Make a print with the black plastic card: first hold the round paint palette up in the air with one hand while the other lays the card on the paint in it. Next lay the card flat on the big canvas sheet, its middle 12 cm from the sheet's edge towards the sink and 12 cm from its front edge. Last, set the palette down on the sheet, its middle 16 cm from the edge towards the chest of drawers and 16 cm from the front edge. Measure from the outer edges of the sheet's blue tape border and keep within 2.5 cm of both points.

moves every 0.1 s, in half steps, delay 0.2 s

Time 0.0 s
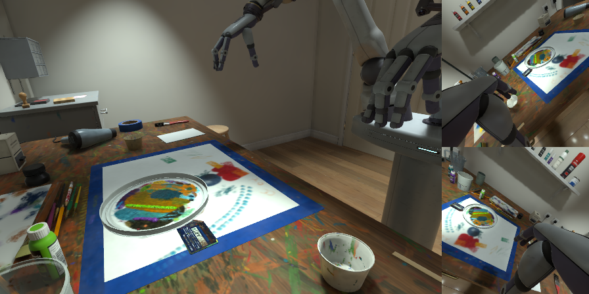C520 R513505449501600500406501467105t516488636i528615637m505616638r482616634 L571524343500600500595500533106t517512636i528385637m506384638r482384634

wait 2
Rr501490502
Rr504459498
Rr506431479
Rr505433459
Rr503461465
Rr501484475
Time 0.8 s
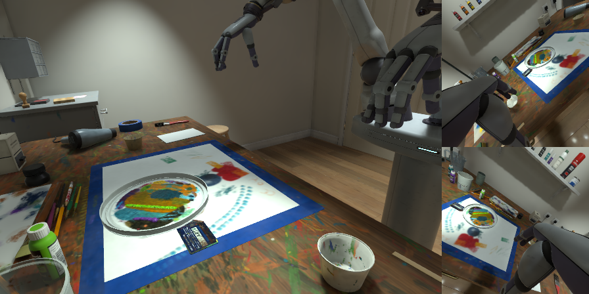C520 R513505449501600501406501467105t516488636i528615637m506616638r486573631 L571524343500600500595500533106t517512636i528385637m506384638r482384634

Rr500495488
Rr500497492
Lm500501500
Lm500519500r501510502
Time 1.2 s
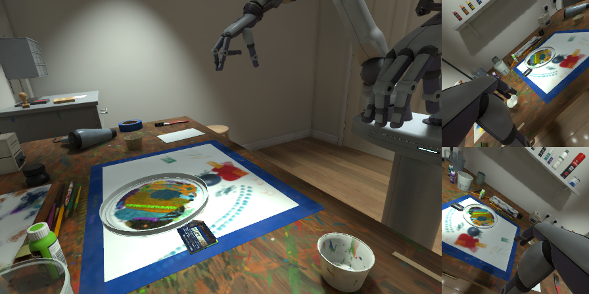C520 R513505449501600501406501467105t517488636i528615637m506616638r489532592 L571524343500600500595500533106t517512636i528385637m505384638r482384634

Lm500542495r504541499
Lm500564476r506569479
Li500501500m500558461r505567459
Lr503540464
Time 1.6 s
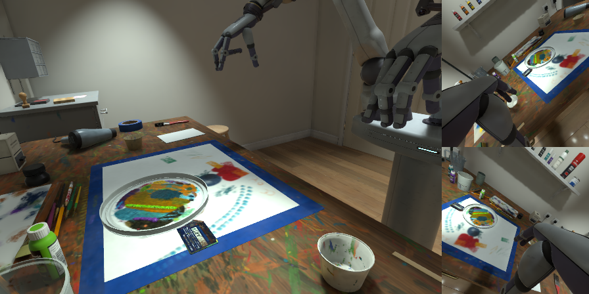C520 R513505449501600501406501467105t516488636i528615637m506616638r489530588 L571524343500600500595500533101t517512636i528385637m506405638r484400636

hold
Lr500505490
Lr500503492
R495506493500498500500t500506501i499494501m500494500 L492504500r500502493
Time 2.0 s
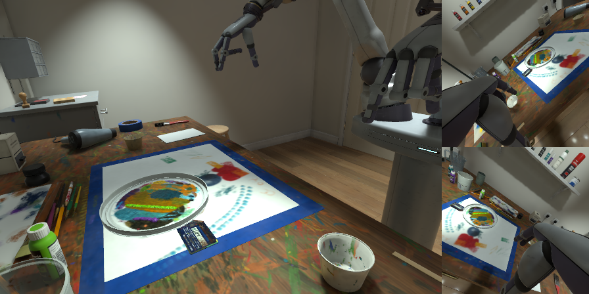C520 R513505449501600501406501467105t516488636i528615637m505616638r489530588 L571524343500600500595500533072t517512636i528386637m505463600r489466597

R487516481500496498500t500511501i499489501m500488500 L477510502496502497500
R480528469498492498500t500512501i499488500m500488500 L461516500493504493500
R475536460498488498500t500512500i499490499m500488500 L451522502491504492500
R471542451498484498500t500511500i499490500m500488500 L442526503491504492500
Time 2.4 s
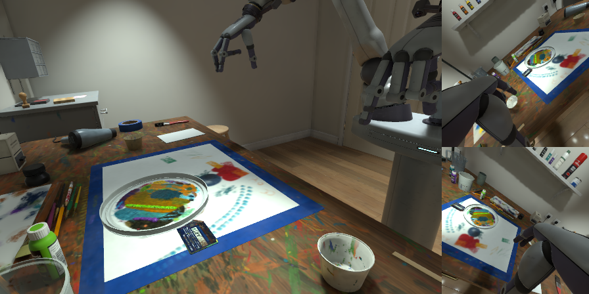C520 R512506448501600501406501466099t517494637i528608639m505610638r489530588 L569525343501600499595500532071t517512636i528386637m505463599r489469588

R466548444496482497500t500511500i499488500m500488500 L434530503489504492500
R466550446496484499500t500512500i499488500m500488500 L430530504487502491500
R466550446496484499500t500511500i499489500m500488500 L430532502487502491500
R466548446496484501500t500510500i499488500m500488500 L430530502489502494500
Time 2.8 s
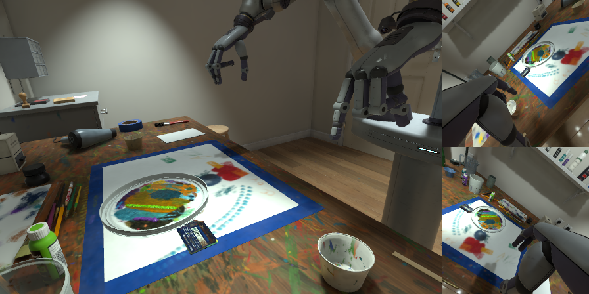C520 R506515437503600499411503455069t517508637i526594638m505594638r489530588 L557530343507599492596496529071t517512636i528386637m505463599r489469588

R466548446493484503500t500509500i499489500m500493500 L430530502489500494500
R466548444493486505500t500509500i499494500m500495500 L428530502489500494500
R464550444493486505500t500503499i500497499m500496499 L430532502489498496500
R466550444495486507500t501517496i499490498m500488497r500499496 L430532502489498496500
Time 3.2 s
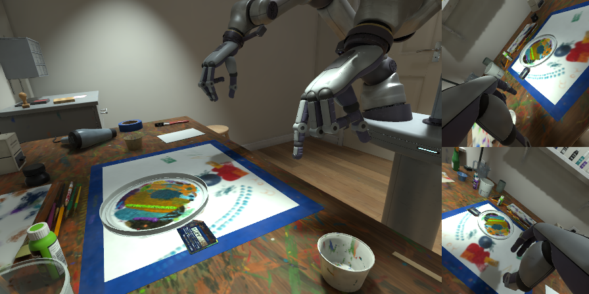C520 R499525425503600497417501445041t517521637i525579638m505580638r489530588 L542537344513598484595492529071t517512636i528386637m506463599r489469588

R466550446494486509500t500500499i500499500m500499500r500501500 L428530502490498498500
R466550444492488509500t501511498i500495499m500496499r500500498 L428532502490496498500
R466550444492488509500t499494502i500505501m500504502r500501502 L428532502490496500500
R468548445492488511500m500503501r500500502 L430532502491494502500
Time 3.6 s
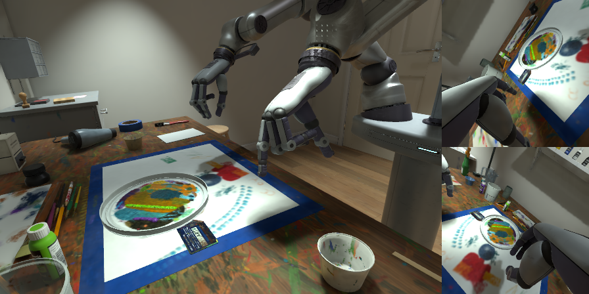C520 R491536413499600493423495436021t517533635i524571637m505571636r489530586 L527544344517596477595491531071t517512636i528386637m506463599r489469588

R468548445491490513500 L431530500493494503500
R468552447493492515500 L428534502493492505500
R470552447493492515500 L430534502493490507500
R473552452493492515500 L438536502494490509500
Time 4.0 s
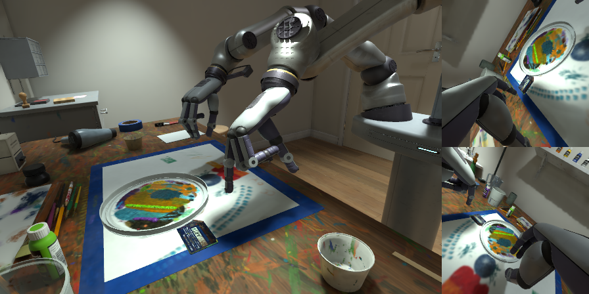C520 R484547401493599487430486430031t516528637i525576638m506576638r489531588 L512551344519594472593492536071t517512636i528386637m505463599r489469588

R477552461494494511500 L451538500496492509500
R485546474496496507500 L468534498496494507500
R493542486 L484534499497496504500
R497526495 L494522501
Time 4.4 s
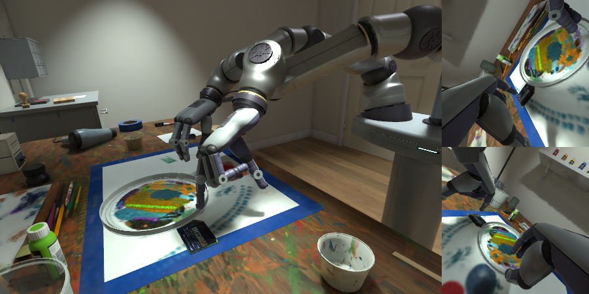C520 R477559389484597481436475427032t516528637i525576638m506576638r489531588 L499560344516594470590499543071t517512636i528386637m505463599r489469588

L496510501500498500500
L498500500
hold
hold
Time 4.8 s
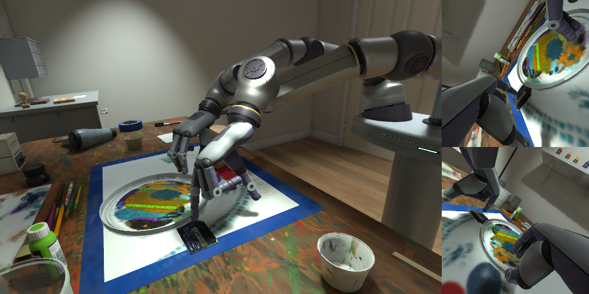C520 R476563388483597481436474427032t516528637i525576638m505576638r489531588 L497564344515594470589500545071t517512636i528386637m506463599r489469588

R500510500 L500508500
R500522500500500502500 L502522498498502500500
R498530500 L503530496
R498528498 L505528497
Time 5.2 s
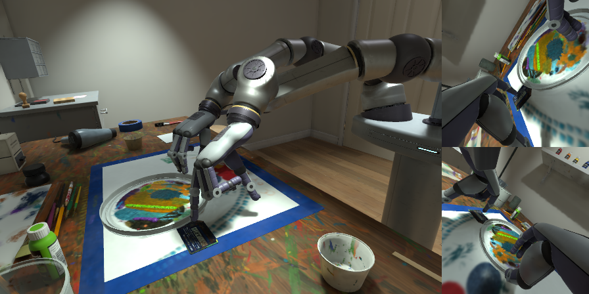C520 R476564388483597481436474427032t516528637i525576638m505576638r489531588 L498564344516594470589500545071t517512636i528386637m505463599r489469588

R498524498 L503526496500500502500
R500518498 L503520496
R500518500 L500516498
R502516500t500499500 L500512498
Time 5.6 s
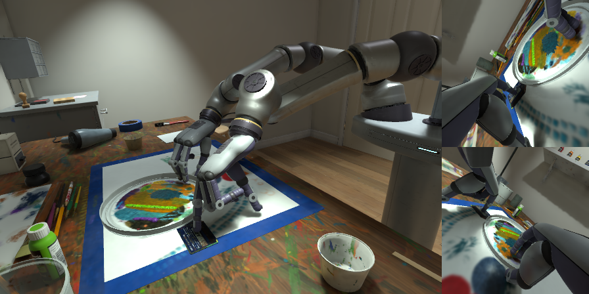C520 R476569388482596480437474427032t516528637i525576638m506576638r489531588 L498570344515594468590500544071t517512636i528386637m505463599r489469588

R502514498
R502510498498498500500 L504510501
Rt499497501
hold
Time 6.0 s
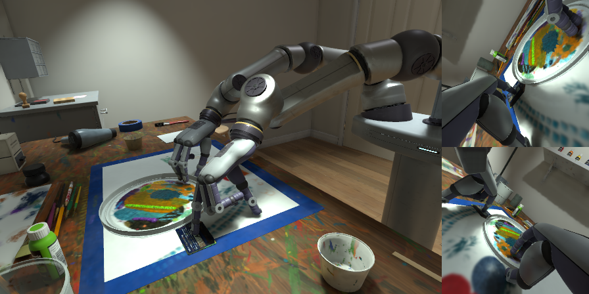C520 R476570388482597481437474427030t517529636i525576638m505576638r489531588 L498571343513594468590502544072t517512636i528384637m505463599r489469588

Li500503501
hold
Rt500496501 Li500504501
Li499505501
Rt500497501i500499500m500499500 Li499507502
Rt500503500i500495500m500495500 L513510505i499508502
Rt500504500m500495500 L526510513i499510503
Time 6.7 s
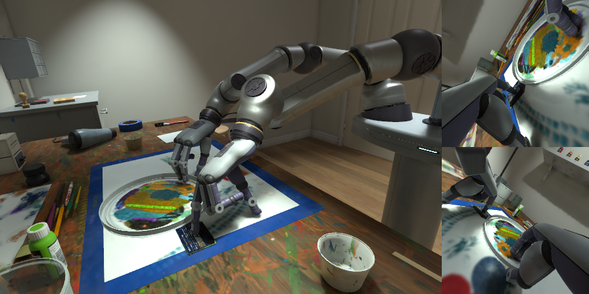C520 R476569388483596480437473427031t517528637i525576638m505576638r489531588 L498571343513594468590503544072t517512636i528385637m506463599r489469588

Rt500504500i500495500m500495500 L541510520i499512503
Rt500504500i500495500m500495500 L556510528i499513503
Ri500495500m500495500 L563512533i499514503
R500510498t500503500i500495500m500495500 L565510533i499512503
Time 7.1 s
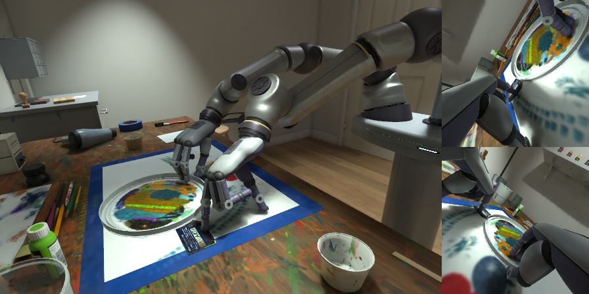C520 R476570388483596480437474427020t517533637i524569638m505569638r489531588 L505571347512594468590503544070t517512636i528389638m505463599r489469588

Rt500503500i500495500m500495500 L557512530
Rt500503501i499495500m500495500 L545512521i499509502
Rt500503501i499495500m500495500 L532508515t500494501i499508500
Rt499503500i499494500m500495500 L517502507t500489501i499510499
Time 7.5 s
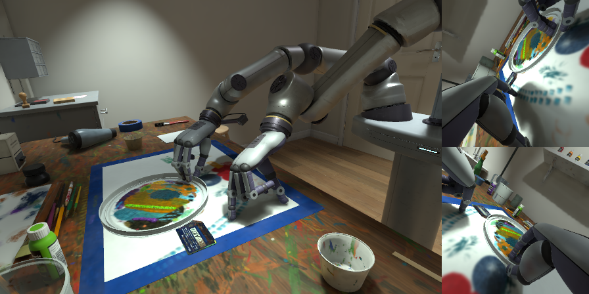C520 R476570388483596480437473427010t517537636i524564638m506564638r489531588 L514571353512594468590504544069t517512636i528391639m505463599r489469588

Rt499505500i500495500m500495500 L504494501t500487501
Rt500505500m500496500 L496488497t500488500i499510500
Rt501509497i500495498m500495497r500500499 L487486495500496498500t500489500i499511500
Rt503524489i499488494m500488492r500499495 L479490494498492500500t500489500i499512500
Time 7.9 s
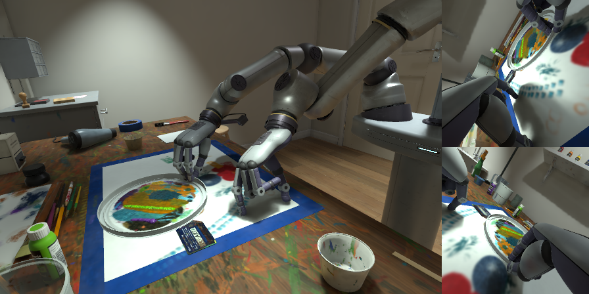C520 R476570388483596480437473427001t517540637i523558638m505559639r489531588 L517570354514594468590502544051t517500637i527401638m506463599r489469588

Rt505537480i498480490m500481487 L473494493496490501500t500489500i499510500
Rt505538479i498480489m500481487r500499495 L469496492496488501500t500491500i500505500
Rt505537480i498478489m500480488r500499495 L467498491496488501500t500496499i500506499m500500499
R502504498r500499495 L467498491495490503500t501483498i499520496m500502496r500501496
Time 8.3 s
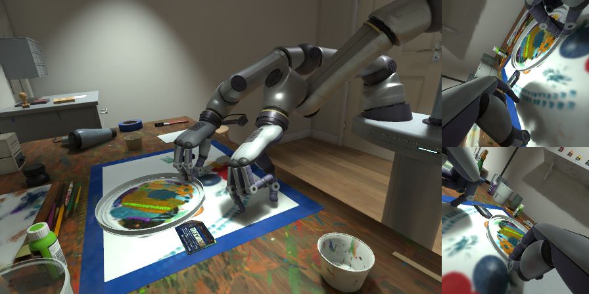C520 R476571388483596480437473427000t517544636i523557638m505557637r489530584 L512568352515593468587502549031t517486637i526414638m506463599r489469588

Rr500499495 L471498492495490503500t500499500i500499500m500501500r500500501
Rm500481488r500499495 L475498493498490502500i501494501m500500501r500500501
Rr500499495 L478502496498494502500
Rr500500495 L482508496498496502500
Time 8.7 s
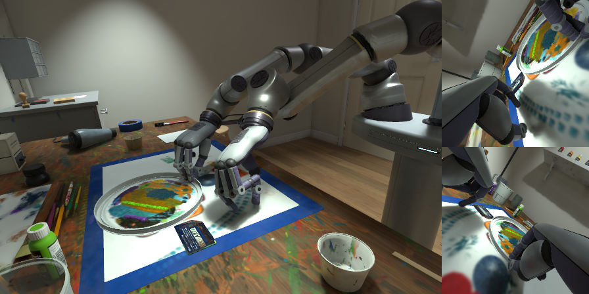C520 R476571388482596480437473427000t517544636i523557638m506557637r489529578 L506568350517593467583505556018t517478636i525422637m505465597r489470587

Rr500500495 L490514498i500499500
L494514499
L498512500
L498510500
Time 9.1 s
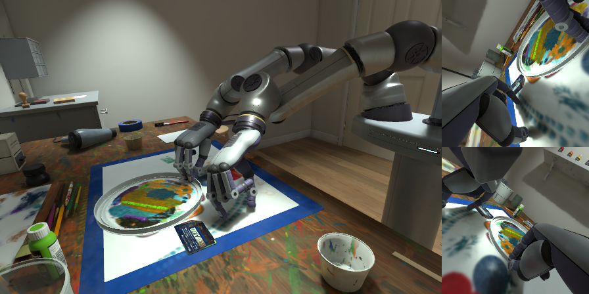C520 R476571388482596480437473427000t517544636i523557638m505557637r489528571 L503570350518593467581506558026t517482637i525416638m506464598r489470588

L500510500
hold
L500510498
hold
hold
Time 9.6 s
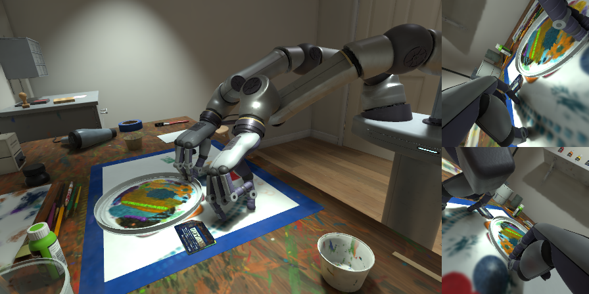C520 R476571388482596480437473427000t517544636i523557638m505557637r489528570 L503571350517593467581506558026t516483637i525416638m506464598r489470588

Lt501499500
L502508498t501495500i500505500
L502506498
Lt501495500
Lt501496500i500504500
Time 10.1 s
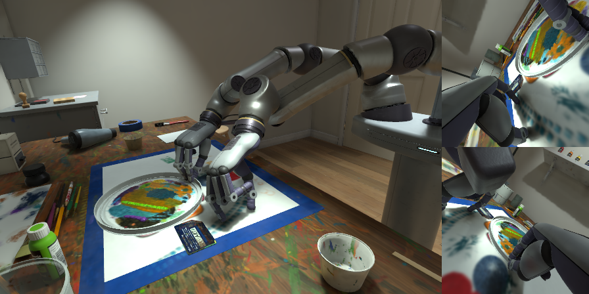C520 R476571388482596480437473427000t517544636i523557638m506557637r489528570 L503571350517593467581506558026t516483637i525416638m505464598r489470588

Rt504536481i498477488 Lt501496500
Lt501496500i500505500
Lt501496500i500506500
L502506500500500500500t501495500
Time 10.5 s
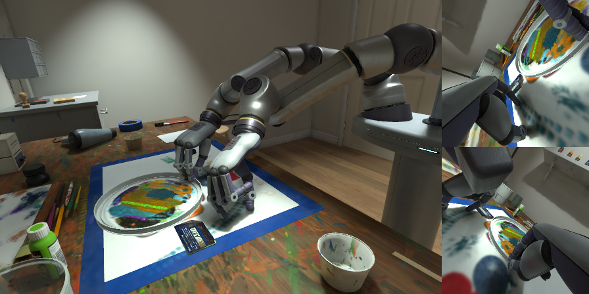C520 R476571388482596480437473427000t517544636i523557638m506557637r489528570 L503571350517593466581506558020t516478637i525421638m506464598r489470588

Li499506500
Lt500496500i499507500
Lt500495500i499507500
Lt500496500i499508499
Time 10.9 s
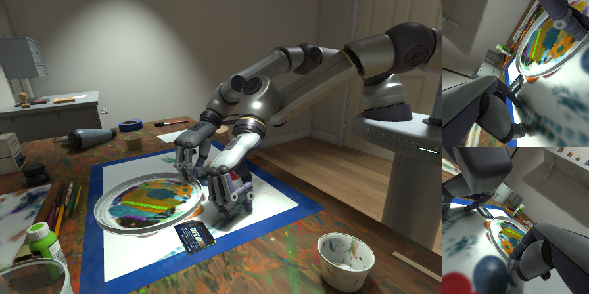C520 R476571388482596480437473427000t517544636i523557638m505557637r489528570 L503571350517593466581507558013t516474637i525426639m506464598r489470588

Lt500495500i499509499
Lt500496500i499508499
Lt500496500i499507500
Lt500495500i499507500
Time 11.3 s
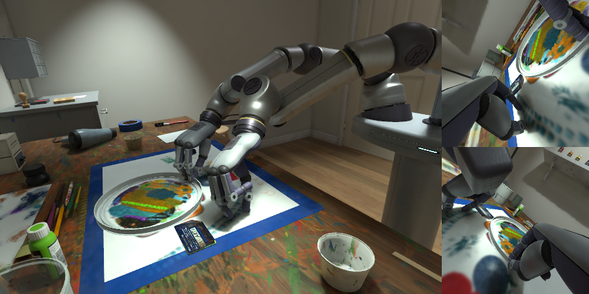C520 R476571388482596480437473427000t517544636i523557638m505557637r489528570 L503571350516593466581507558004t516469637i524433639m505464598r489470588

L502508500t500495500i499507499
Lt500495500i499508499
Lt500495500
Lt500494500
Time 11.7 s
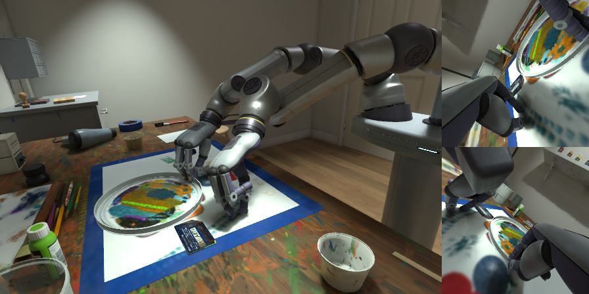C520 R476571388482596480437473427000t517544636i523557638m505557637r489528570 L502571350516593466581507558000t517464637i523439639m505464599r489470588

Lt500494500
Lt500493499
Lt499492499
Lt500493498i500505498m500501498r500500499
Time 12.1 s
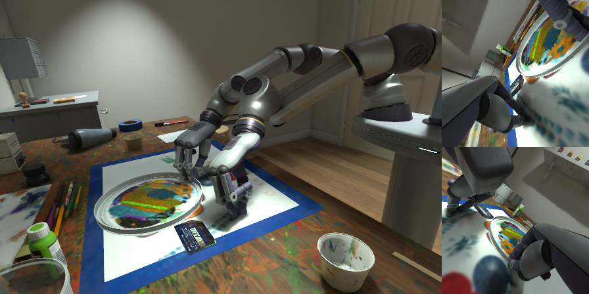C520 R476571388482596480437473427000t517544636i523557638m505557637r489528570 L503571350517593466581507558000t517460638i523444638m506463599r489470588

Lt500489496i499509496m500502495r500501496
Lt501485495i499511495r500502495
L500504498t501486495m500502495r500501495
L500492498m500502495r500501495
L500476500m500502496r500501496
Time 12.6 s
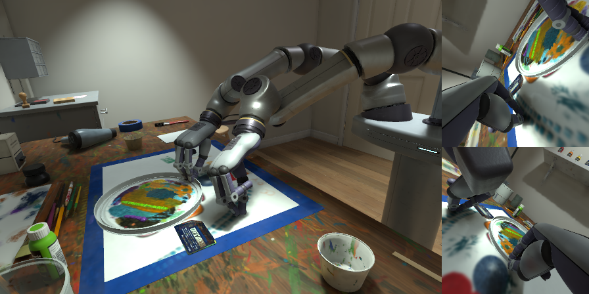C520 R476571388482596480437473427000t517544636i523557638m505557637r489528570 L503571350517593466581506558000t517458637i523447637m506463598r489471585

L500466500t500496498i500499500m500502498r500500499
L500466500t500513500i502482502m500501500r500499505
L500480500t500524500i503472501m500501501r500498508
Lt499523500i503473500m500500502r500498507
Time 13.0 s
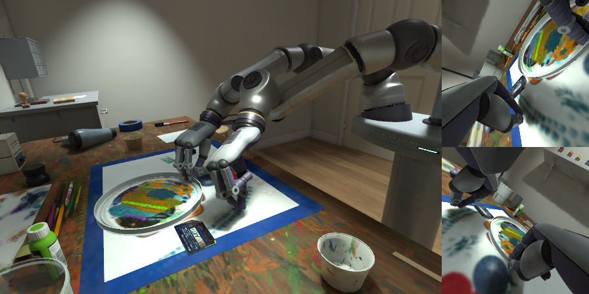C520 R476571388482596480437473427000t517544636i523557638m506557637r489528570 L503567350517593466581506558000t517458637i523446637m506463596r489472580

Rt503535481i498476488 Lm500500502
hold
Lm500500501
hold
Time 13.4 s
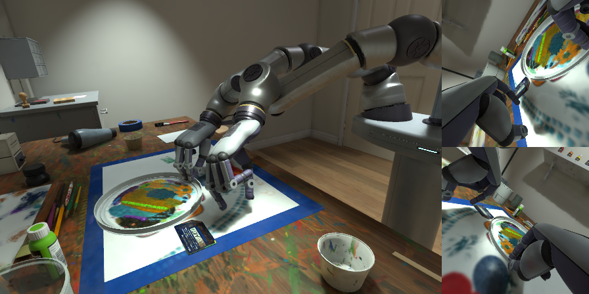C520 R476571388482596480437473427000t517544636i523557638m506557637r489528570 L503564350517593466581506558025t517481636i525416638m506464598r489469588

Lt500502500i500498500
L498498498500502500500t500507500i501493500
L499498496500504500500t500512500i501488500
L497500493500504500500t500516500i501484500
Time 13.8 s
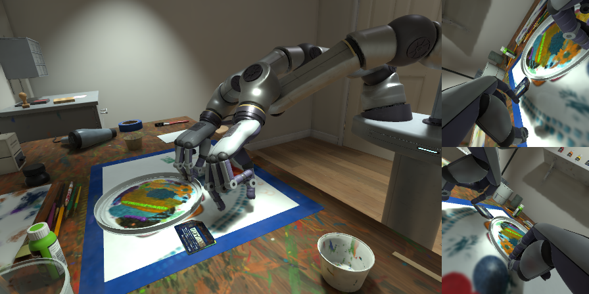C520 R476571388482596480437473427000t517544636i523557638m506557637r489528570 L503564350517593466581506558028t516483636i526414638m505464598r489469588

L495500493502506498500t500518500i501483500
L495500493502508498500t500518499i501484500
L496498491502508500500i501488499
L496498491502508498500
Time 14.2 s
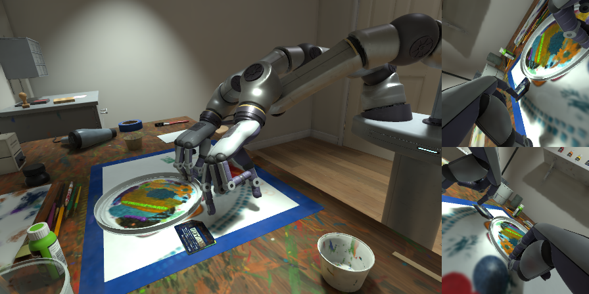C520 R476571388482596480437473427000t517544636i523557638m506557637r489528570 L502564348516593466583505555058t516504637i527394638m506464598r489469588

L496500491502510498500
L494500489502510498500
L493498486502510498500
L492500488502510498500
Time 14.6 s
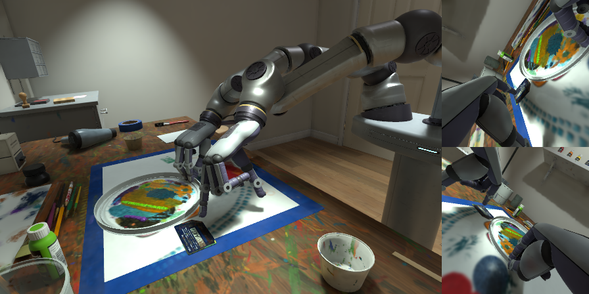C520 R476571388482596480437473427000t517544636i523557638m505557637r489528570 L501564346515593467587503548071t516512636i528385637m506464598r489469588

L494500491502510498500
L496498491502510498500
L496498491502508500500
L496500491502506500500
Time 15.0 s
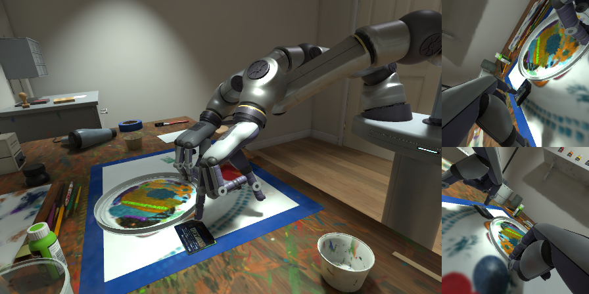C520 R476571388482596480437473427000t517544636i523557638m505557637r489528570 L500564344514593467591502542071t516512636i528385637m506464598r489469588

L495500493502506498500
L497500495
L499500496500504500500
L498500498
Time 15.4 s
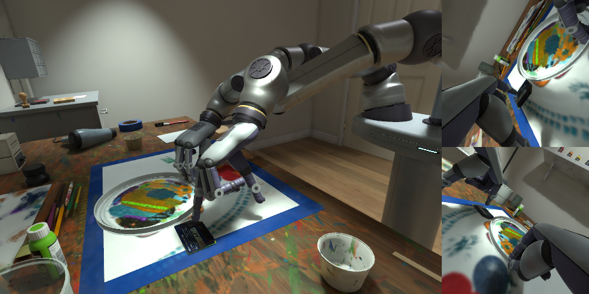C520 R476571388482596480437473427000t517544636i523557638m506557637r489528570 L499563342513594468592500538071t516512636i528385637m505464598r489469588

hold
hold
hold
L500508502500498500500
L497520504500496500500
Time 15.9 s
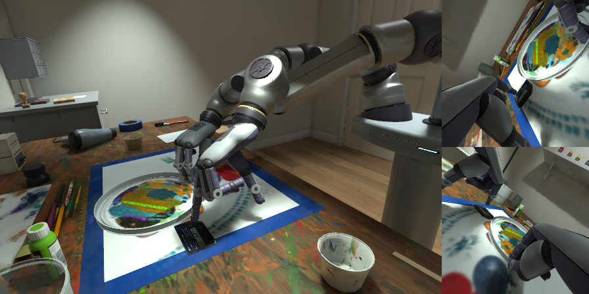C520 R476571388482596480437473427000t517544636i523557638m505557637r489528570 L499563342512594468593500537071t516512636i528385637m505464598r489469588

L495530505500494498500
L495530505
L497526504500496500500
L500520500
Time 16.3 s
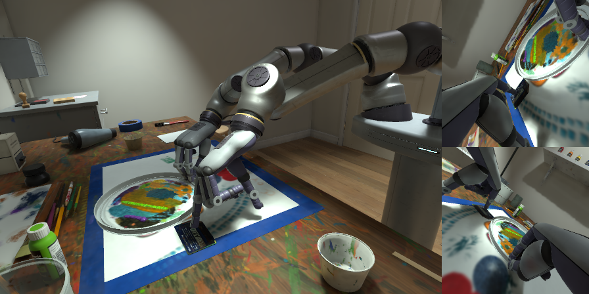C520 R476571388482596480437473427000t517544636i523557638m505557637r489528570 L498568343514594468592500540071t516512636i528385637m506464598r489469588

L500516498
L500510498i500501500
Rt502535482i498475487m500482489 L502512498
hold
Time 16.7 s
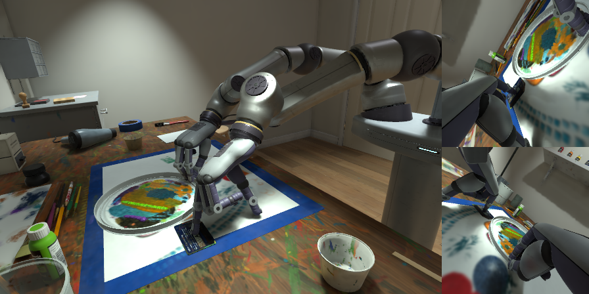C520 R476571388482596480437473427000t517544636i523557638m505557637r489528570 L498571343514594468591501541072t516512636i528385637m505464598r489469588

L504510499
hold
hold
hold
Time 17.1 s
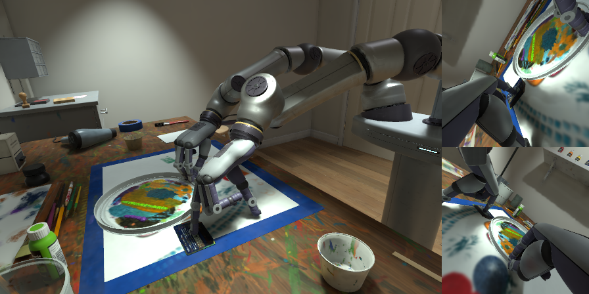C520 R476571388482596480437473427000t517544636i523557638m505557637r489528570 L497571343513594468591502541071t516512636i528386637m506464598r489469588

Li500501500
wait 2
L506508501i500502500
Li499504501
Li499506502
Li499509503
Li499511503
Li499512503
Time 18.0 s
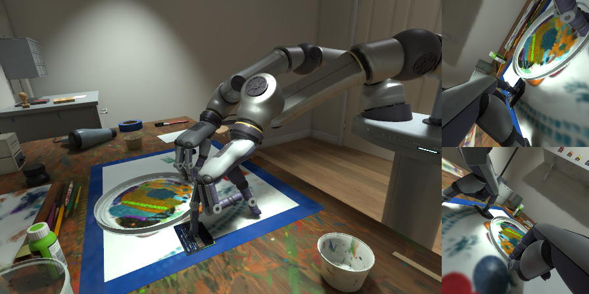C520 R476571388482596480437473427000t517544636i523557638m505557637r489528570 L497571343513594468591502541071t516512636i528386637m505464598r489469588

Li499512503
L506512499i499510502
L508512500i499510502
L519512506
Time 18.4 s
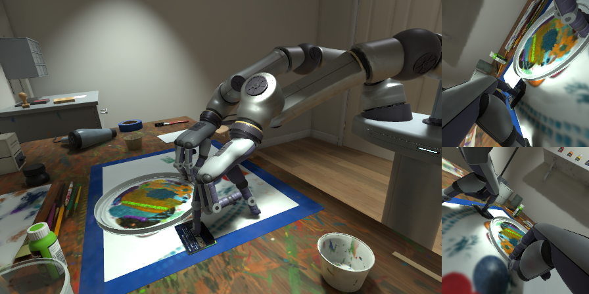C520 R476571388482596480437473427000t517544636i523557638m505557637r489528570 L497571343512594468591502541068t516512636i528392639m506464598r489469588

L531512510
L544512517
L555514521
L560514524
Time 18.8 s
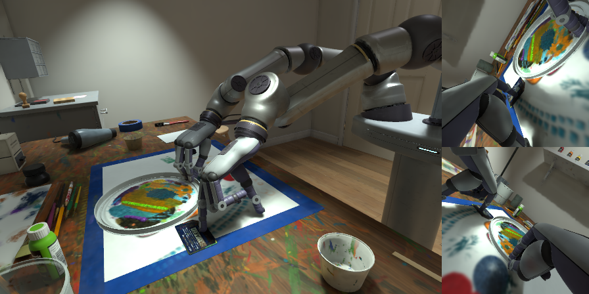C520 R476571388483596480437473427000t517544636i523557638m505557637r489528570 L500571344512594468591502541067t516512636i527394640m505464598r489469588

L558514524
L551514520i499504501
L538510516t500493501i500503500
L523504509t500487501i499506499
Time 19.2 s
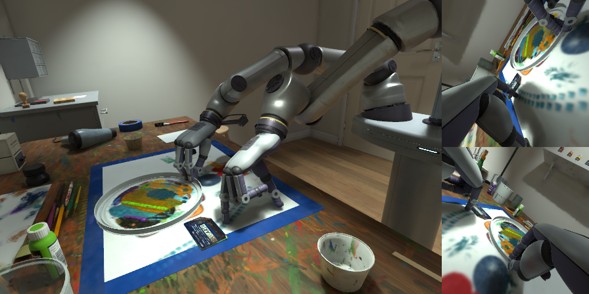C520 R476571388483596480437473427000t517544636i523557638m505557637r489528570 L511571349512594468591503541067t516512636i527394640m505464598r489469588

L512498502t500485501i499509499
L502490498t500488500i499510499
L494484499t500488500i499511500
L484486497500496500500t500488500i499512500
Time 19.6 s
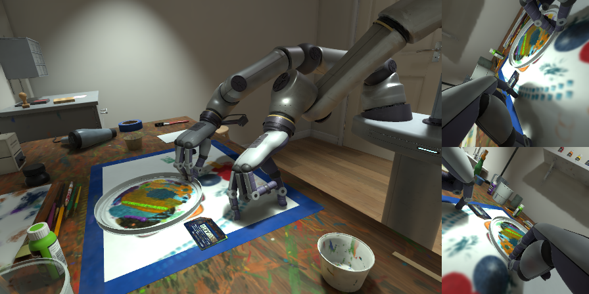C520 R476571388483596480437473427000t517544636i523557638m505557637r489528570 L514570351513594468591501541048t516496637i527401638m505464598r489469588

L477492493498492502500t500494500i499507500
L469496492496490501500t500497500i500504500m500500499r500500499
L467498491496490501500t500501500i500502500m500500501r500499500
L465500491496490501500t500497500i500504500m500500501r500500501
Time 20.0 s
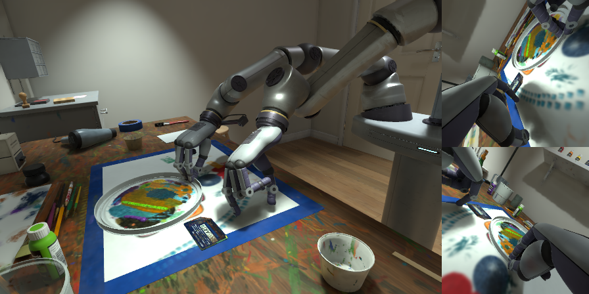C520 R476571388483596480437473427000t517544636i523557638m506557637r489528570 L511568350514594468590501544033t516487637i526411638m505464598r489469588

L467498491495492503500r500500501
L471498492495492503500t500496500
L475500493i499504500m500500499r500500499
L480506496498496502500t500499500i500501500
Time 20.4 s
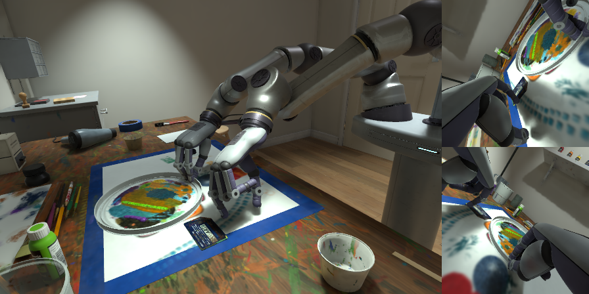C520 R476571388482596480437473427000t517544636i523557638m506557637r489528570 L503567347516593467586504551028t516484637i526415638m506464599r489469589

L485512495t501497500i500503500
L492514498t500499500i500499500
L498512498
L500510500t500501500
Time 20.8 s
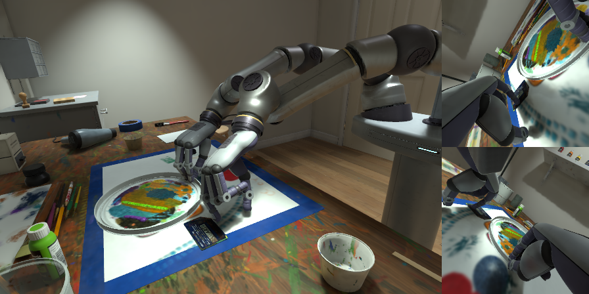C520 R476571388483596480437473427000t517544636i523557638m506557637r489528570 L500569347516593466585505553025t517482637i525417638m506464598r489469588

L498510500
Rt502534482i498474486 L498508500
L500510500
Li500498500
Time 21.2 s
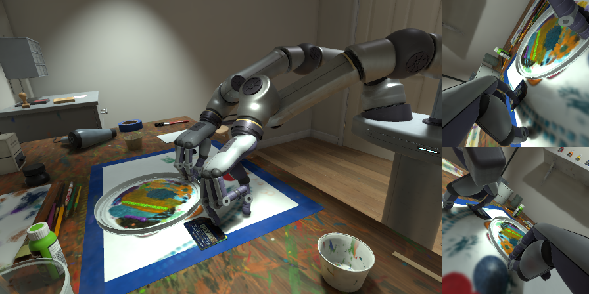C520 R476571388483596480437473427000t517544636i523557638m505556637r489528570 L500571346515593466585506553025t517482637i525417638m506464598r489469588

Li500497500
hold
Li500497501
L502508500t500503500i500494501
L502504500t500510500i501487501
L502500500t500514500i502479500
L502494500t500516500i502476498
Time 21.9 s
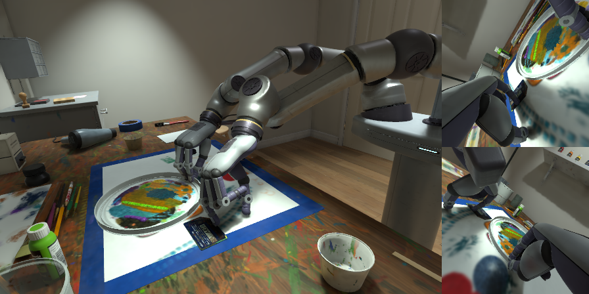C520 R476571388483596480437473427000t517544636i523557638m506556637r489528570 L500571346515593466585506553026t516483637i525417638m505464598r489469588

L500488500t500517500i502476497
L500484500t500517498i501487498
L500484500i500497500
L500482500i500503501
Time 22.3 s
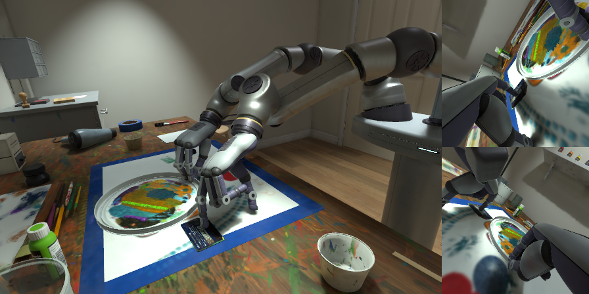C520 R476571388483596480437473427000t517544636i523557638m506556637r489528570 L500569346515593466585505553065t516505637i528384637m505464598r489469588

L502482502
L504484503502498500500
L504488503502496498500
L504492503503496496500
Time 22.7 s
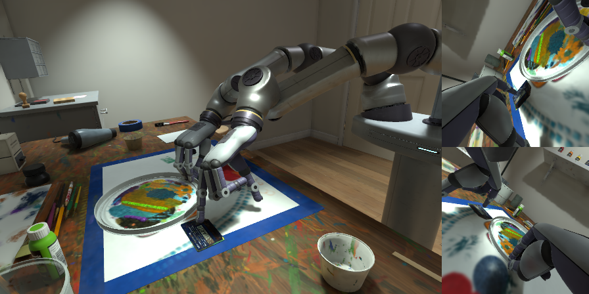C520 R476571388483596480437473427000t517544636i523557638m505556637r489528570 L500565347515593466585505553072t516513635i528386637m505464598r489469588

L503498505505496497500
L504500503
L504502503502498498500
L502502502502496498500
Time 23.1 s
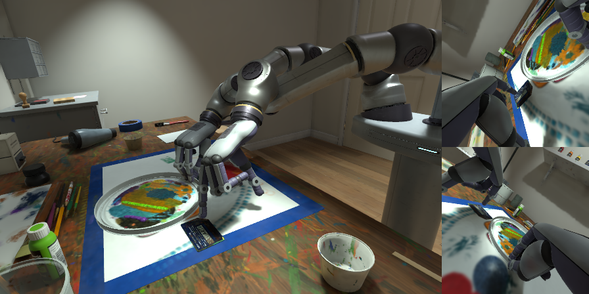C520 R476571388483596480437473427000t517544636i523557638m506556637r489528570 L501564347518593469583502556072t516513635i528386637m506464598r489469588

L502502502503496496500
L502502502502498498500
L502502502502498498500
hold
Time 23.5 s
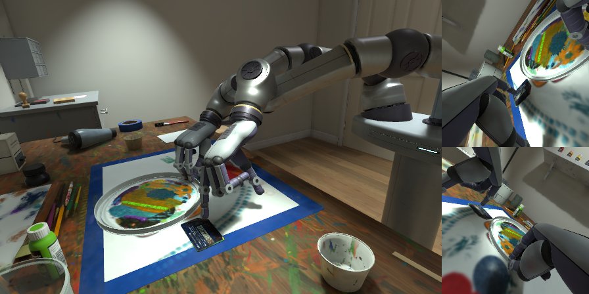C520 R476571388483596480437473427000t517544636i523557638m505556637r489528570 L502564348520594471582500557072t516513635i528386637m506464598r489469588

hold
hold
hold
hold
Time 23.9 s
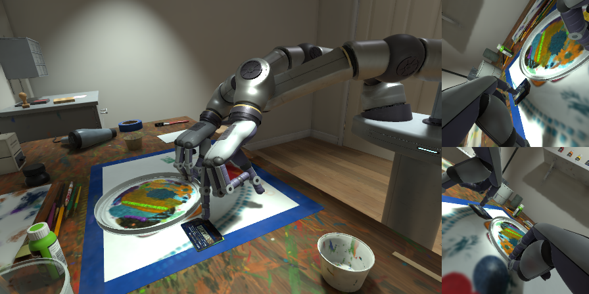C520 R476571388483596480437473427000t517544636i523557638m506556637r489528570 L502564348521594472581499558072t516513635i528386637m505464598r489469588

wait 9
Rt501534483i498473485m500483490
hold
hold
L498498498
L493494494500500502500
L491492494
hold
L498500500
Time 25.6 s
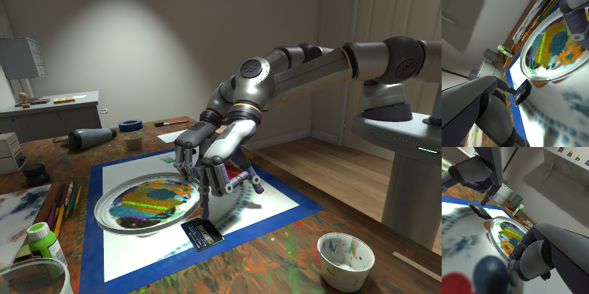C520 R476571388483596480437473427000t517543636i523557638m506556637r489528570 L501564347520594472581500558072t516513635i528386637m506464598r489469588

hold
hold
hold
hold
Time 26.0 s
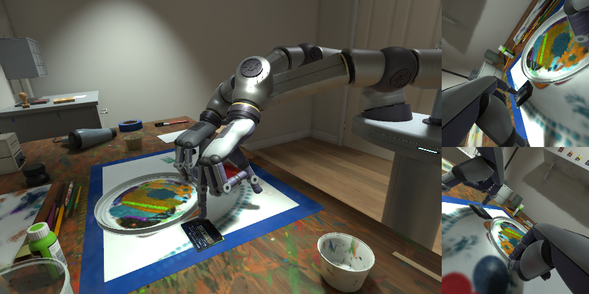C520 R476571388483596480437473427000t517543636i523557638m505556637r489528570 L501563347520594472581500558072t516513635i528386637m505464598r489469588

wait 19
L498500498
hold
L498500498500500500500
hold
L500500500
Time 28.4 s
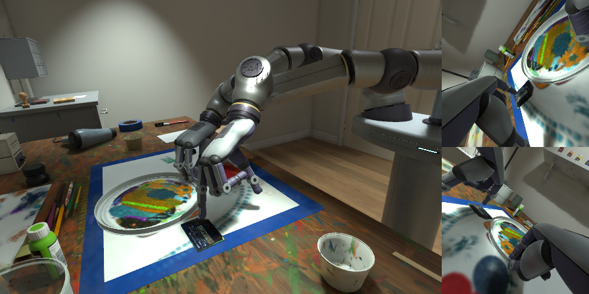C520 R476571388483596480437473427000t517543636i523557638m505556637r489528570 L500563347519594472582500558072t516513635i528386637m506464598r489469588

hold
L498500500
hold
L498502500500500500500
hold
L500500500
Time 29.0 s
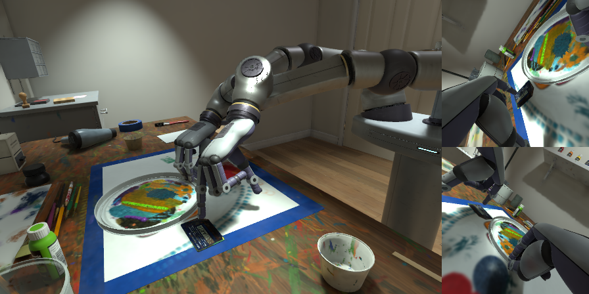C520 R476571388483596480437473427000t517543636i523557638m505556637r489528570 L500563347519594472582501558072t516513635i528386637m505464598r489469588

hold
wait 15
L496500497500504500500
L496500497500508498500
L498500498500508498500
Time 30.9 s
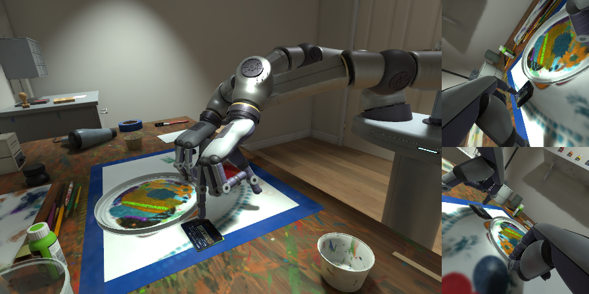C520 R476571388483596480437473427000t517543636i523557638m505556637r489528570 L500563347519594472582501558072t516513635i528386637m506464598r489469588

hold
hold
hold
hold
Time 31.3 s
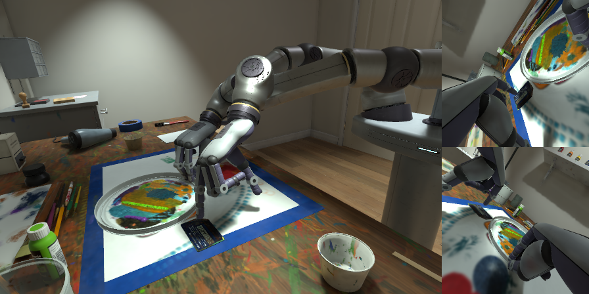C520 R476571388483596480437473427000t517543636i523557638m505556637r489528570 L500563346519594471584500554072t516513635i528386637m505464598r489469588

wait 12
L502500502500496502500
L503502505500494502500
L503502505
L502500502500498500500
hold
hold
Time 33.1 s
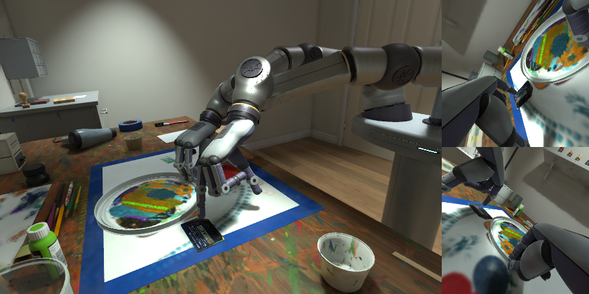C520 R476571388483596480437473427000t517543636i523557638m505556637r489528570 L500563347519594471583500556072t516513635i528386637m505464598r489469588

hold
hold
hold
Rt502534483i498472484m500484490
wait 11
L499500496500504500500
L501500494500506500500
L501500494500504500500
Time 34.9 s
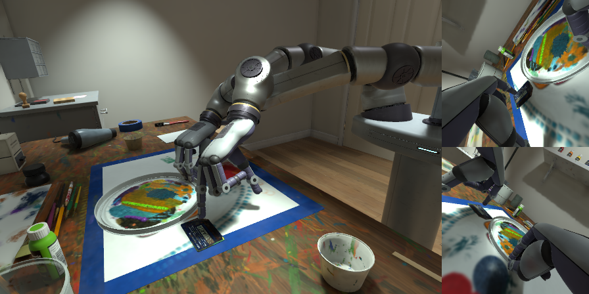C520 R476571388483596480437473427000t517543636i523557638m506556637r489528570 L500563347519594472582500557072t516513635i528386637m506464598r489469588

L500500498
hold
hold
hold
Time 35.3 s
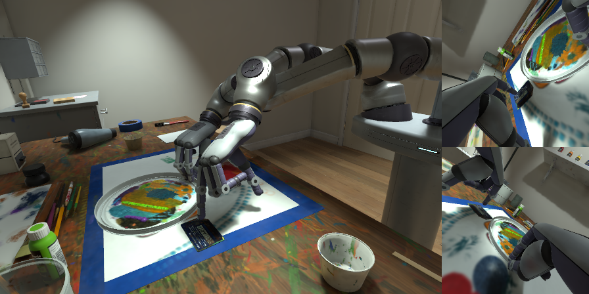C520 R476571388483596480437473427000t517543636i523557638m506556637r489528570 L500563346519594471584500554072t516513635i528386637m505464598r489469588

hold
hold
hold
hold
hold
hold
hold
hold
hold
hold
hold
hold
hold
hold
hold
hold
hold
hold
hold
hold
hold
hold
hold
hold
hold
hold
hold
hold
hold
hold
hold
hold
hold
hold
hold
hold
hold
hold
hold
hold
hold
hold
hold
hold
hold
hold
hold
hold
hold
hold
hold
hold
hold
hold
hold
hold
hold
hold
hold
hold
hold
hold
hold
hold
hold
hold
Rt502533484m500484491
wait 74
L496502497498508500500t500491502i499506501
L493502494496514499500t500486502i499511501
L490502490496520499500t500484501i498514500
L486502487494526499500t500488500i499512500
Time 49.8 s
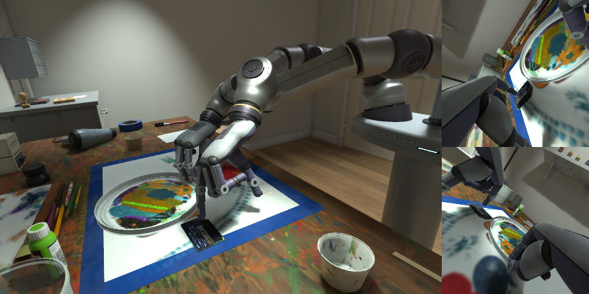C520 R476570388482596480437473427000t517543636i523556638m505556637r489528570 L500564346518594469586500551065t516508636i528390638m506464598r489469588

L483502484494528501500t500494500i499506500
L481504484494530501500t500494500i499506500m500500499r500501499
L483504482492530500500t500497500i500502500m500500501r500500501
L483504484492530500500i500502500m500500501r500500501
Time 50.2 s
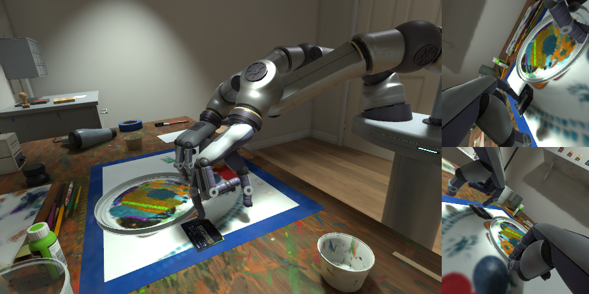C520 R476570388482596480437473427000t517543636i523556638m505556637r489528570 L496564343512592462594502534044t516494637i527403638m506464598r489469588

L483502484492530500500t500494500i499506500m500501498r500500498
L483504482494532501500t500499500i500502500m500500499r500500499
L483504482494532499500t500494500i499506500m500501498r500501498
L483504484494528499500t500503500i500498500m500499501r500500501
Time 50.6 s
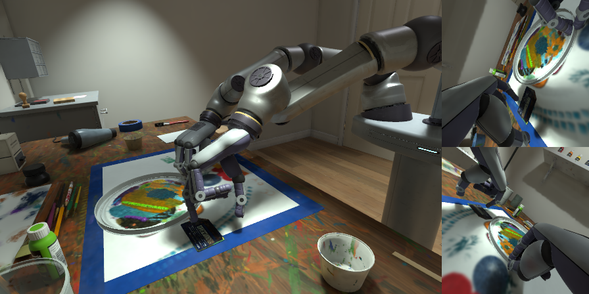C520 R476570388482596480437473427000t517543636i523556638m506556637r489528570 L492565338501589454600503508035t516488637i526409638m506464597r489469587

L482508486494524501500t500503500
L484512487494520501500
L484516489m500500501r500500501
L485520493500504500500
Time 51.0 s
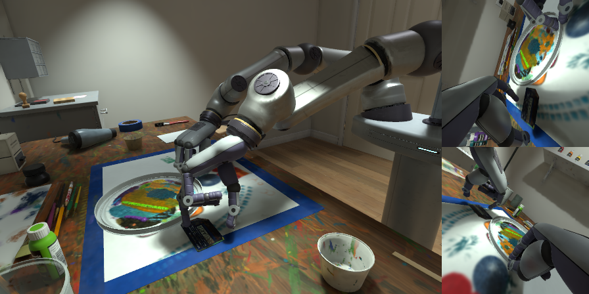C520 R476570388482596480437473427000t517543636i523556638m505556637r489528570 L488566335493587451599502490039t516490637i526407638m505463598r489469588

L492516500
hold
hold
hold
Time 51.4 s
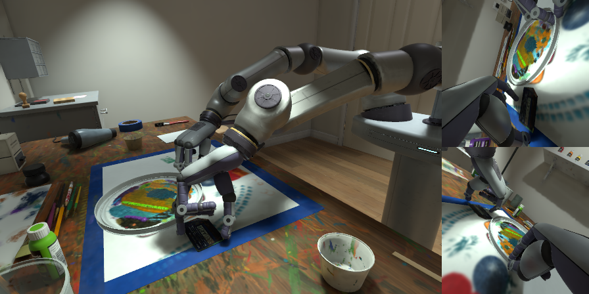C520 R476570388482596480437473427000t517543636i523556638m506556637r489528570 L486569334492587451599502488039t516491637i526407638m505463599r489470588

L500502500
L500504498
L499506496
L498506498500498500500
L500506498
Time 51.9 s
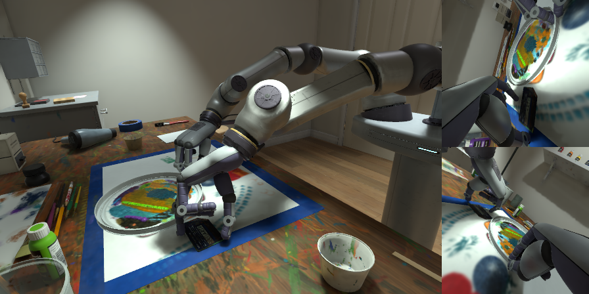C520 R476570388482596480437473427000t517543636i523556638m505556637r489528570 L486570334492587451599502488039t516491637i526407638m505463599r489470588

L502504498
L505504497
L508506500500498500500
L512506502
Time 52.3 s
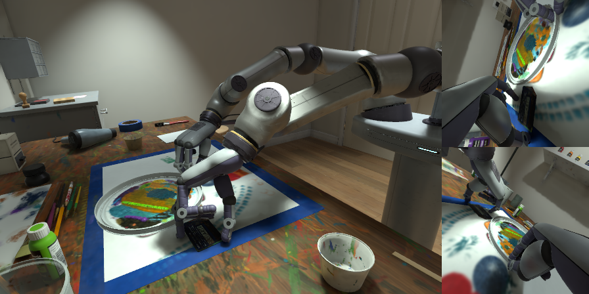C520 R476570388482596480437473427000t517543636i523556638m505556637r489528570 L487570334492587451599503489040t516491637i526406638m505463599r489470588

L513508505500496498500i500502500
L517508507502494498500i500503500
L520510512504490499500
L524510515505488497500i500504500
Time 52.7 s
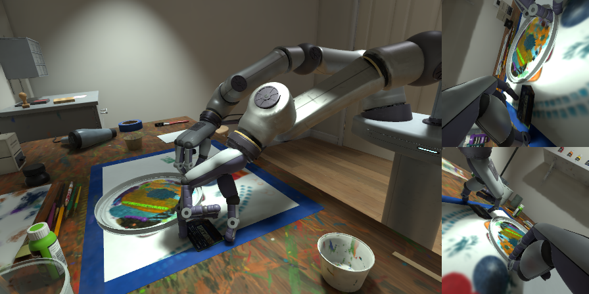C520 R476571388482596480437473427000t517543636i523556638m505556637r489528570 L488571334493587451600503491041t516491637i527405638m506463599r489470588

L525512517505486497500i500505500
L529514518505482497500
L531514520507480495500i499506500
L530514522507478495500i499507500
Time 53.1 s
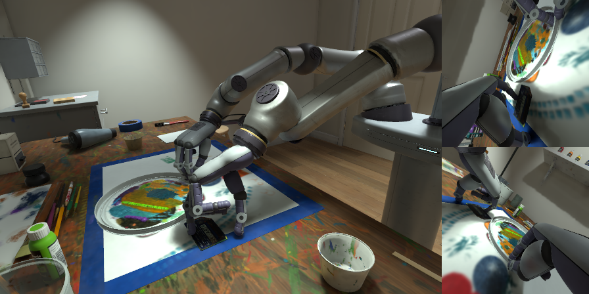C520 R476570388482596480437473427000t517543636i523556638m505556637r489528570 L493571337497588453600504501041t516491637i527404638m505464599r489470588

L530516522507476495500t500497500i499506500m500500499
L529516520509476496500t500493500i499509500m500502496r500501496
L527516520509478496500t501489500i499514500m500502495r500502495
L525514517507480495500m500502495r500501495
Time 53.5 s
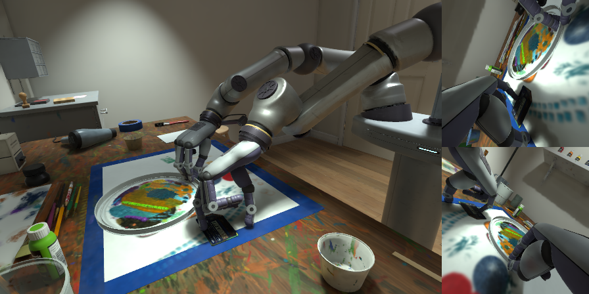C520 R476570388482596480437473427000t517543636i523556638m505556637r489528570 L498571342504591459598504520037t515488637i527404638m506464597r489470587

L522514515505484495500t501498500i499509500m500502495r500501495
L516514511505488495500t501504500i500504500m500502495r500501495
L511514508503492495500t500506500i500502500m500502495r500501495
L509514506t500505500i500502500m500501496r500500496
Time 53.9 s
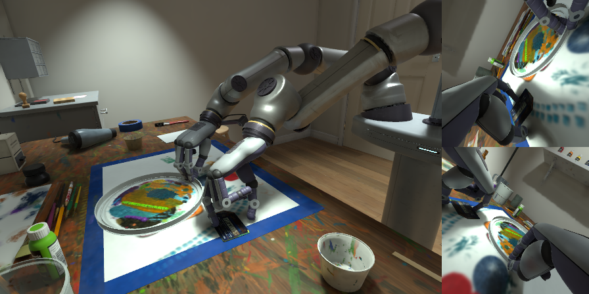C520 R476570388482596480437473427000t517543636i523556638m506556637r489528570 L502571345509593463595504532028t516482637i526409638m506467591r489472580

Lt500504500i500502500m500499499r500499499
Li500502500m500499502r500499502
Lt500502500m500499504r500499504
Lt500502500m500499504r500500505
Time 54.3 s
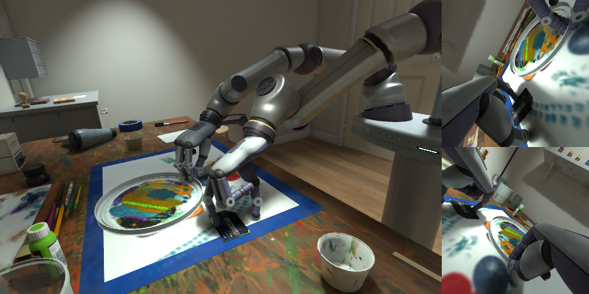C520 R476570388482596480437473427000t517543636i523556638m505556637r489528570 L502571345510593463594504534034t516487637i526407638m505467588r489471578

L503514505501498496500i500502500m500499504r500500504
L501512504501492496500m500499503r500499503
L499512506500486498500m500499503r500499502
L499512506500482500500t501501500r500499502
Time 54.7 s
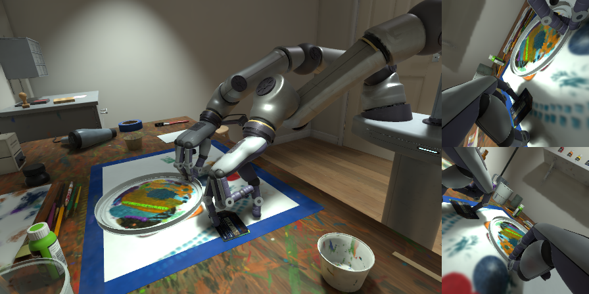C520 R476570388482596480437473427000t517543636i523556638m506556637r489528570 L502571345510593464593504537036t516489637i526407638m506466593r489471583

L499510506500482500500m500499502
L497510504500484500500
L500510502500488500500r500500501
hold
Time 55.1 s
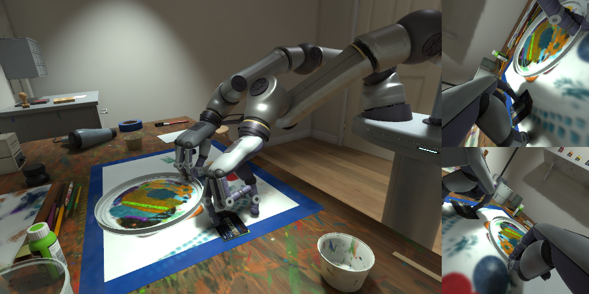C520 R476570388482596480437473427000t517543636i523556638m506556637r489528570 L502571346513593465588505547037t514490637i526408638m506465595r489470585

hold
Lt503493500i499506500
L502508500t503489500i499510500m500501499r500500498
Lt504485499i499514499m500502495r500501495
Lt503487499i499513499
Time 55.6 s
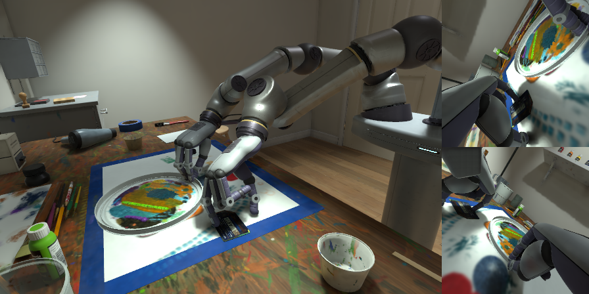C520 R476570388482596480437473427000t517543636i523556638m505556637r489528570 L502571346514593465587506550035t513488637i526409638m505465596r489470586

L500508502t502490499i499510499m500502495r500501495
Lt502492499i499509499m500502495r500501495
Lt501493499i499508499m500501495r500501495
Lt501494500i499508499m500501495r500501495
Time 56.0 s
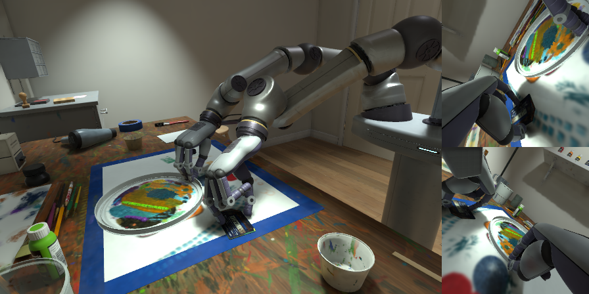C520 R476570388482596480437473427000t517543636i523556638m506556637r489528570 L501571346514593465586506550014t516475636i525421637m505467591r489471580

L504508501m500501495r500500495
Lt501494499m500501495r500500495
Lm500500496
Lm500500497
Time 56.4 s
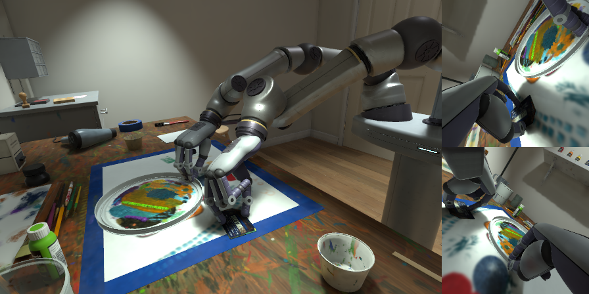C520 R476570388482596480437473427000t517543636i523556638m506556637r489528570 L501571347514593465586506550009t516471636i525423638m505468584r489472574

L502508500m500499497
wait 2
L502490500
R500504500 L502468502
R502496500500496500500 L498438512500502500500t501496499i500506499
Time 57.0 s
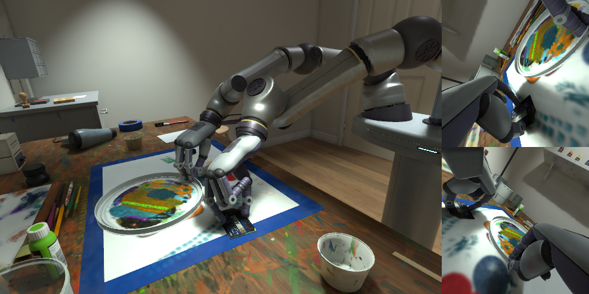C520 R476570388482596480437473427000t517543636i523556638m505556637r489528570 L501571347514593465586506550010t516471636i525423638m505468578r489472571

R502484500497494504500 L495422524500506500500t501499500i500502500
R501466504493490505500 L494414531500508498500t501501500i500501500m500500503r500500501
R506454511491484506500 L492414539500508498500m500500505r500500503
R518448532493480507500 L489420553500510498500m500500505
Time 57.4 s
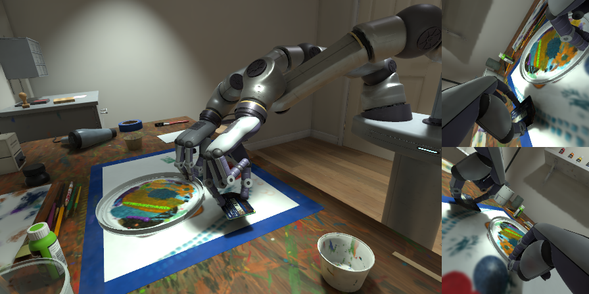C520 R476569388482596479439472426000t517543636i523556637m505556638r489528570 L501560349513593465587506548010t516472636i525424638m505468578r489472571

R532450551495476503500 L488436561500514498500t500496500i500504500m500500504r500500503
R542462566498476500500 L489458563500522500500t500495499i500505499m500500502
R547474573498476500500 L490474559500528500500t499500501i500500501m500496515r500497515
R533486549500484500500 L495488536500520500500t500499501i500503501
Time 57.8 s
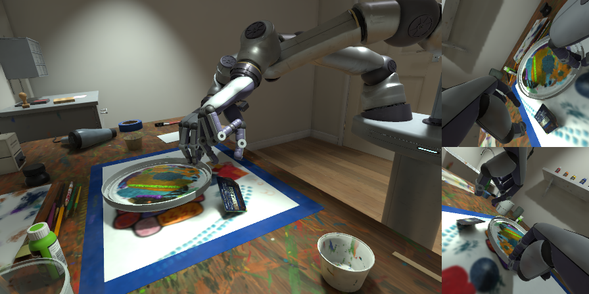C520 R480559394482594472451466420000t517543636i523556637m506556638r489528570 L499543359512593464591504541009t517472636i525425638m506468584r489472574

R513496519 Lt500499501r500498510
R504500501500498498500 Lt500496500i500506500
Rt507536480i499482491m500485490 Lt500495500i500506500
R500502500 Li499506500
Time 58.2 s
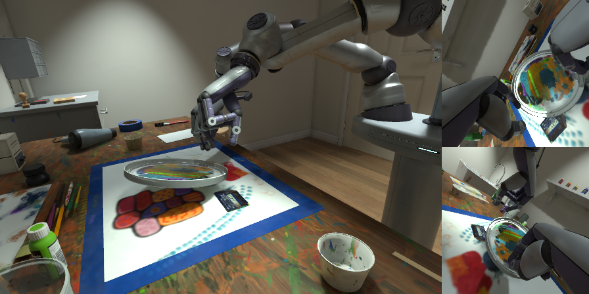C520 R487556404485594469461466415000t515546635i523553636m506552636r489528570 L497540367507593463596505528006t517469637i524430638m505464598r489469588

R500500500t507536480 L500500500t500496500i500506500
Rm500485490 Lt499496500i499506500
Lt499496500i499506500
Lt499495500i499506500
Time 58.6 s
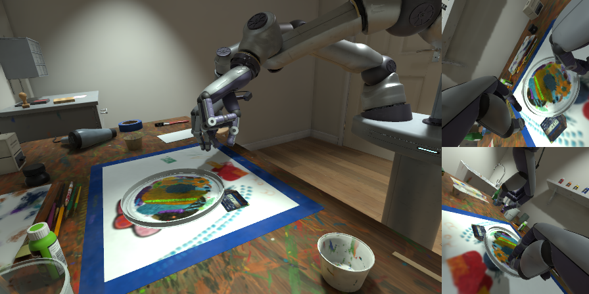C520 R487556404486594469460466415000t516548635i523555637m506552636r489528570 L497540367507593463596505529000t517464637i523438639m506464599r489470588

Rt505530483i499482491m500487491r500499499 Lt500497500i500502500
R497504495t504523487i499488494m500493494r500499501 Lt500503500i501490500
R494508491502502498500t501502497i500505499m500508500r500501509 Lt500509499i502482500
R491514484505504497500t500481501i502518501m500516501r500502514 Lt499514499i502477500
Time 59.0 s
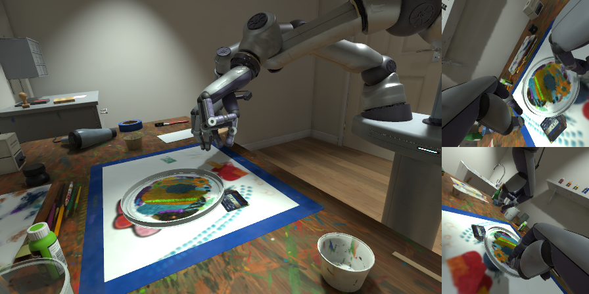C520 R487555404486594469460466415000t516548635i523555637m506552636r489528570 L497540367507593463596505529000t517462637i523443639m506463599r489470588

R488518479507506497500t499476502i502522502m500521503r500501513 Lt500517500i502482499
R486520479507506497500t499480503m500518503r500502510 Lt500512500
R486518479507506497500i501507500r500502505
R487516483504506499500t501498500i500501499m500503500
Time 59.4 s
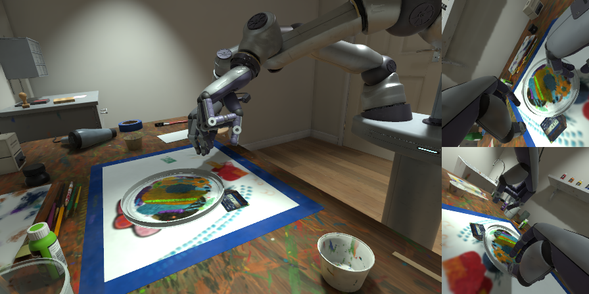C520 R485558401487595473458470415019t516534635i524571638m506568637r489529583 L497540367507593463596505529018t517476637i525419639m505464599r489470588

R489514485504504499500t501500500i500499499
R493508493t501501500
Ri500499500
R500500500500502500500
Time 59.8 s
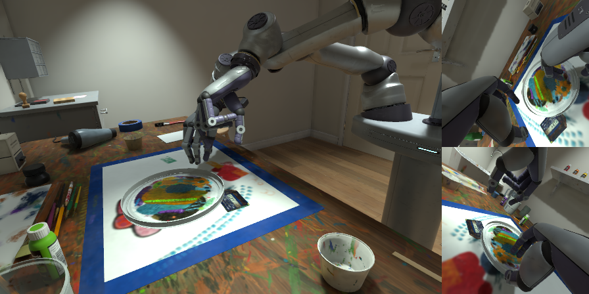C520 R482562398487596477454474415035t516525636i525578638m505577638r489531588 L497540368507593463596505529026t517482637i525416638m505464599r489470588

Rt500501501i500499500m500499500
hold
hold
R498510500
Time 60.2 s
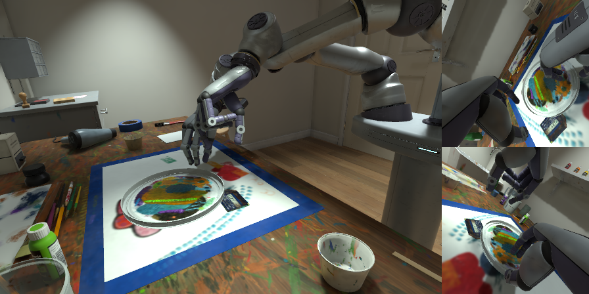C520 R482562397487597478453474416033t516526637i525576638m506576638r489531588 L497540367507593463596505529026t517482637i525415638m506464599r489470588

R498522502
R500530502
R500528502
R498526500
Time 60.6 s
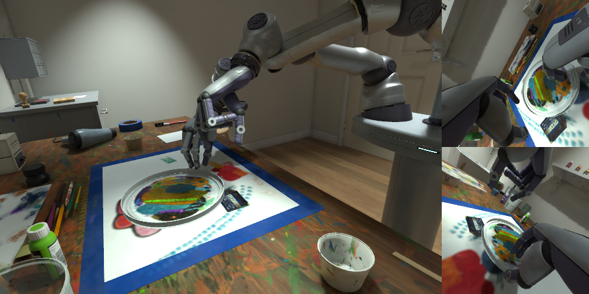C520 R482566397487597478453474416033t516527637i525576638m505576638r489531588 L497540367507593463596505529026t517482637i525415638m506464599r489470588

R498520500
R500514500
R500512500
hold
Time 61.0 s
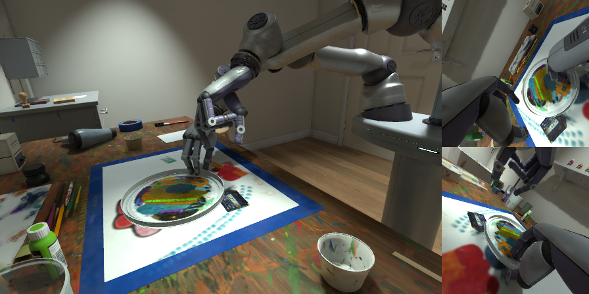C520 R482569397487597477453474416032t517527637i525576638m506576638r489531588 L497540368507593463596505529026t517482637i525415638m506464599r489470588

R500510500t500499500
R502508500
hold
R500506498t499498500
hold
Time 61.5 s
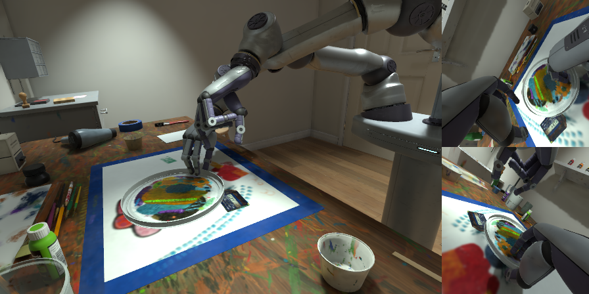C520 R482569397487597478453475415031t517528637i525576638m505576638r489531588 L497540367507593463596505529026t517482637i525415638m505464599r489470588

hold
Rt500499500i500498500m500498500
Rt500504500i499494500m500495500
Rm500495500
Ri499494500m500495500
R500506500t500503501i499494500m500495500
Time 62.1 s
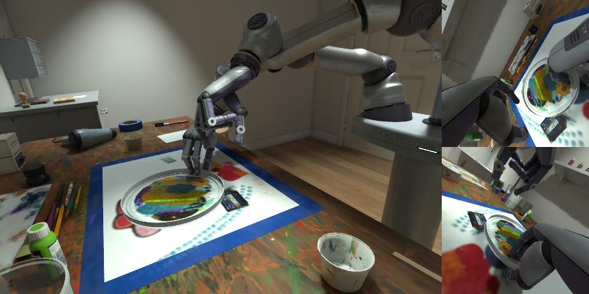C520 R482569397487597478453474415029t516528636i524574638m506574638r489531588 L497540367507593463596505529026t517482637i525415638m506464599r489470588

Rt500503501i499494500m500495500
Rt500503500i499494500m500495500
Rt500505500i499494500m500495500
Rt500505500i499494500m500495500
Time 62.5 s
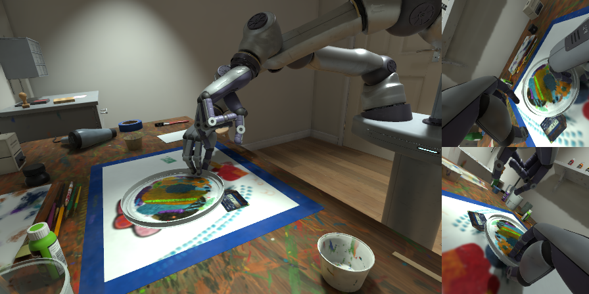C520 R482570397487597478453474416015t517534637i524565638m505566638r489531588 L497540367507593463596505529026t517482637i525415638m505464599r489470588

Rt500504500i499494500m500494500
Rt500505500m500494500
Rt500505500
Rt500503499i500497499m500499499
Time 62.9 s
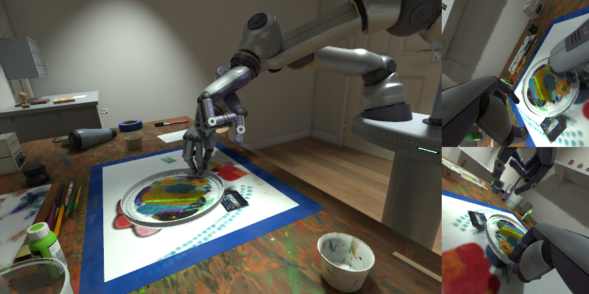C520 R482570397487597478453474415004t517539637i523558638m505560638r489531588 L497540367507593463596505529026t517482637i525415638m506464599r489470588

Rt502518493i499488495m500491494r500499497
Rt504532484i498481491m500484489r500498495
Rt505539479i498478489m500481488r500499495
Ri498478489r500499495
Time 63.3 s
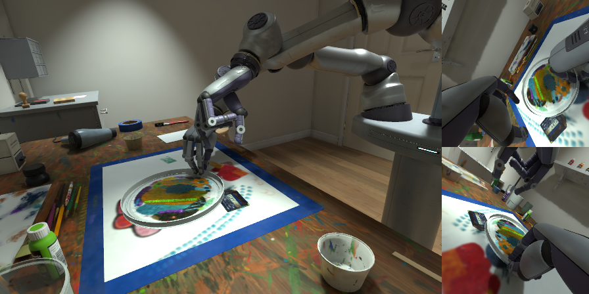C520 R482570397487597478453474415000t517541637i523556638m505557638r489530587 L497540367507593463596505529026t517482637i525415638m505464599r489470588

Ri498476489m500481489r500499495
Rr500499495
R500502500i498476488m500481488r500499495
Rr500499495
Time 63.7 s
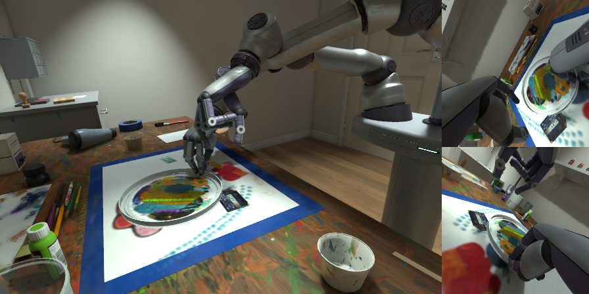C520 R482570397487597478453474415000t517543636i523556638m506557637r489529581 L497540367507593463596505529026t517482637i525415638m506464599r489470588

Rr500499495
R500504500
Rr500500496
hold
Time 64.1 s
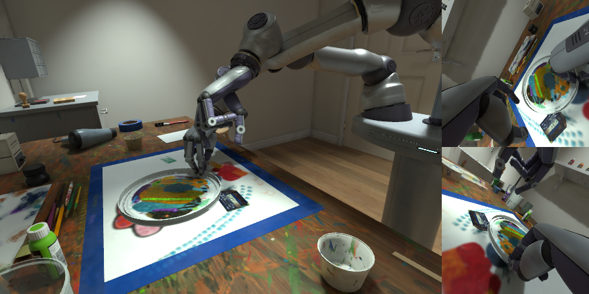C520 R482570397487597478453474415000t517543636i523556638m506556637r489527573 L497540367507593463596505529026t517482637i525415638m506464599r489470588

hold
R500492500496500501500
R502478502491500504500
R503462515489498506500
R506458530491496506500
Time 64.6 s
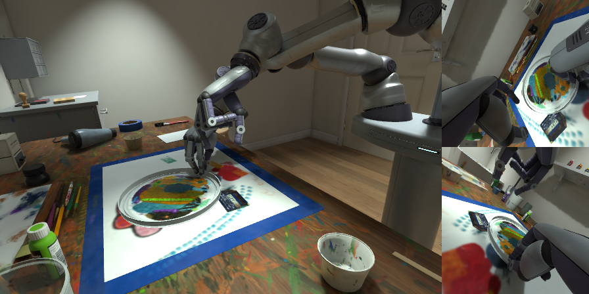C520 R482570397487596476453472416000t517543636i523556638m505556637r489527570 L497540367507593463596505529026t517482637i525415638m505464599r489470588

R510470553493494505500
R516486573496492501500 L500502500
R518496581498490500500 L500514500500496500500
R520500584500488500500 L502528498500490500500
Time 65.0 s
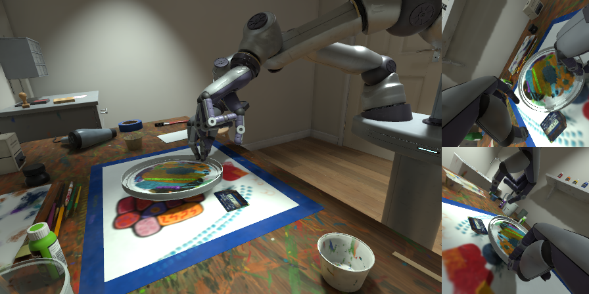C520 R484562405484594469457465416000t517543636i523556638m506556637r489527570 L497540367507593463596505529026t517482637i525415638m506464599r489470588

R520500584500488498500 L503540496500486500500
R521500586500490498500 L503548495500484500500
R520500584500490500500 L503558495500482502500
R519500579500488500500t504537480m500483489 L503560496498480502500
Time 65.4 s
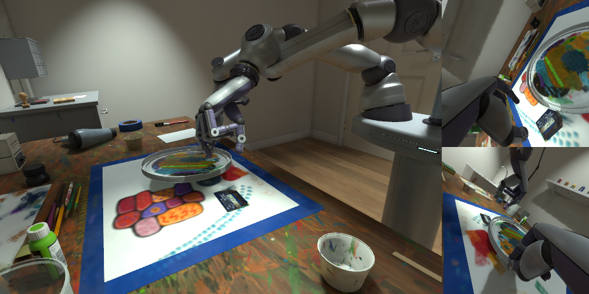C520 R488562423487594468464466413000t517543636i523556638m505556637r489527570 L498546367509593464593505536026t517482637i525415638m506464599r489470588

R518500575500490500500 L503556496498482500500
R516500564500492498500 L503548496500484500500
R513498547500494498500 L503538495500488500500
R509502536500494500500 L501530496500490500500
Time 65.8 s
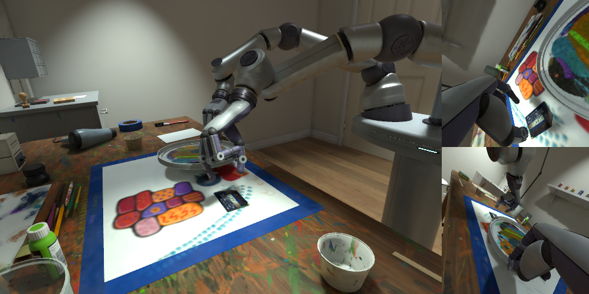C520 R493562441489594467471465411000t517543636i523556638m505556637r489527570 L499559366514593465587505550026t517482637i525415638m505464599r489470588

R504500519 L500514498
hold
hold
R500500500
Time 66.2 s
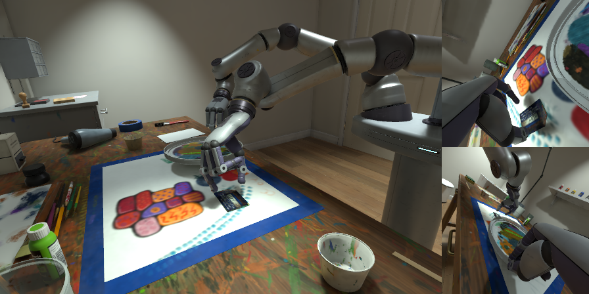C520 R494562446490594467473465410000t517543636i523556638m506556637r489527570 L499563365516593466584505553026t517482637i525415638m506464599r489470588

L500502500
L502514500
L504526503500502502500
L502528502500504502500
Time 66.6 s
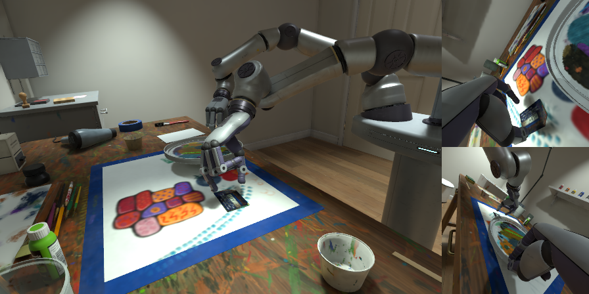C520 R494562446490594467473466410000t517543636i523556638m505556637r489527570 L499565366516593466584505553026t517482637i525415638m506464599r489470588

L502526500
L502522498
Ri498475487 L502518498
L500512498
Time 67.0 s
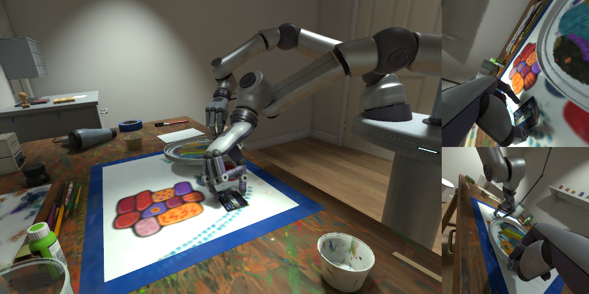C520 R494562446490594467473466410000t517543636i523556638m505556637r489527570 L500570366514593465585506552026t517482637i525415638m506464599r489470588

L500512498
hold
hold
L502508498
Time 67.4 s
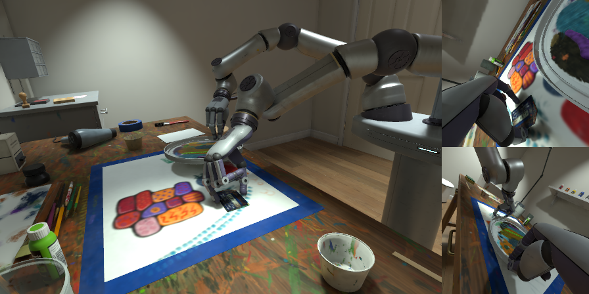C520 R494562447490594467473466410000t517543636i523556638m505556637r489527570 L500571366514593466585506552026t516482637i526415638m505464599r489470588

hold
hold
Lt502501501
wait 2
L500508498t501495500i500505500
L500506498500502498500
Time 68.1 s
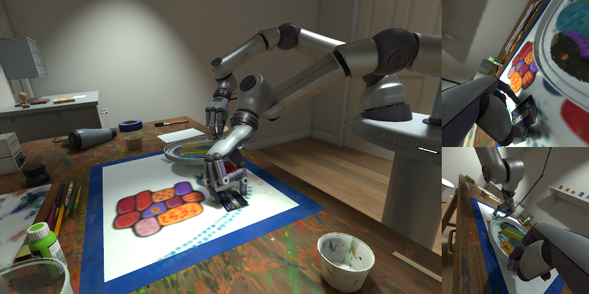C520 R494562446490594467473466410000t517543636i523556638m505556637r489527570 L500571366515593466585506552026t516482637i526415638m506464599r489470588

Lt500495500i499505500
L498506498t500495500i499504500
Lt501496499i500505499m500500499r500500499
Lt501492498i499509498m500502496r500501496
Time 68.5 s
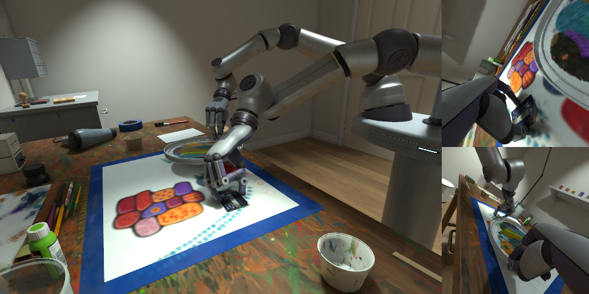C520 R494562446490594467473466410000t517543636i523556638m506556637r489527570 L500571366515593466586505551019t516478637i525420638m506464599r489470588

Lt501489498i499513498m500502495r500502495
Li499510498m500502495r500501495
Lm500502495r500501495
Lm500502495r500501495
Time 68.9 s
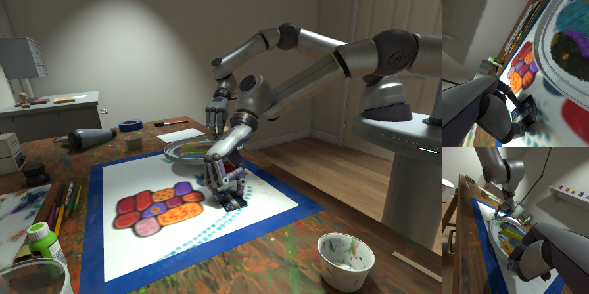C520 R494562446490594467473466410000t517543636i523556638m505556637r489527570 L499571365515593466586506551012t516473636i525425638m505466595r489471584

Rt503537480m500484490 Lm500502495r500501495
Lm500501495r500501495
Lm500501495r500501495
Lm500501495r500500495
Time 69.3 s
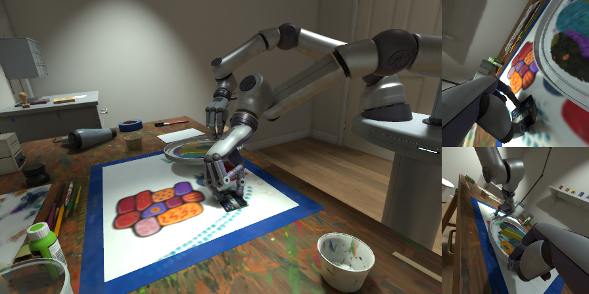C520 R494562446490594467473466410000t517543636i523556638m506556637r489527570 L499571365514593466586506551010t516473636i525425638m506468588r489472578

Lm500501495r500500496
hold
L502502500m500500497r500500498
L502496500
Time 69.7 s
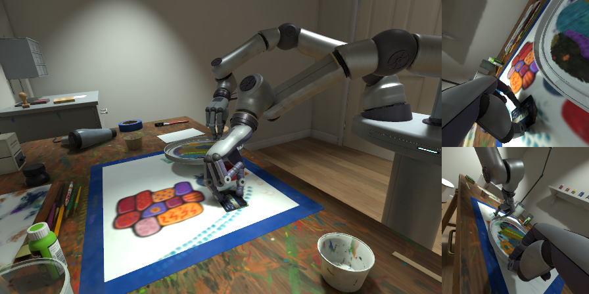C520 R494562446490594467473466410000t517543636i523556638m506556637r489527570 L499571365514593466586506551010t516473637i525425638m506469581r489472571

L502490500m500499498
L500484500t501495499i500505499m500499498
L500480500t501498500i500502500m500499500r500499501
L500478500m500499503r500499502
L500478500m500499505r500499503
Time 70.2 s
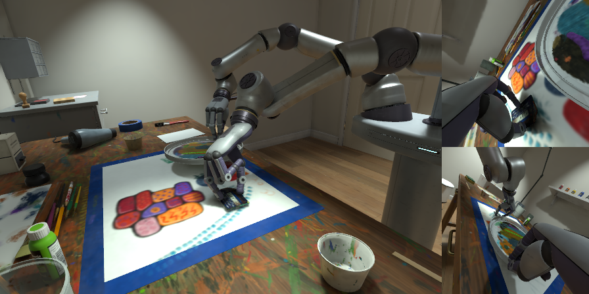C520 R494562446490594467473466410000t517543636i523556638m505556637r489527570 L500569365515593466586505551010t516473637i525425638m505468579r489472570

L500480500m500500505r500500503
Lm500500503r500500503
L500496500m500500502
hold
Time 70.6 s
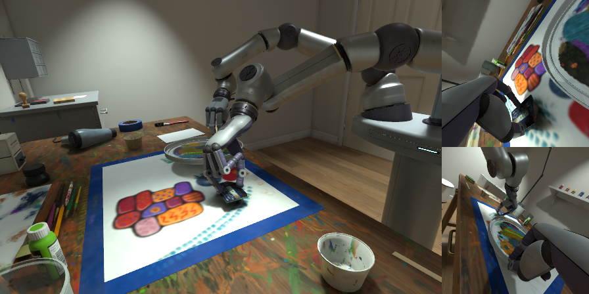C520 R494562446490594467473466410000t517543636i523556638m506556637r489527570 L500565365515593466586505551011t516473637i525425638m505468583r489471573

hold
L500484502
L499466504
R502496498 L499448506
R505492495 L500438508
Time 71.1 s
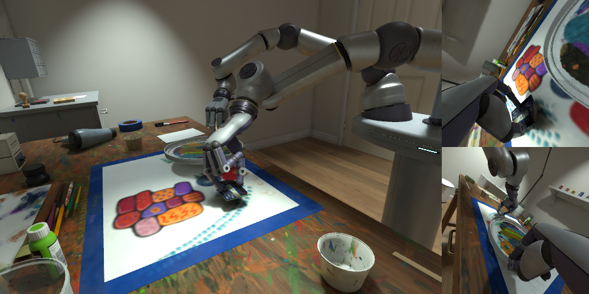C520 R494562446490594467473466410000t517543636i523556638m505556637r489527570 L500563365515593466586505551011t516473637i525425638m506468585r489471575

R510488492t503536481i498474487 L500424512
R512486490 L496418520
R515484489 L495432534500508500500
R517482487 L496450548500518500500i500503499
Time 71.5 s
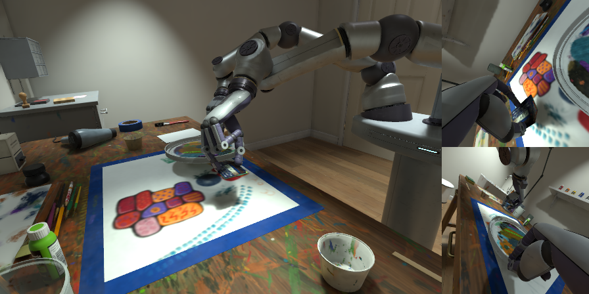C520 R495561445490594467473466410000t517543636i523556638m506556637r489527570 L499550367515593466586505551011t516473637i525425638m505468585r489471575

R519476486 L496466552498526500500i500502499
R522476484 L495486556498530498500
R522476484500502500500 L494494558500532498500
R519480486 L492498558502534500500
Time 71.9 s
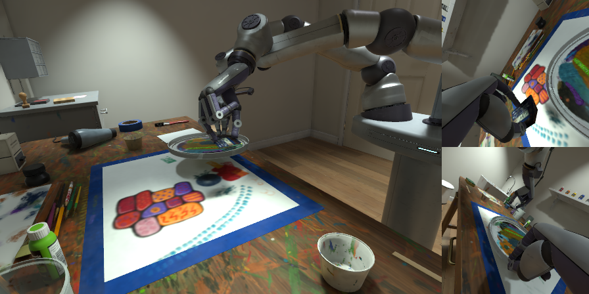C520 R499557443490594467473466410000t517543636i523556638m506556637r489527570 L498538376511593464591505541011t516473637i525425638m505468585r489471575

R517482487 L494500558502534500500i500503500
R513484488 L494500558500534500500t501496499i500504499m500500499r500500499
R510486492 L494500558500534498500t501498499i500503499m500500498r500500498
R509490494 L493502556502534498500t500498499i500502499m500500499r500500499
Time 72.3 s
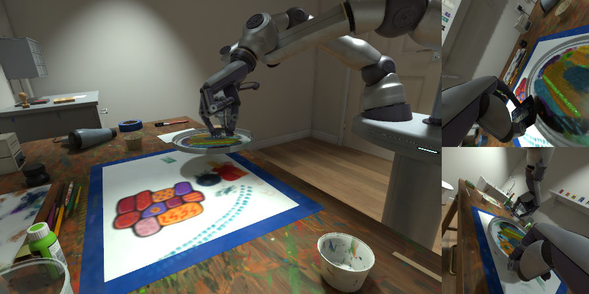C520 R503553440490594467472466410000t517543636i523556638m506556637r489527570 L497537389503592462598504517011t516473637i525425638m506468585r489471575

R505494497498500500500 L493506556502532500500i500502500
L493512556500530500500m500500501r500500501
L493522556500520500500
L492530549502510500500m500500501r500500501
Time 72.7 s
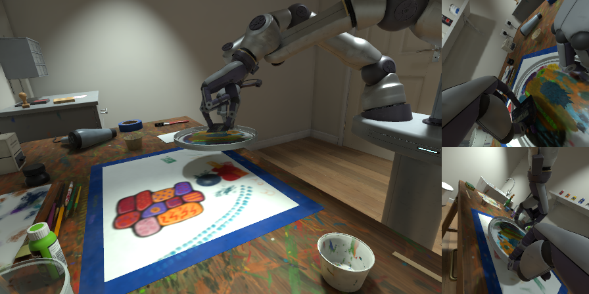C520 R505550438490594467472466410000t517543636i523556638m506556637r489527570 L495538401494592462600504492011t516474636i525425637m506468584r489471574

Rt502536481i498473486m500485491 L494532542r500500501
L496526528
L497514516
hold
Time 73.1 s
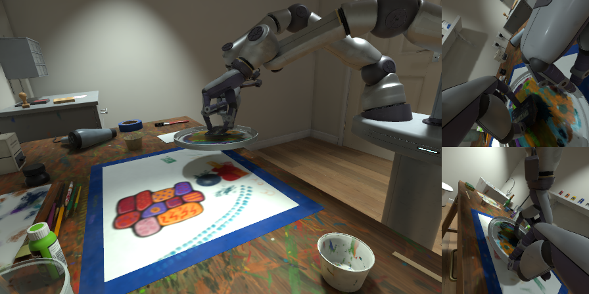C520 R505550438490594467472465410000t517543636i523556638m505556637r489527570 L493544412490593464598503482011t516473636i525425638m505468585r489471575

L500500500
hold
L500502500
R502500500493500503500 L502508502
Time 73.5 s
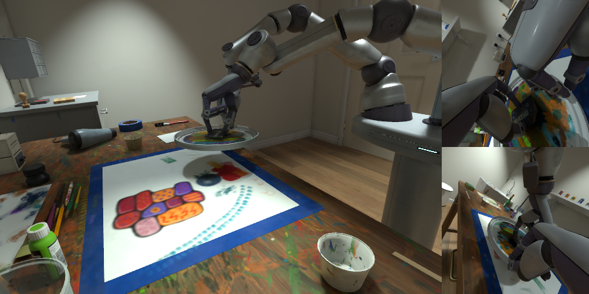C520 R505550438490594467472465410000t517543636i523556638m505556637r489527570 L493545414490593464598503482011t516473636i525425638m506468585r489471575

R502502502485500505500 L501514504
R501502506480500506500 L501516506
R501502506478500506500 L503518507
R501502504480498506500 L503514505
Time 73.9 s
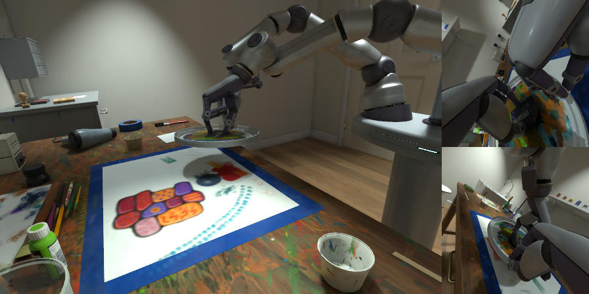C520 R505550438488592462473461412000t517543636i523556638m506556637r489527570 L493547415490593464598504482011t516473636i525425638m506468585r489471575

R500502502485498505500 L502512502500500498500m500500501
Lt501500500i500500499m500499504r500500503
R500498500496500501500 Lt500503500i500497500m500498509r500499509
Lt500504501i500495501m500496510r500498512
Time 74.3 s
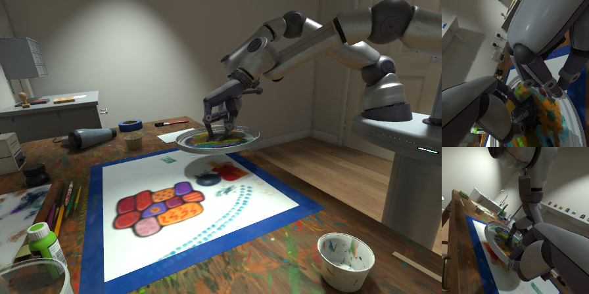C520 R505551439485586451475449418000t516543636i523557639m506557638r489527570 L494550415490593464598503482011t516474636i525425638m505468585r489471575

Lt500504501i501494501m500497509
hold
Lt500501500i500496500
hold
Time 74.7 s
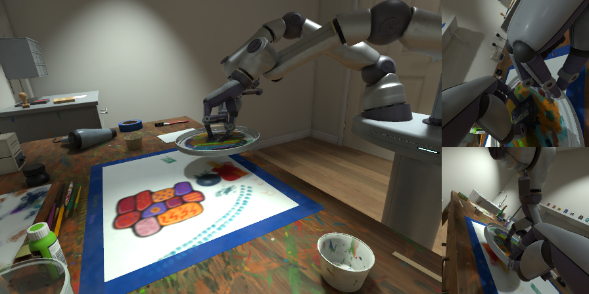C520 R505551438485585450475447419000t516543636i523557639m506557638r489527570 L494550416491593464598503482018t516477637i525422638m506464596r489470587

hold
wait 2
L500502500500502502500
Rt503535482i498471485m500483490 L502502500499504504500i500499501
hold
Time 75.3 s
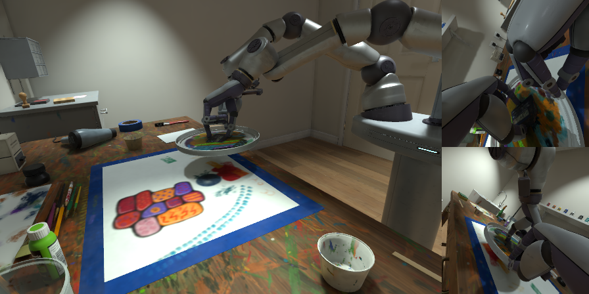C520 R505551438485585450475447419000t516543636i523557639m505557638r489527570 L494550416490593464598503482021t516478637i525419638m506464598r489469588

hold
Li500501500
hold
hold
L500500500502502500500
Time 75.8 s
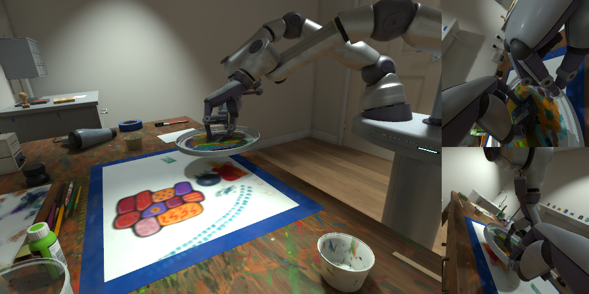C520 R505551438485585450475447419000t516543636i523557639m505557638r489527570 L494550416488592464598505481021t516478637i525419639m505464598r489469588

Lt500497500i499505500
Lt500494500i499507500
Li499507500
Rm500482488 Lt500495500i499508500
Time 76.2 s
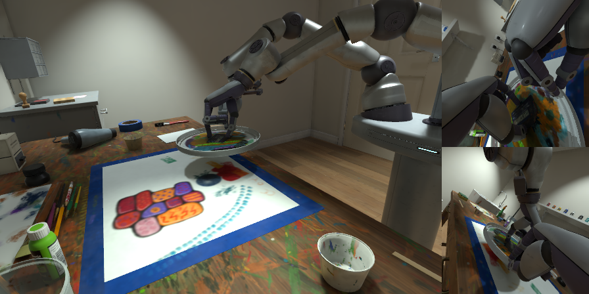C520 R505551438485585450475447419000t516543636i523557639m505557638r489527570 L494550416488593465598505480020t516478637i525420639m506464598r489469588

Lt500495500i499507500
Lt501497499i500506498
Lt501492498i499509497m500501496r500501497
Lt502488497i499513495m500502495r500502495
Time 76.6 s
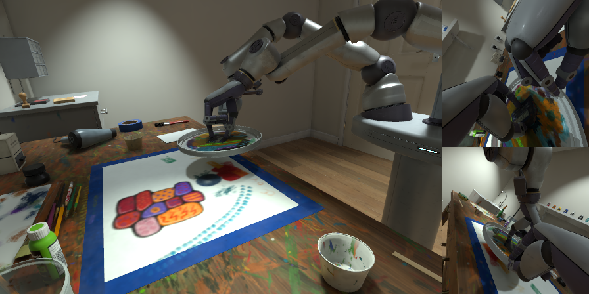C520 R505551438485585450475447419000t516543636i523557639m505557639r489527570 L494550416488593465598505480012t516474637i524427640m505464598r489469588

Lm500502495
Lt502487497m500502495r500501495
Lt501491498i499509497m500502495r500501495
Lt502494499i500506499m500502495r500501495
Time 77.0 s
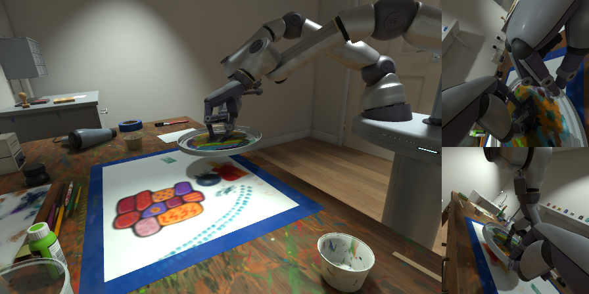C520 R505551438485585450475447419000t516543636i523557639m506557638r489527570 L494550416488593465598505480012t515475637i524427638m506466594r489471584

Lm500501495r500501495
R500498500500500500500 Lr500500496
R498500498511500498500 Lm500500497
R499500496524500495500
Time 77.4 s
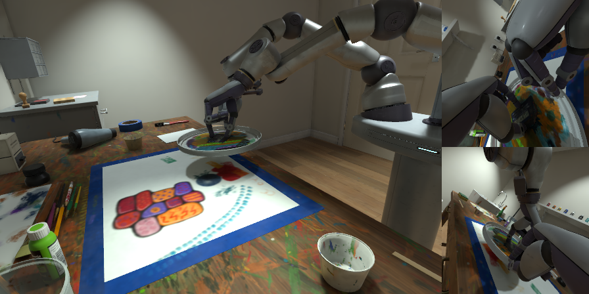C520 R505551438485585450475447419000t516543636i523557639m505557638r489527570 L494550416488593465598505480011t516475637i524427638m506468587r489472578

R499502494528500491500
R497506495524502493500 L500498500
R492508498515502497500 L502486492
R489506506504502499500 L506472483500498502500
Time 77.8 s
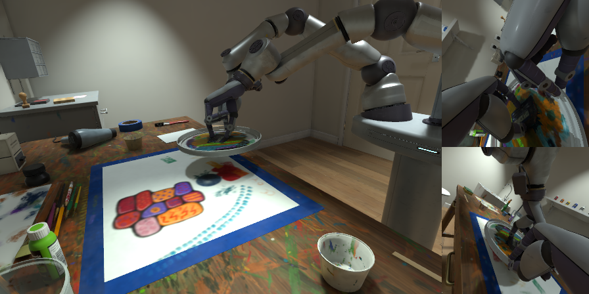C520 R505551438489592462474460412000t516543636i523556638m505557638r489527570 L494550416488593465598505480011t516475637i524427639m505468585r489472575

R484506509500502500500 L512470462500490502500
R477510514498504502500 L516478440500482500500
R471512514498504502500 L520492422500472498500m500500501
R465514520498504502500 L523504417500468500500
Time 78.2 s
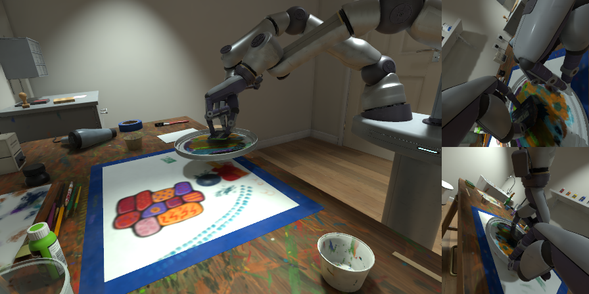C520 R503553440490594468472467410000t516543636i523556638m505556638r489527570 L495546412488593464598506483011t516475637i524427639m506468585r489472575

R461516521498504502500 L524512413500466500500
R458516524496506501500 L524520411500466500500t501493499i500507498
R458518524496506501500 L524536413500476500500
R463514521498504502500 L522550419
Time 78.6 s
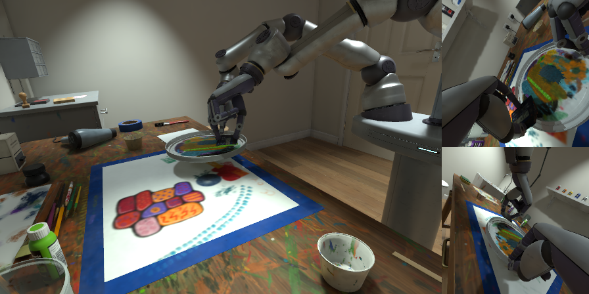C520 R495556443488594467470465411000t516543636i523556638m506556638r489527570 L500546394496593463600506505011t516475637i524427639m505468585r489472575

R468512516498504502500 L522564423
R473510515498504502500 L520570431
R479508512 L516568442
R484506509498502502500 L513562456
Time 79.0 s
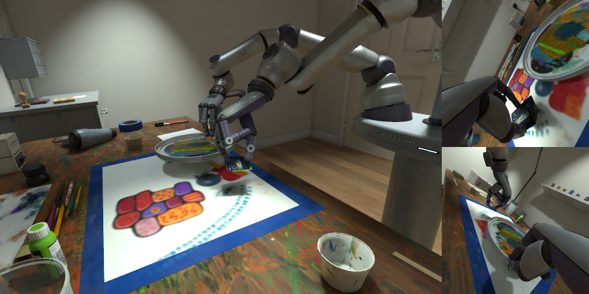C520 R487559448487593466467463413000t516543636i523556638m506556638r489527570 L505556376500593462599506515011t516475637i524427638m505468585r489472575

R493504505t504535483i498472485 L507548473
L502532488
L501516496
hold
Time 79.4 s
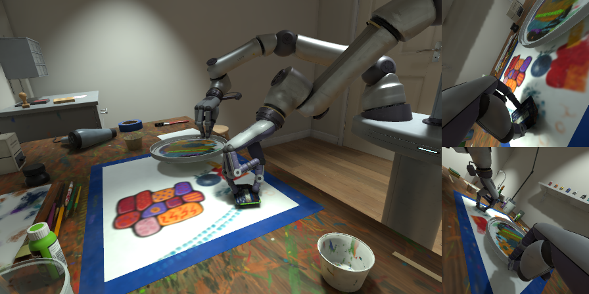C520 R483561449486593465465462414000t516542636i523555638m506556638r489527570 L508569366500593463599506515011t516475637i524427638m505468585r489472575

L502502500
hold
Lm500500499
Lt501492498
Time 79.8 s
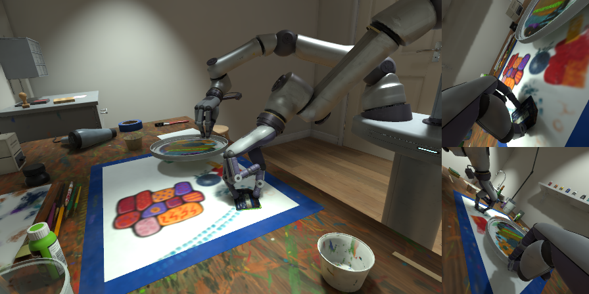C520 R483561449486593465465462414000t516542636i523555638m506556638r489527570 L508571365500593463599506515011t516475637i524427638m506468585r489472575

Lt501495499i500504499m500499503r500499503
Lt501500500i500497500m500498509r500498509
Lt501504500i501493500m500497512r500498511
Li501492500m500497510r500498509
Lt501505500i501492500r500499505
Lt501504500i501495500
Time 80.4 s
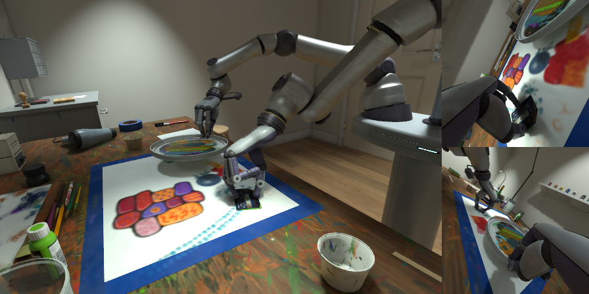C520 R483561449486593465465462414000t516542636i523555638m505556638r489527570 L508571365500593463599506515013t516475637i525425638m505466593r489470583

hold
R498500500500500500500 L500498500t501505500
R498506500502500498500 L500484500t501512500i500494500
R500512500504500499500 L500466498
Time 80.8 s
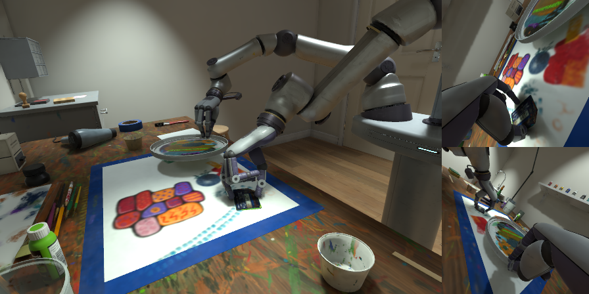C520 R483561450486593465465462414000t516542636i523555638m505556638r489527570 L508571366500593463599506515022t516479637i525417638m505464599r489469588

R500516500506500499500 L506448491t500504500
R498520500507500497500 L516436481
R498522498507500495500 L527432469t500498500
R498524498509500496500 L535436460
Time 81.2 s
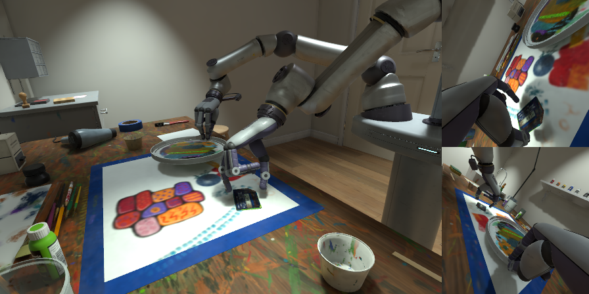C520 R483564450487594469465466413000t516542636i523555638m506556637r489527570 L509563364500593463599506515035t517489637i526411638m505464599r489469588

R498520498509500498500t505536482 L534448462
R498518500506500499500 L526460471
R500514500504500499500 L513480484
R500510500
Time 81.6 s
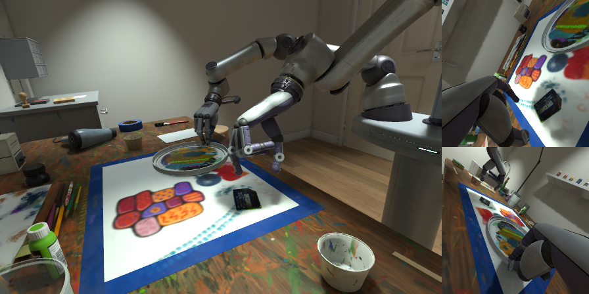C520 R483568450490596474464472411000t516542636i523555638m506556637r489527570 L515551357500593463599506515033t517487637i526411638m505464599r489469588

hold
R500502502
hold
hold
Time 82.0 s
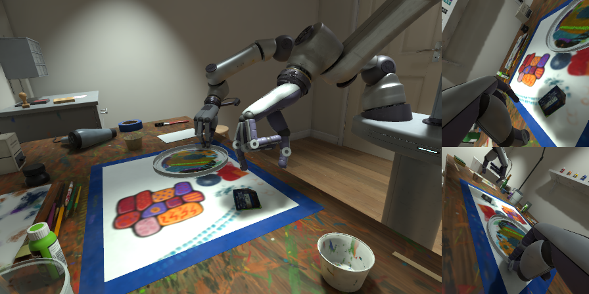C520 R483570450490597476464474410000t517542636i523555638m506556637r489527570 L517548355500593463599506515033t517487637i526411638m506464599r489469588

Rt503528488i498479490m500488493
Rt501510497i499493497m500496498
Rt500499500i500501500m500501500
R500502500500500498500t500499500i500501500m500501500
Rt500498500i500501500m500501500
Rt500497500i500501499m500502499
Rt500494500i501506499m500506499r500500503
Rt500488500i501514498m500511499r500501510
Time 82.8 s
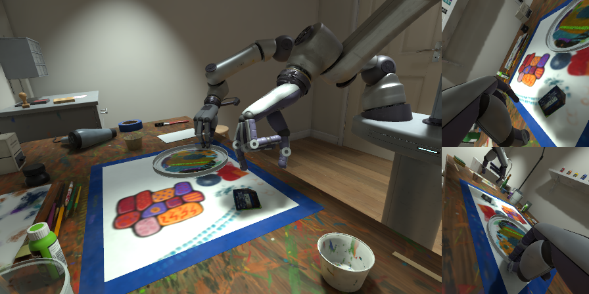C520 R483570450491597476464474410001t517541636i523558639m506559638r489527570 L517548355500593463599506515033t517487637i526411638m506464599r489469588

Rt500487500i501512499m500509500r500502513
Rt500488501i501505500r500502510
R500500500t500486502i500503501m500504501r500502508
R500490500t500481502i501507501m500509501
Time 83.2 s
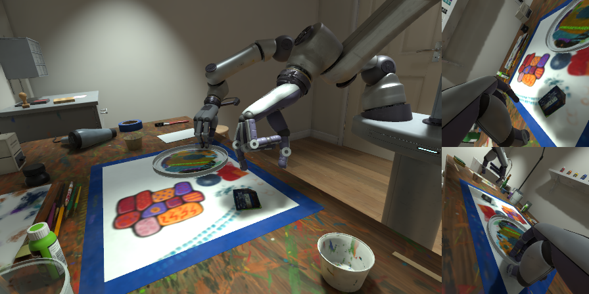C520 R483570450491597476464474410018t517535635i524570637m506568637r489528579 L517548355500593463599506515033t517487637i526411638m505464599r489469588

R500476502t500476500i501511500m500512500r500501503
R499454506t500480499i501509500
R500436512t500499500r500501501
R501432527t500510501
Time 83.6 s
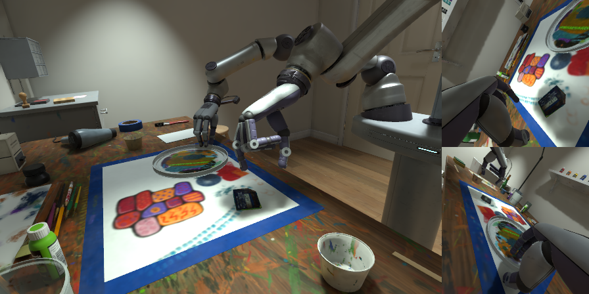C520 R483568450491597476464475410045t517516637i525578638m506578638r489530587 L517548355500593463599506515033t517487637i526411638m505464599r489469588

R502432541t500512501
R501442545
R501458535
R500476520
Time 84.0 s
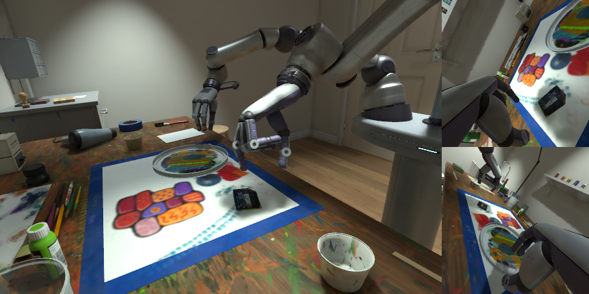C520 R483554456491597476464474410048t517518637i525582638m506582638r489531588 L517548355500593463599506515033t517487637i526411638m506464599r489469588

hold
hold
hold
hold
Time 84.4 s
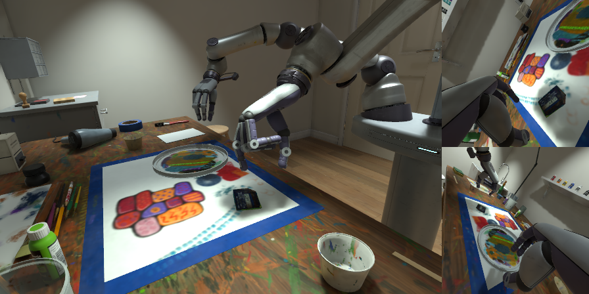C520 R483548460491597476464474410045t517520637i525582638m505582638r489531588 L517548355500593463599506515033t517487637i526411638m505464599r489469588

hold
hold
hold
hold
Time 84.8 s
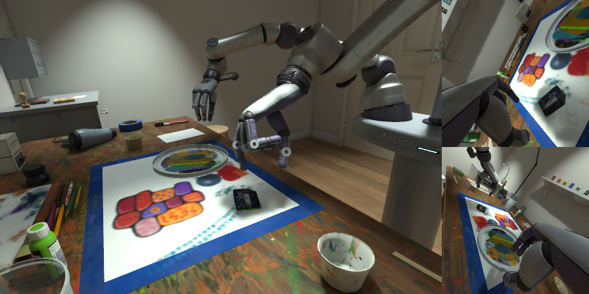C520 R483548460491597476464474410045t517520637i525582638m506582638r489531588 L517548355500593463599506515033t517487637i526411638m505464599r489469588

hold
hold
hold
hold
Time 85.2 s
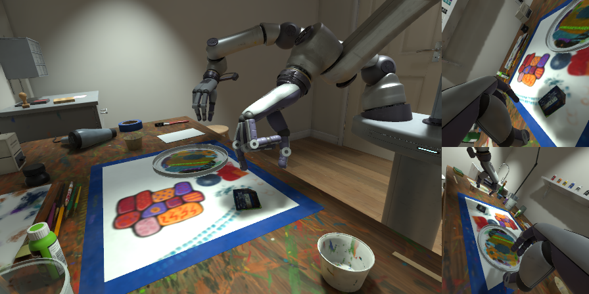C520 R483548460491597476464474410045t517520637i525582638m506582638r489531588 L517548355500593463599506515033t517487637i526411638m506464599r489469588

done
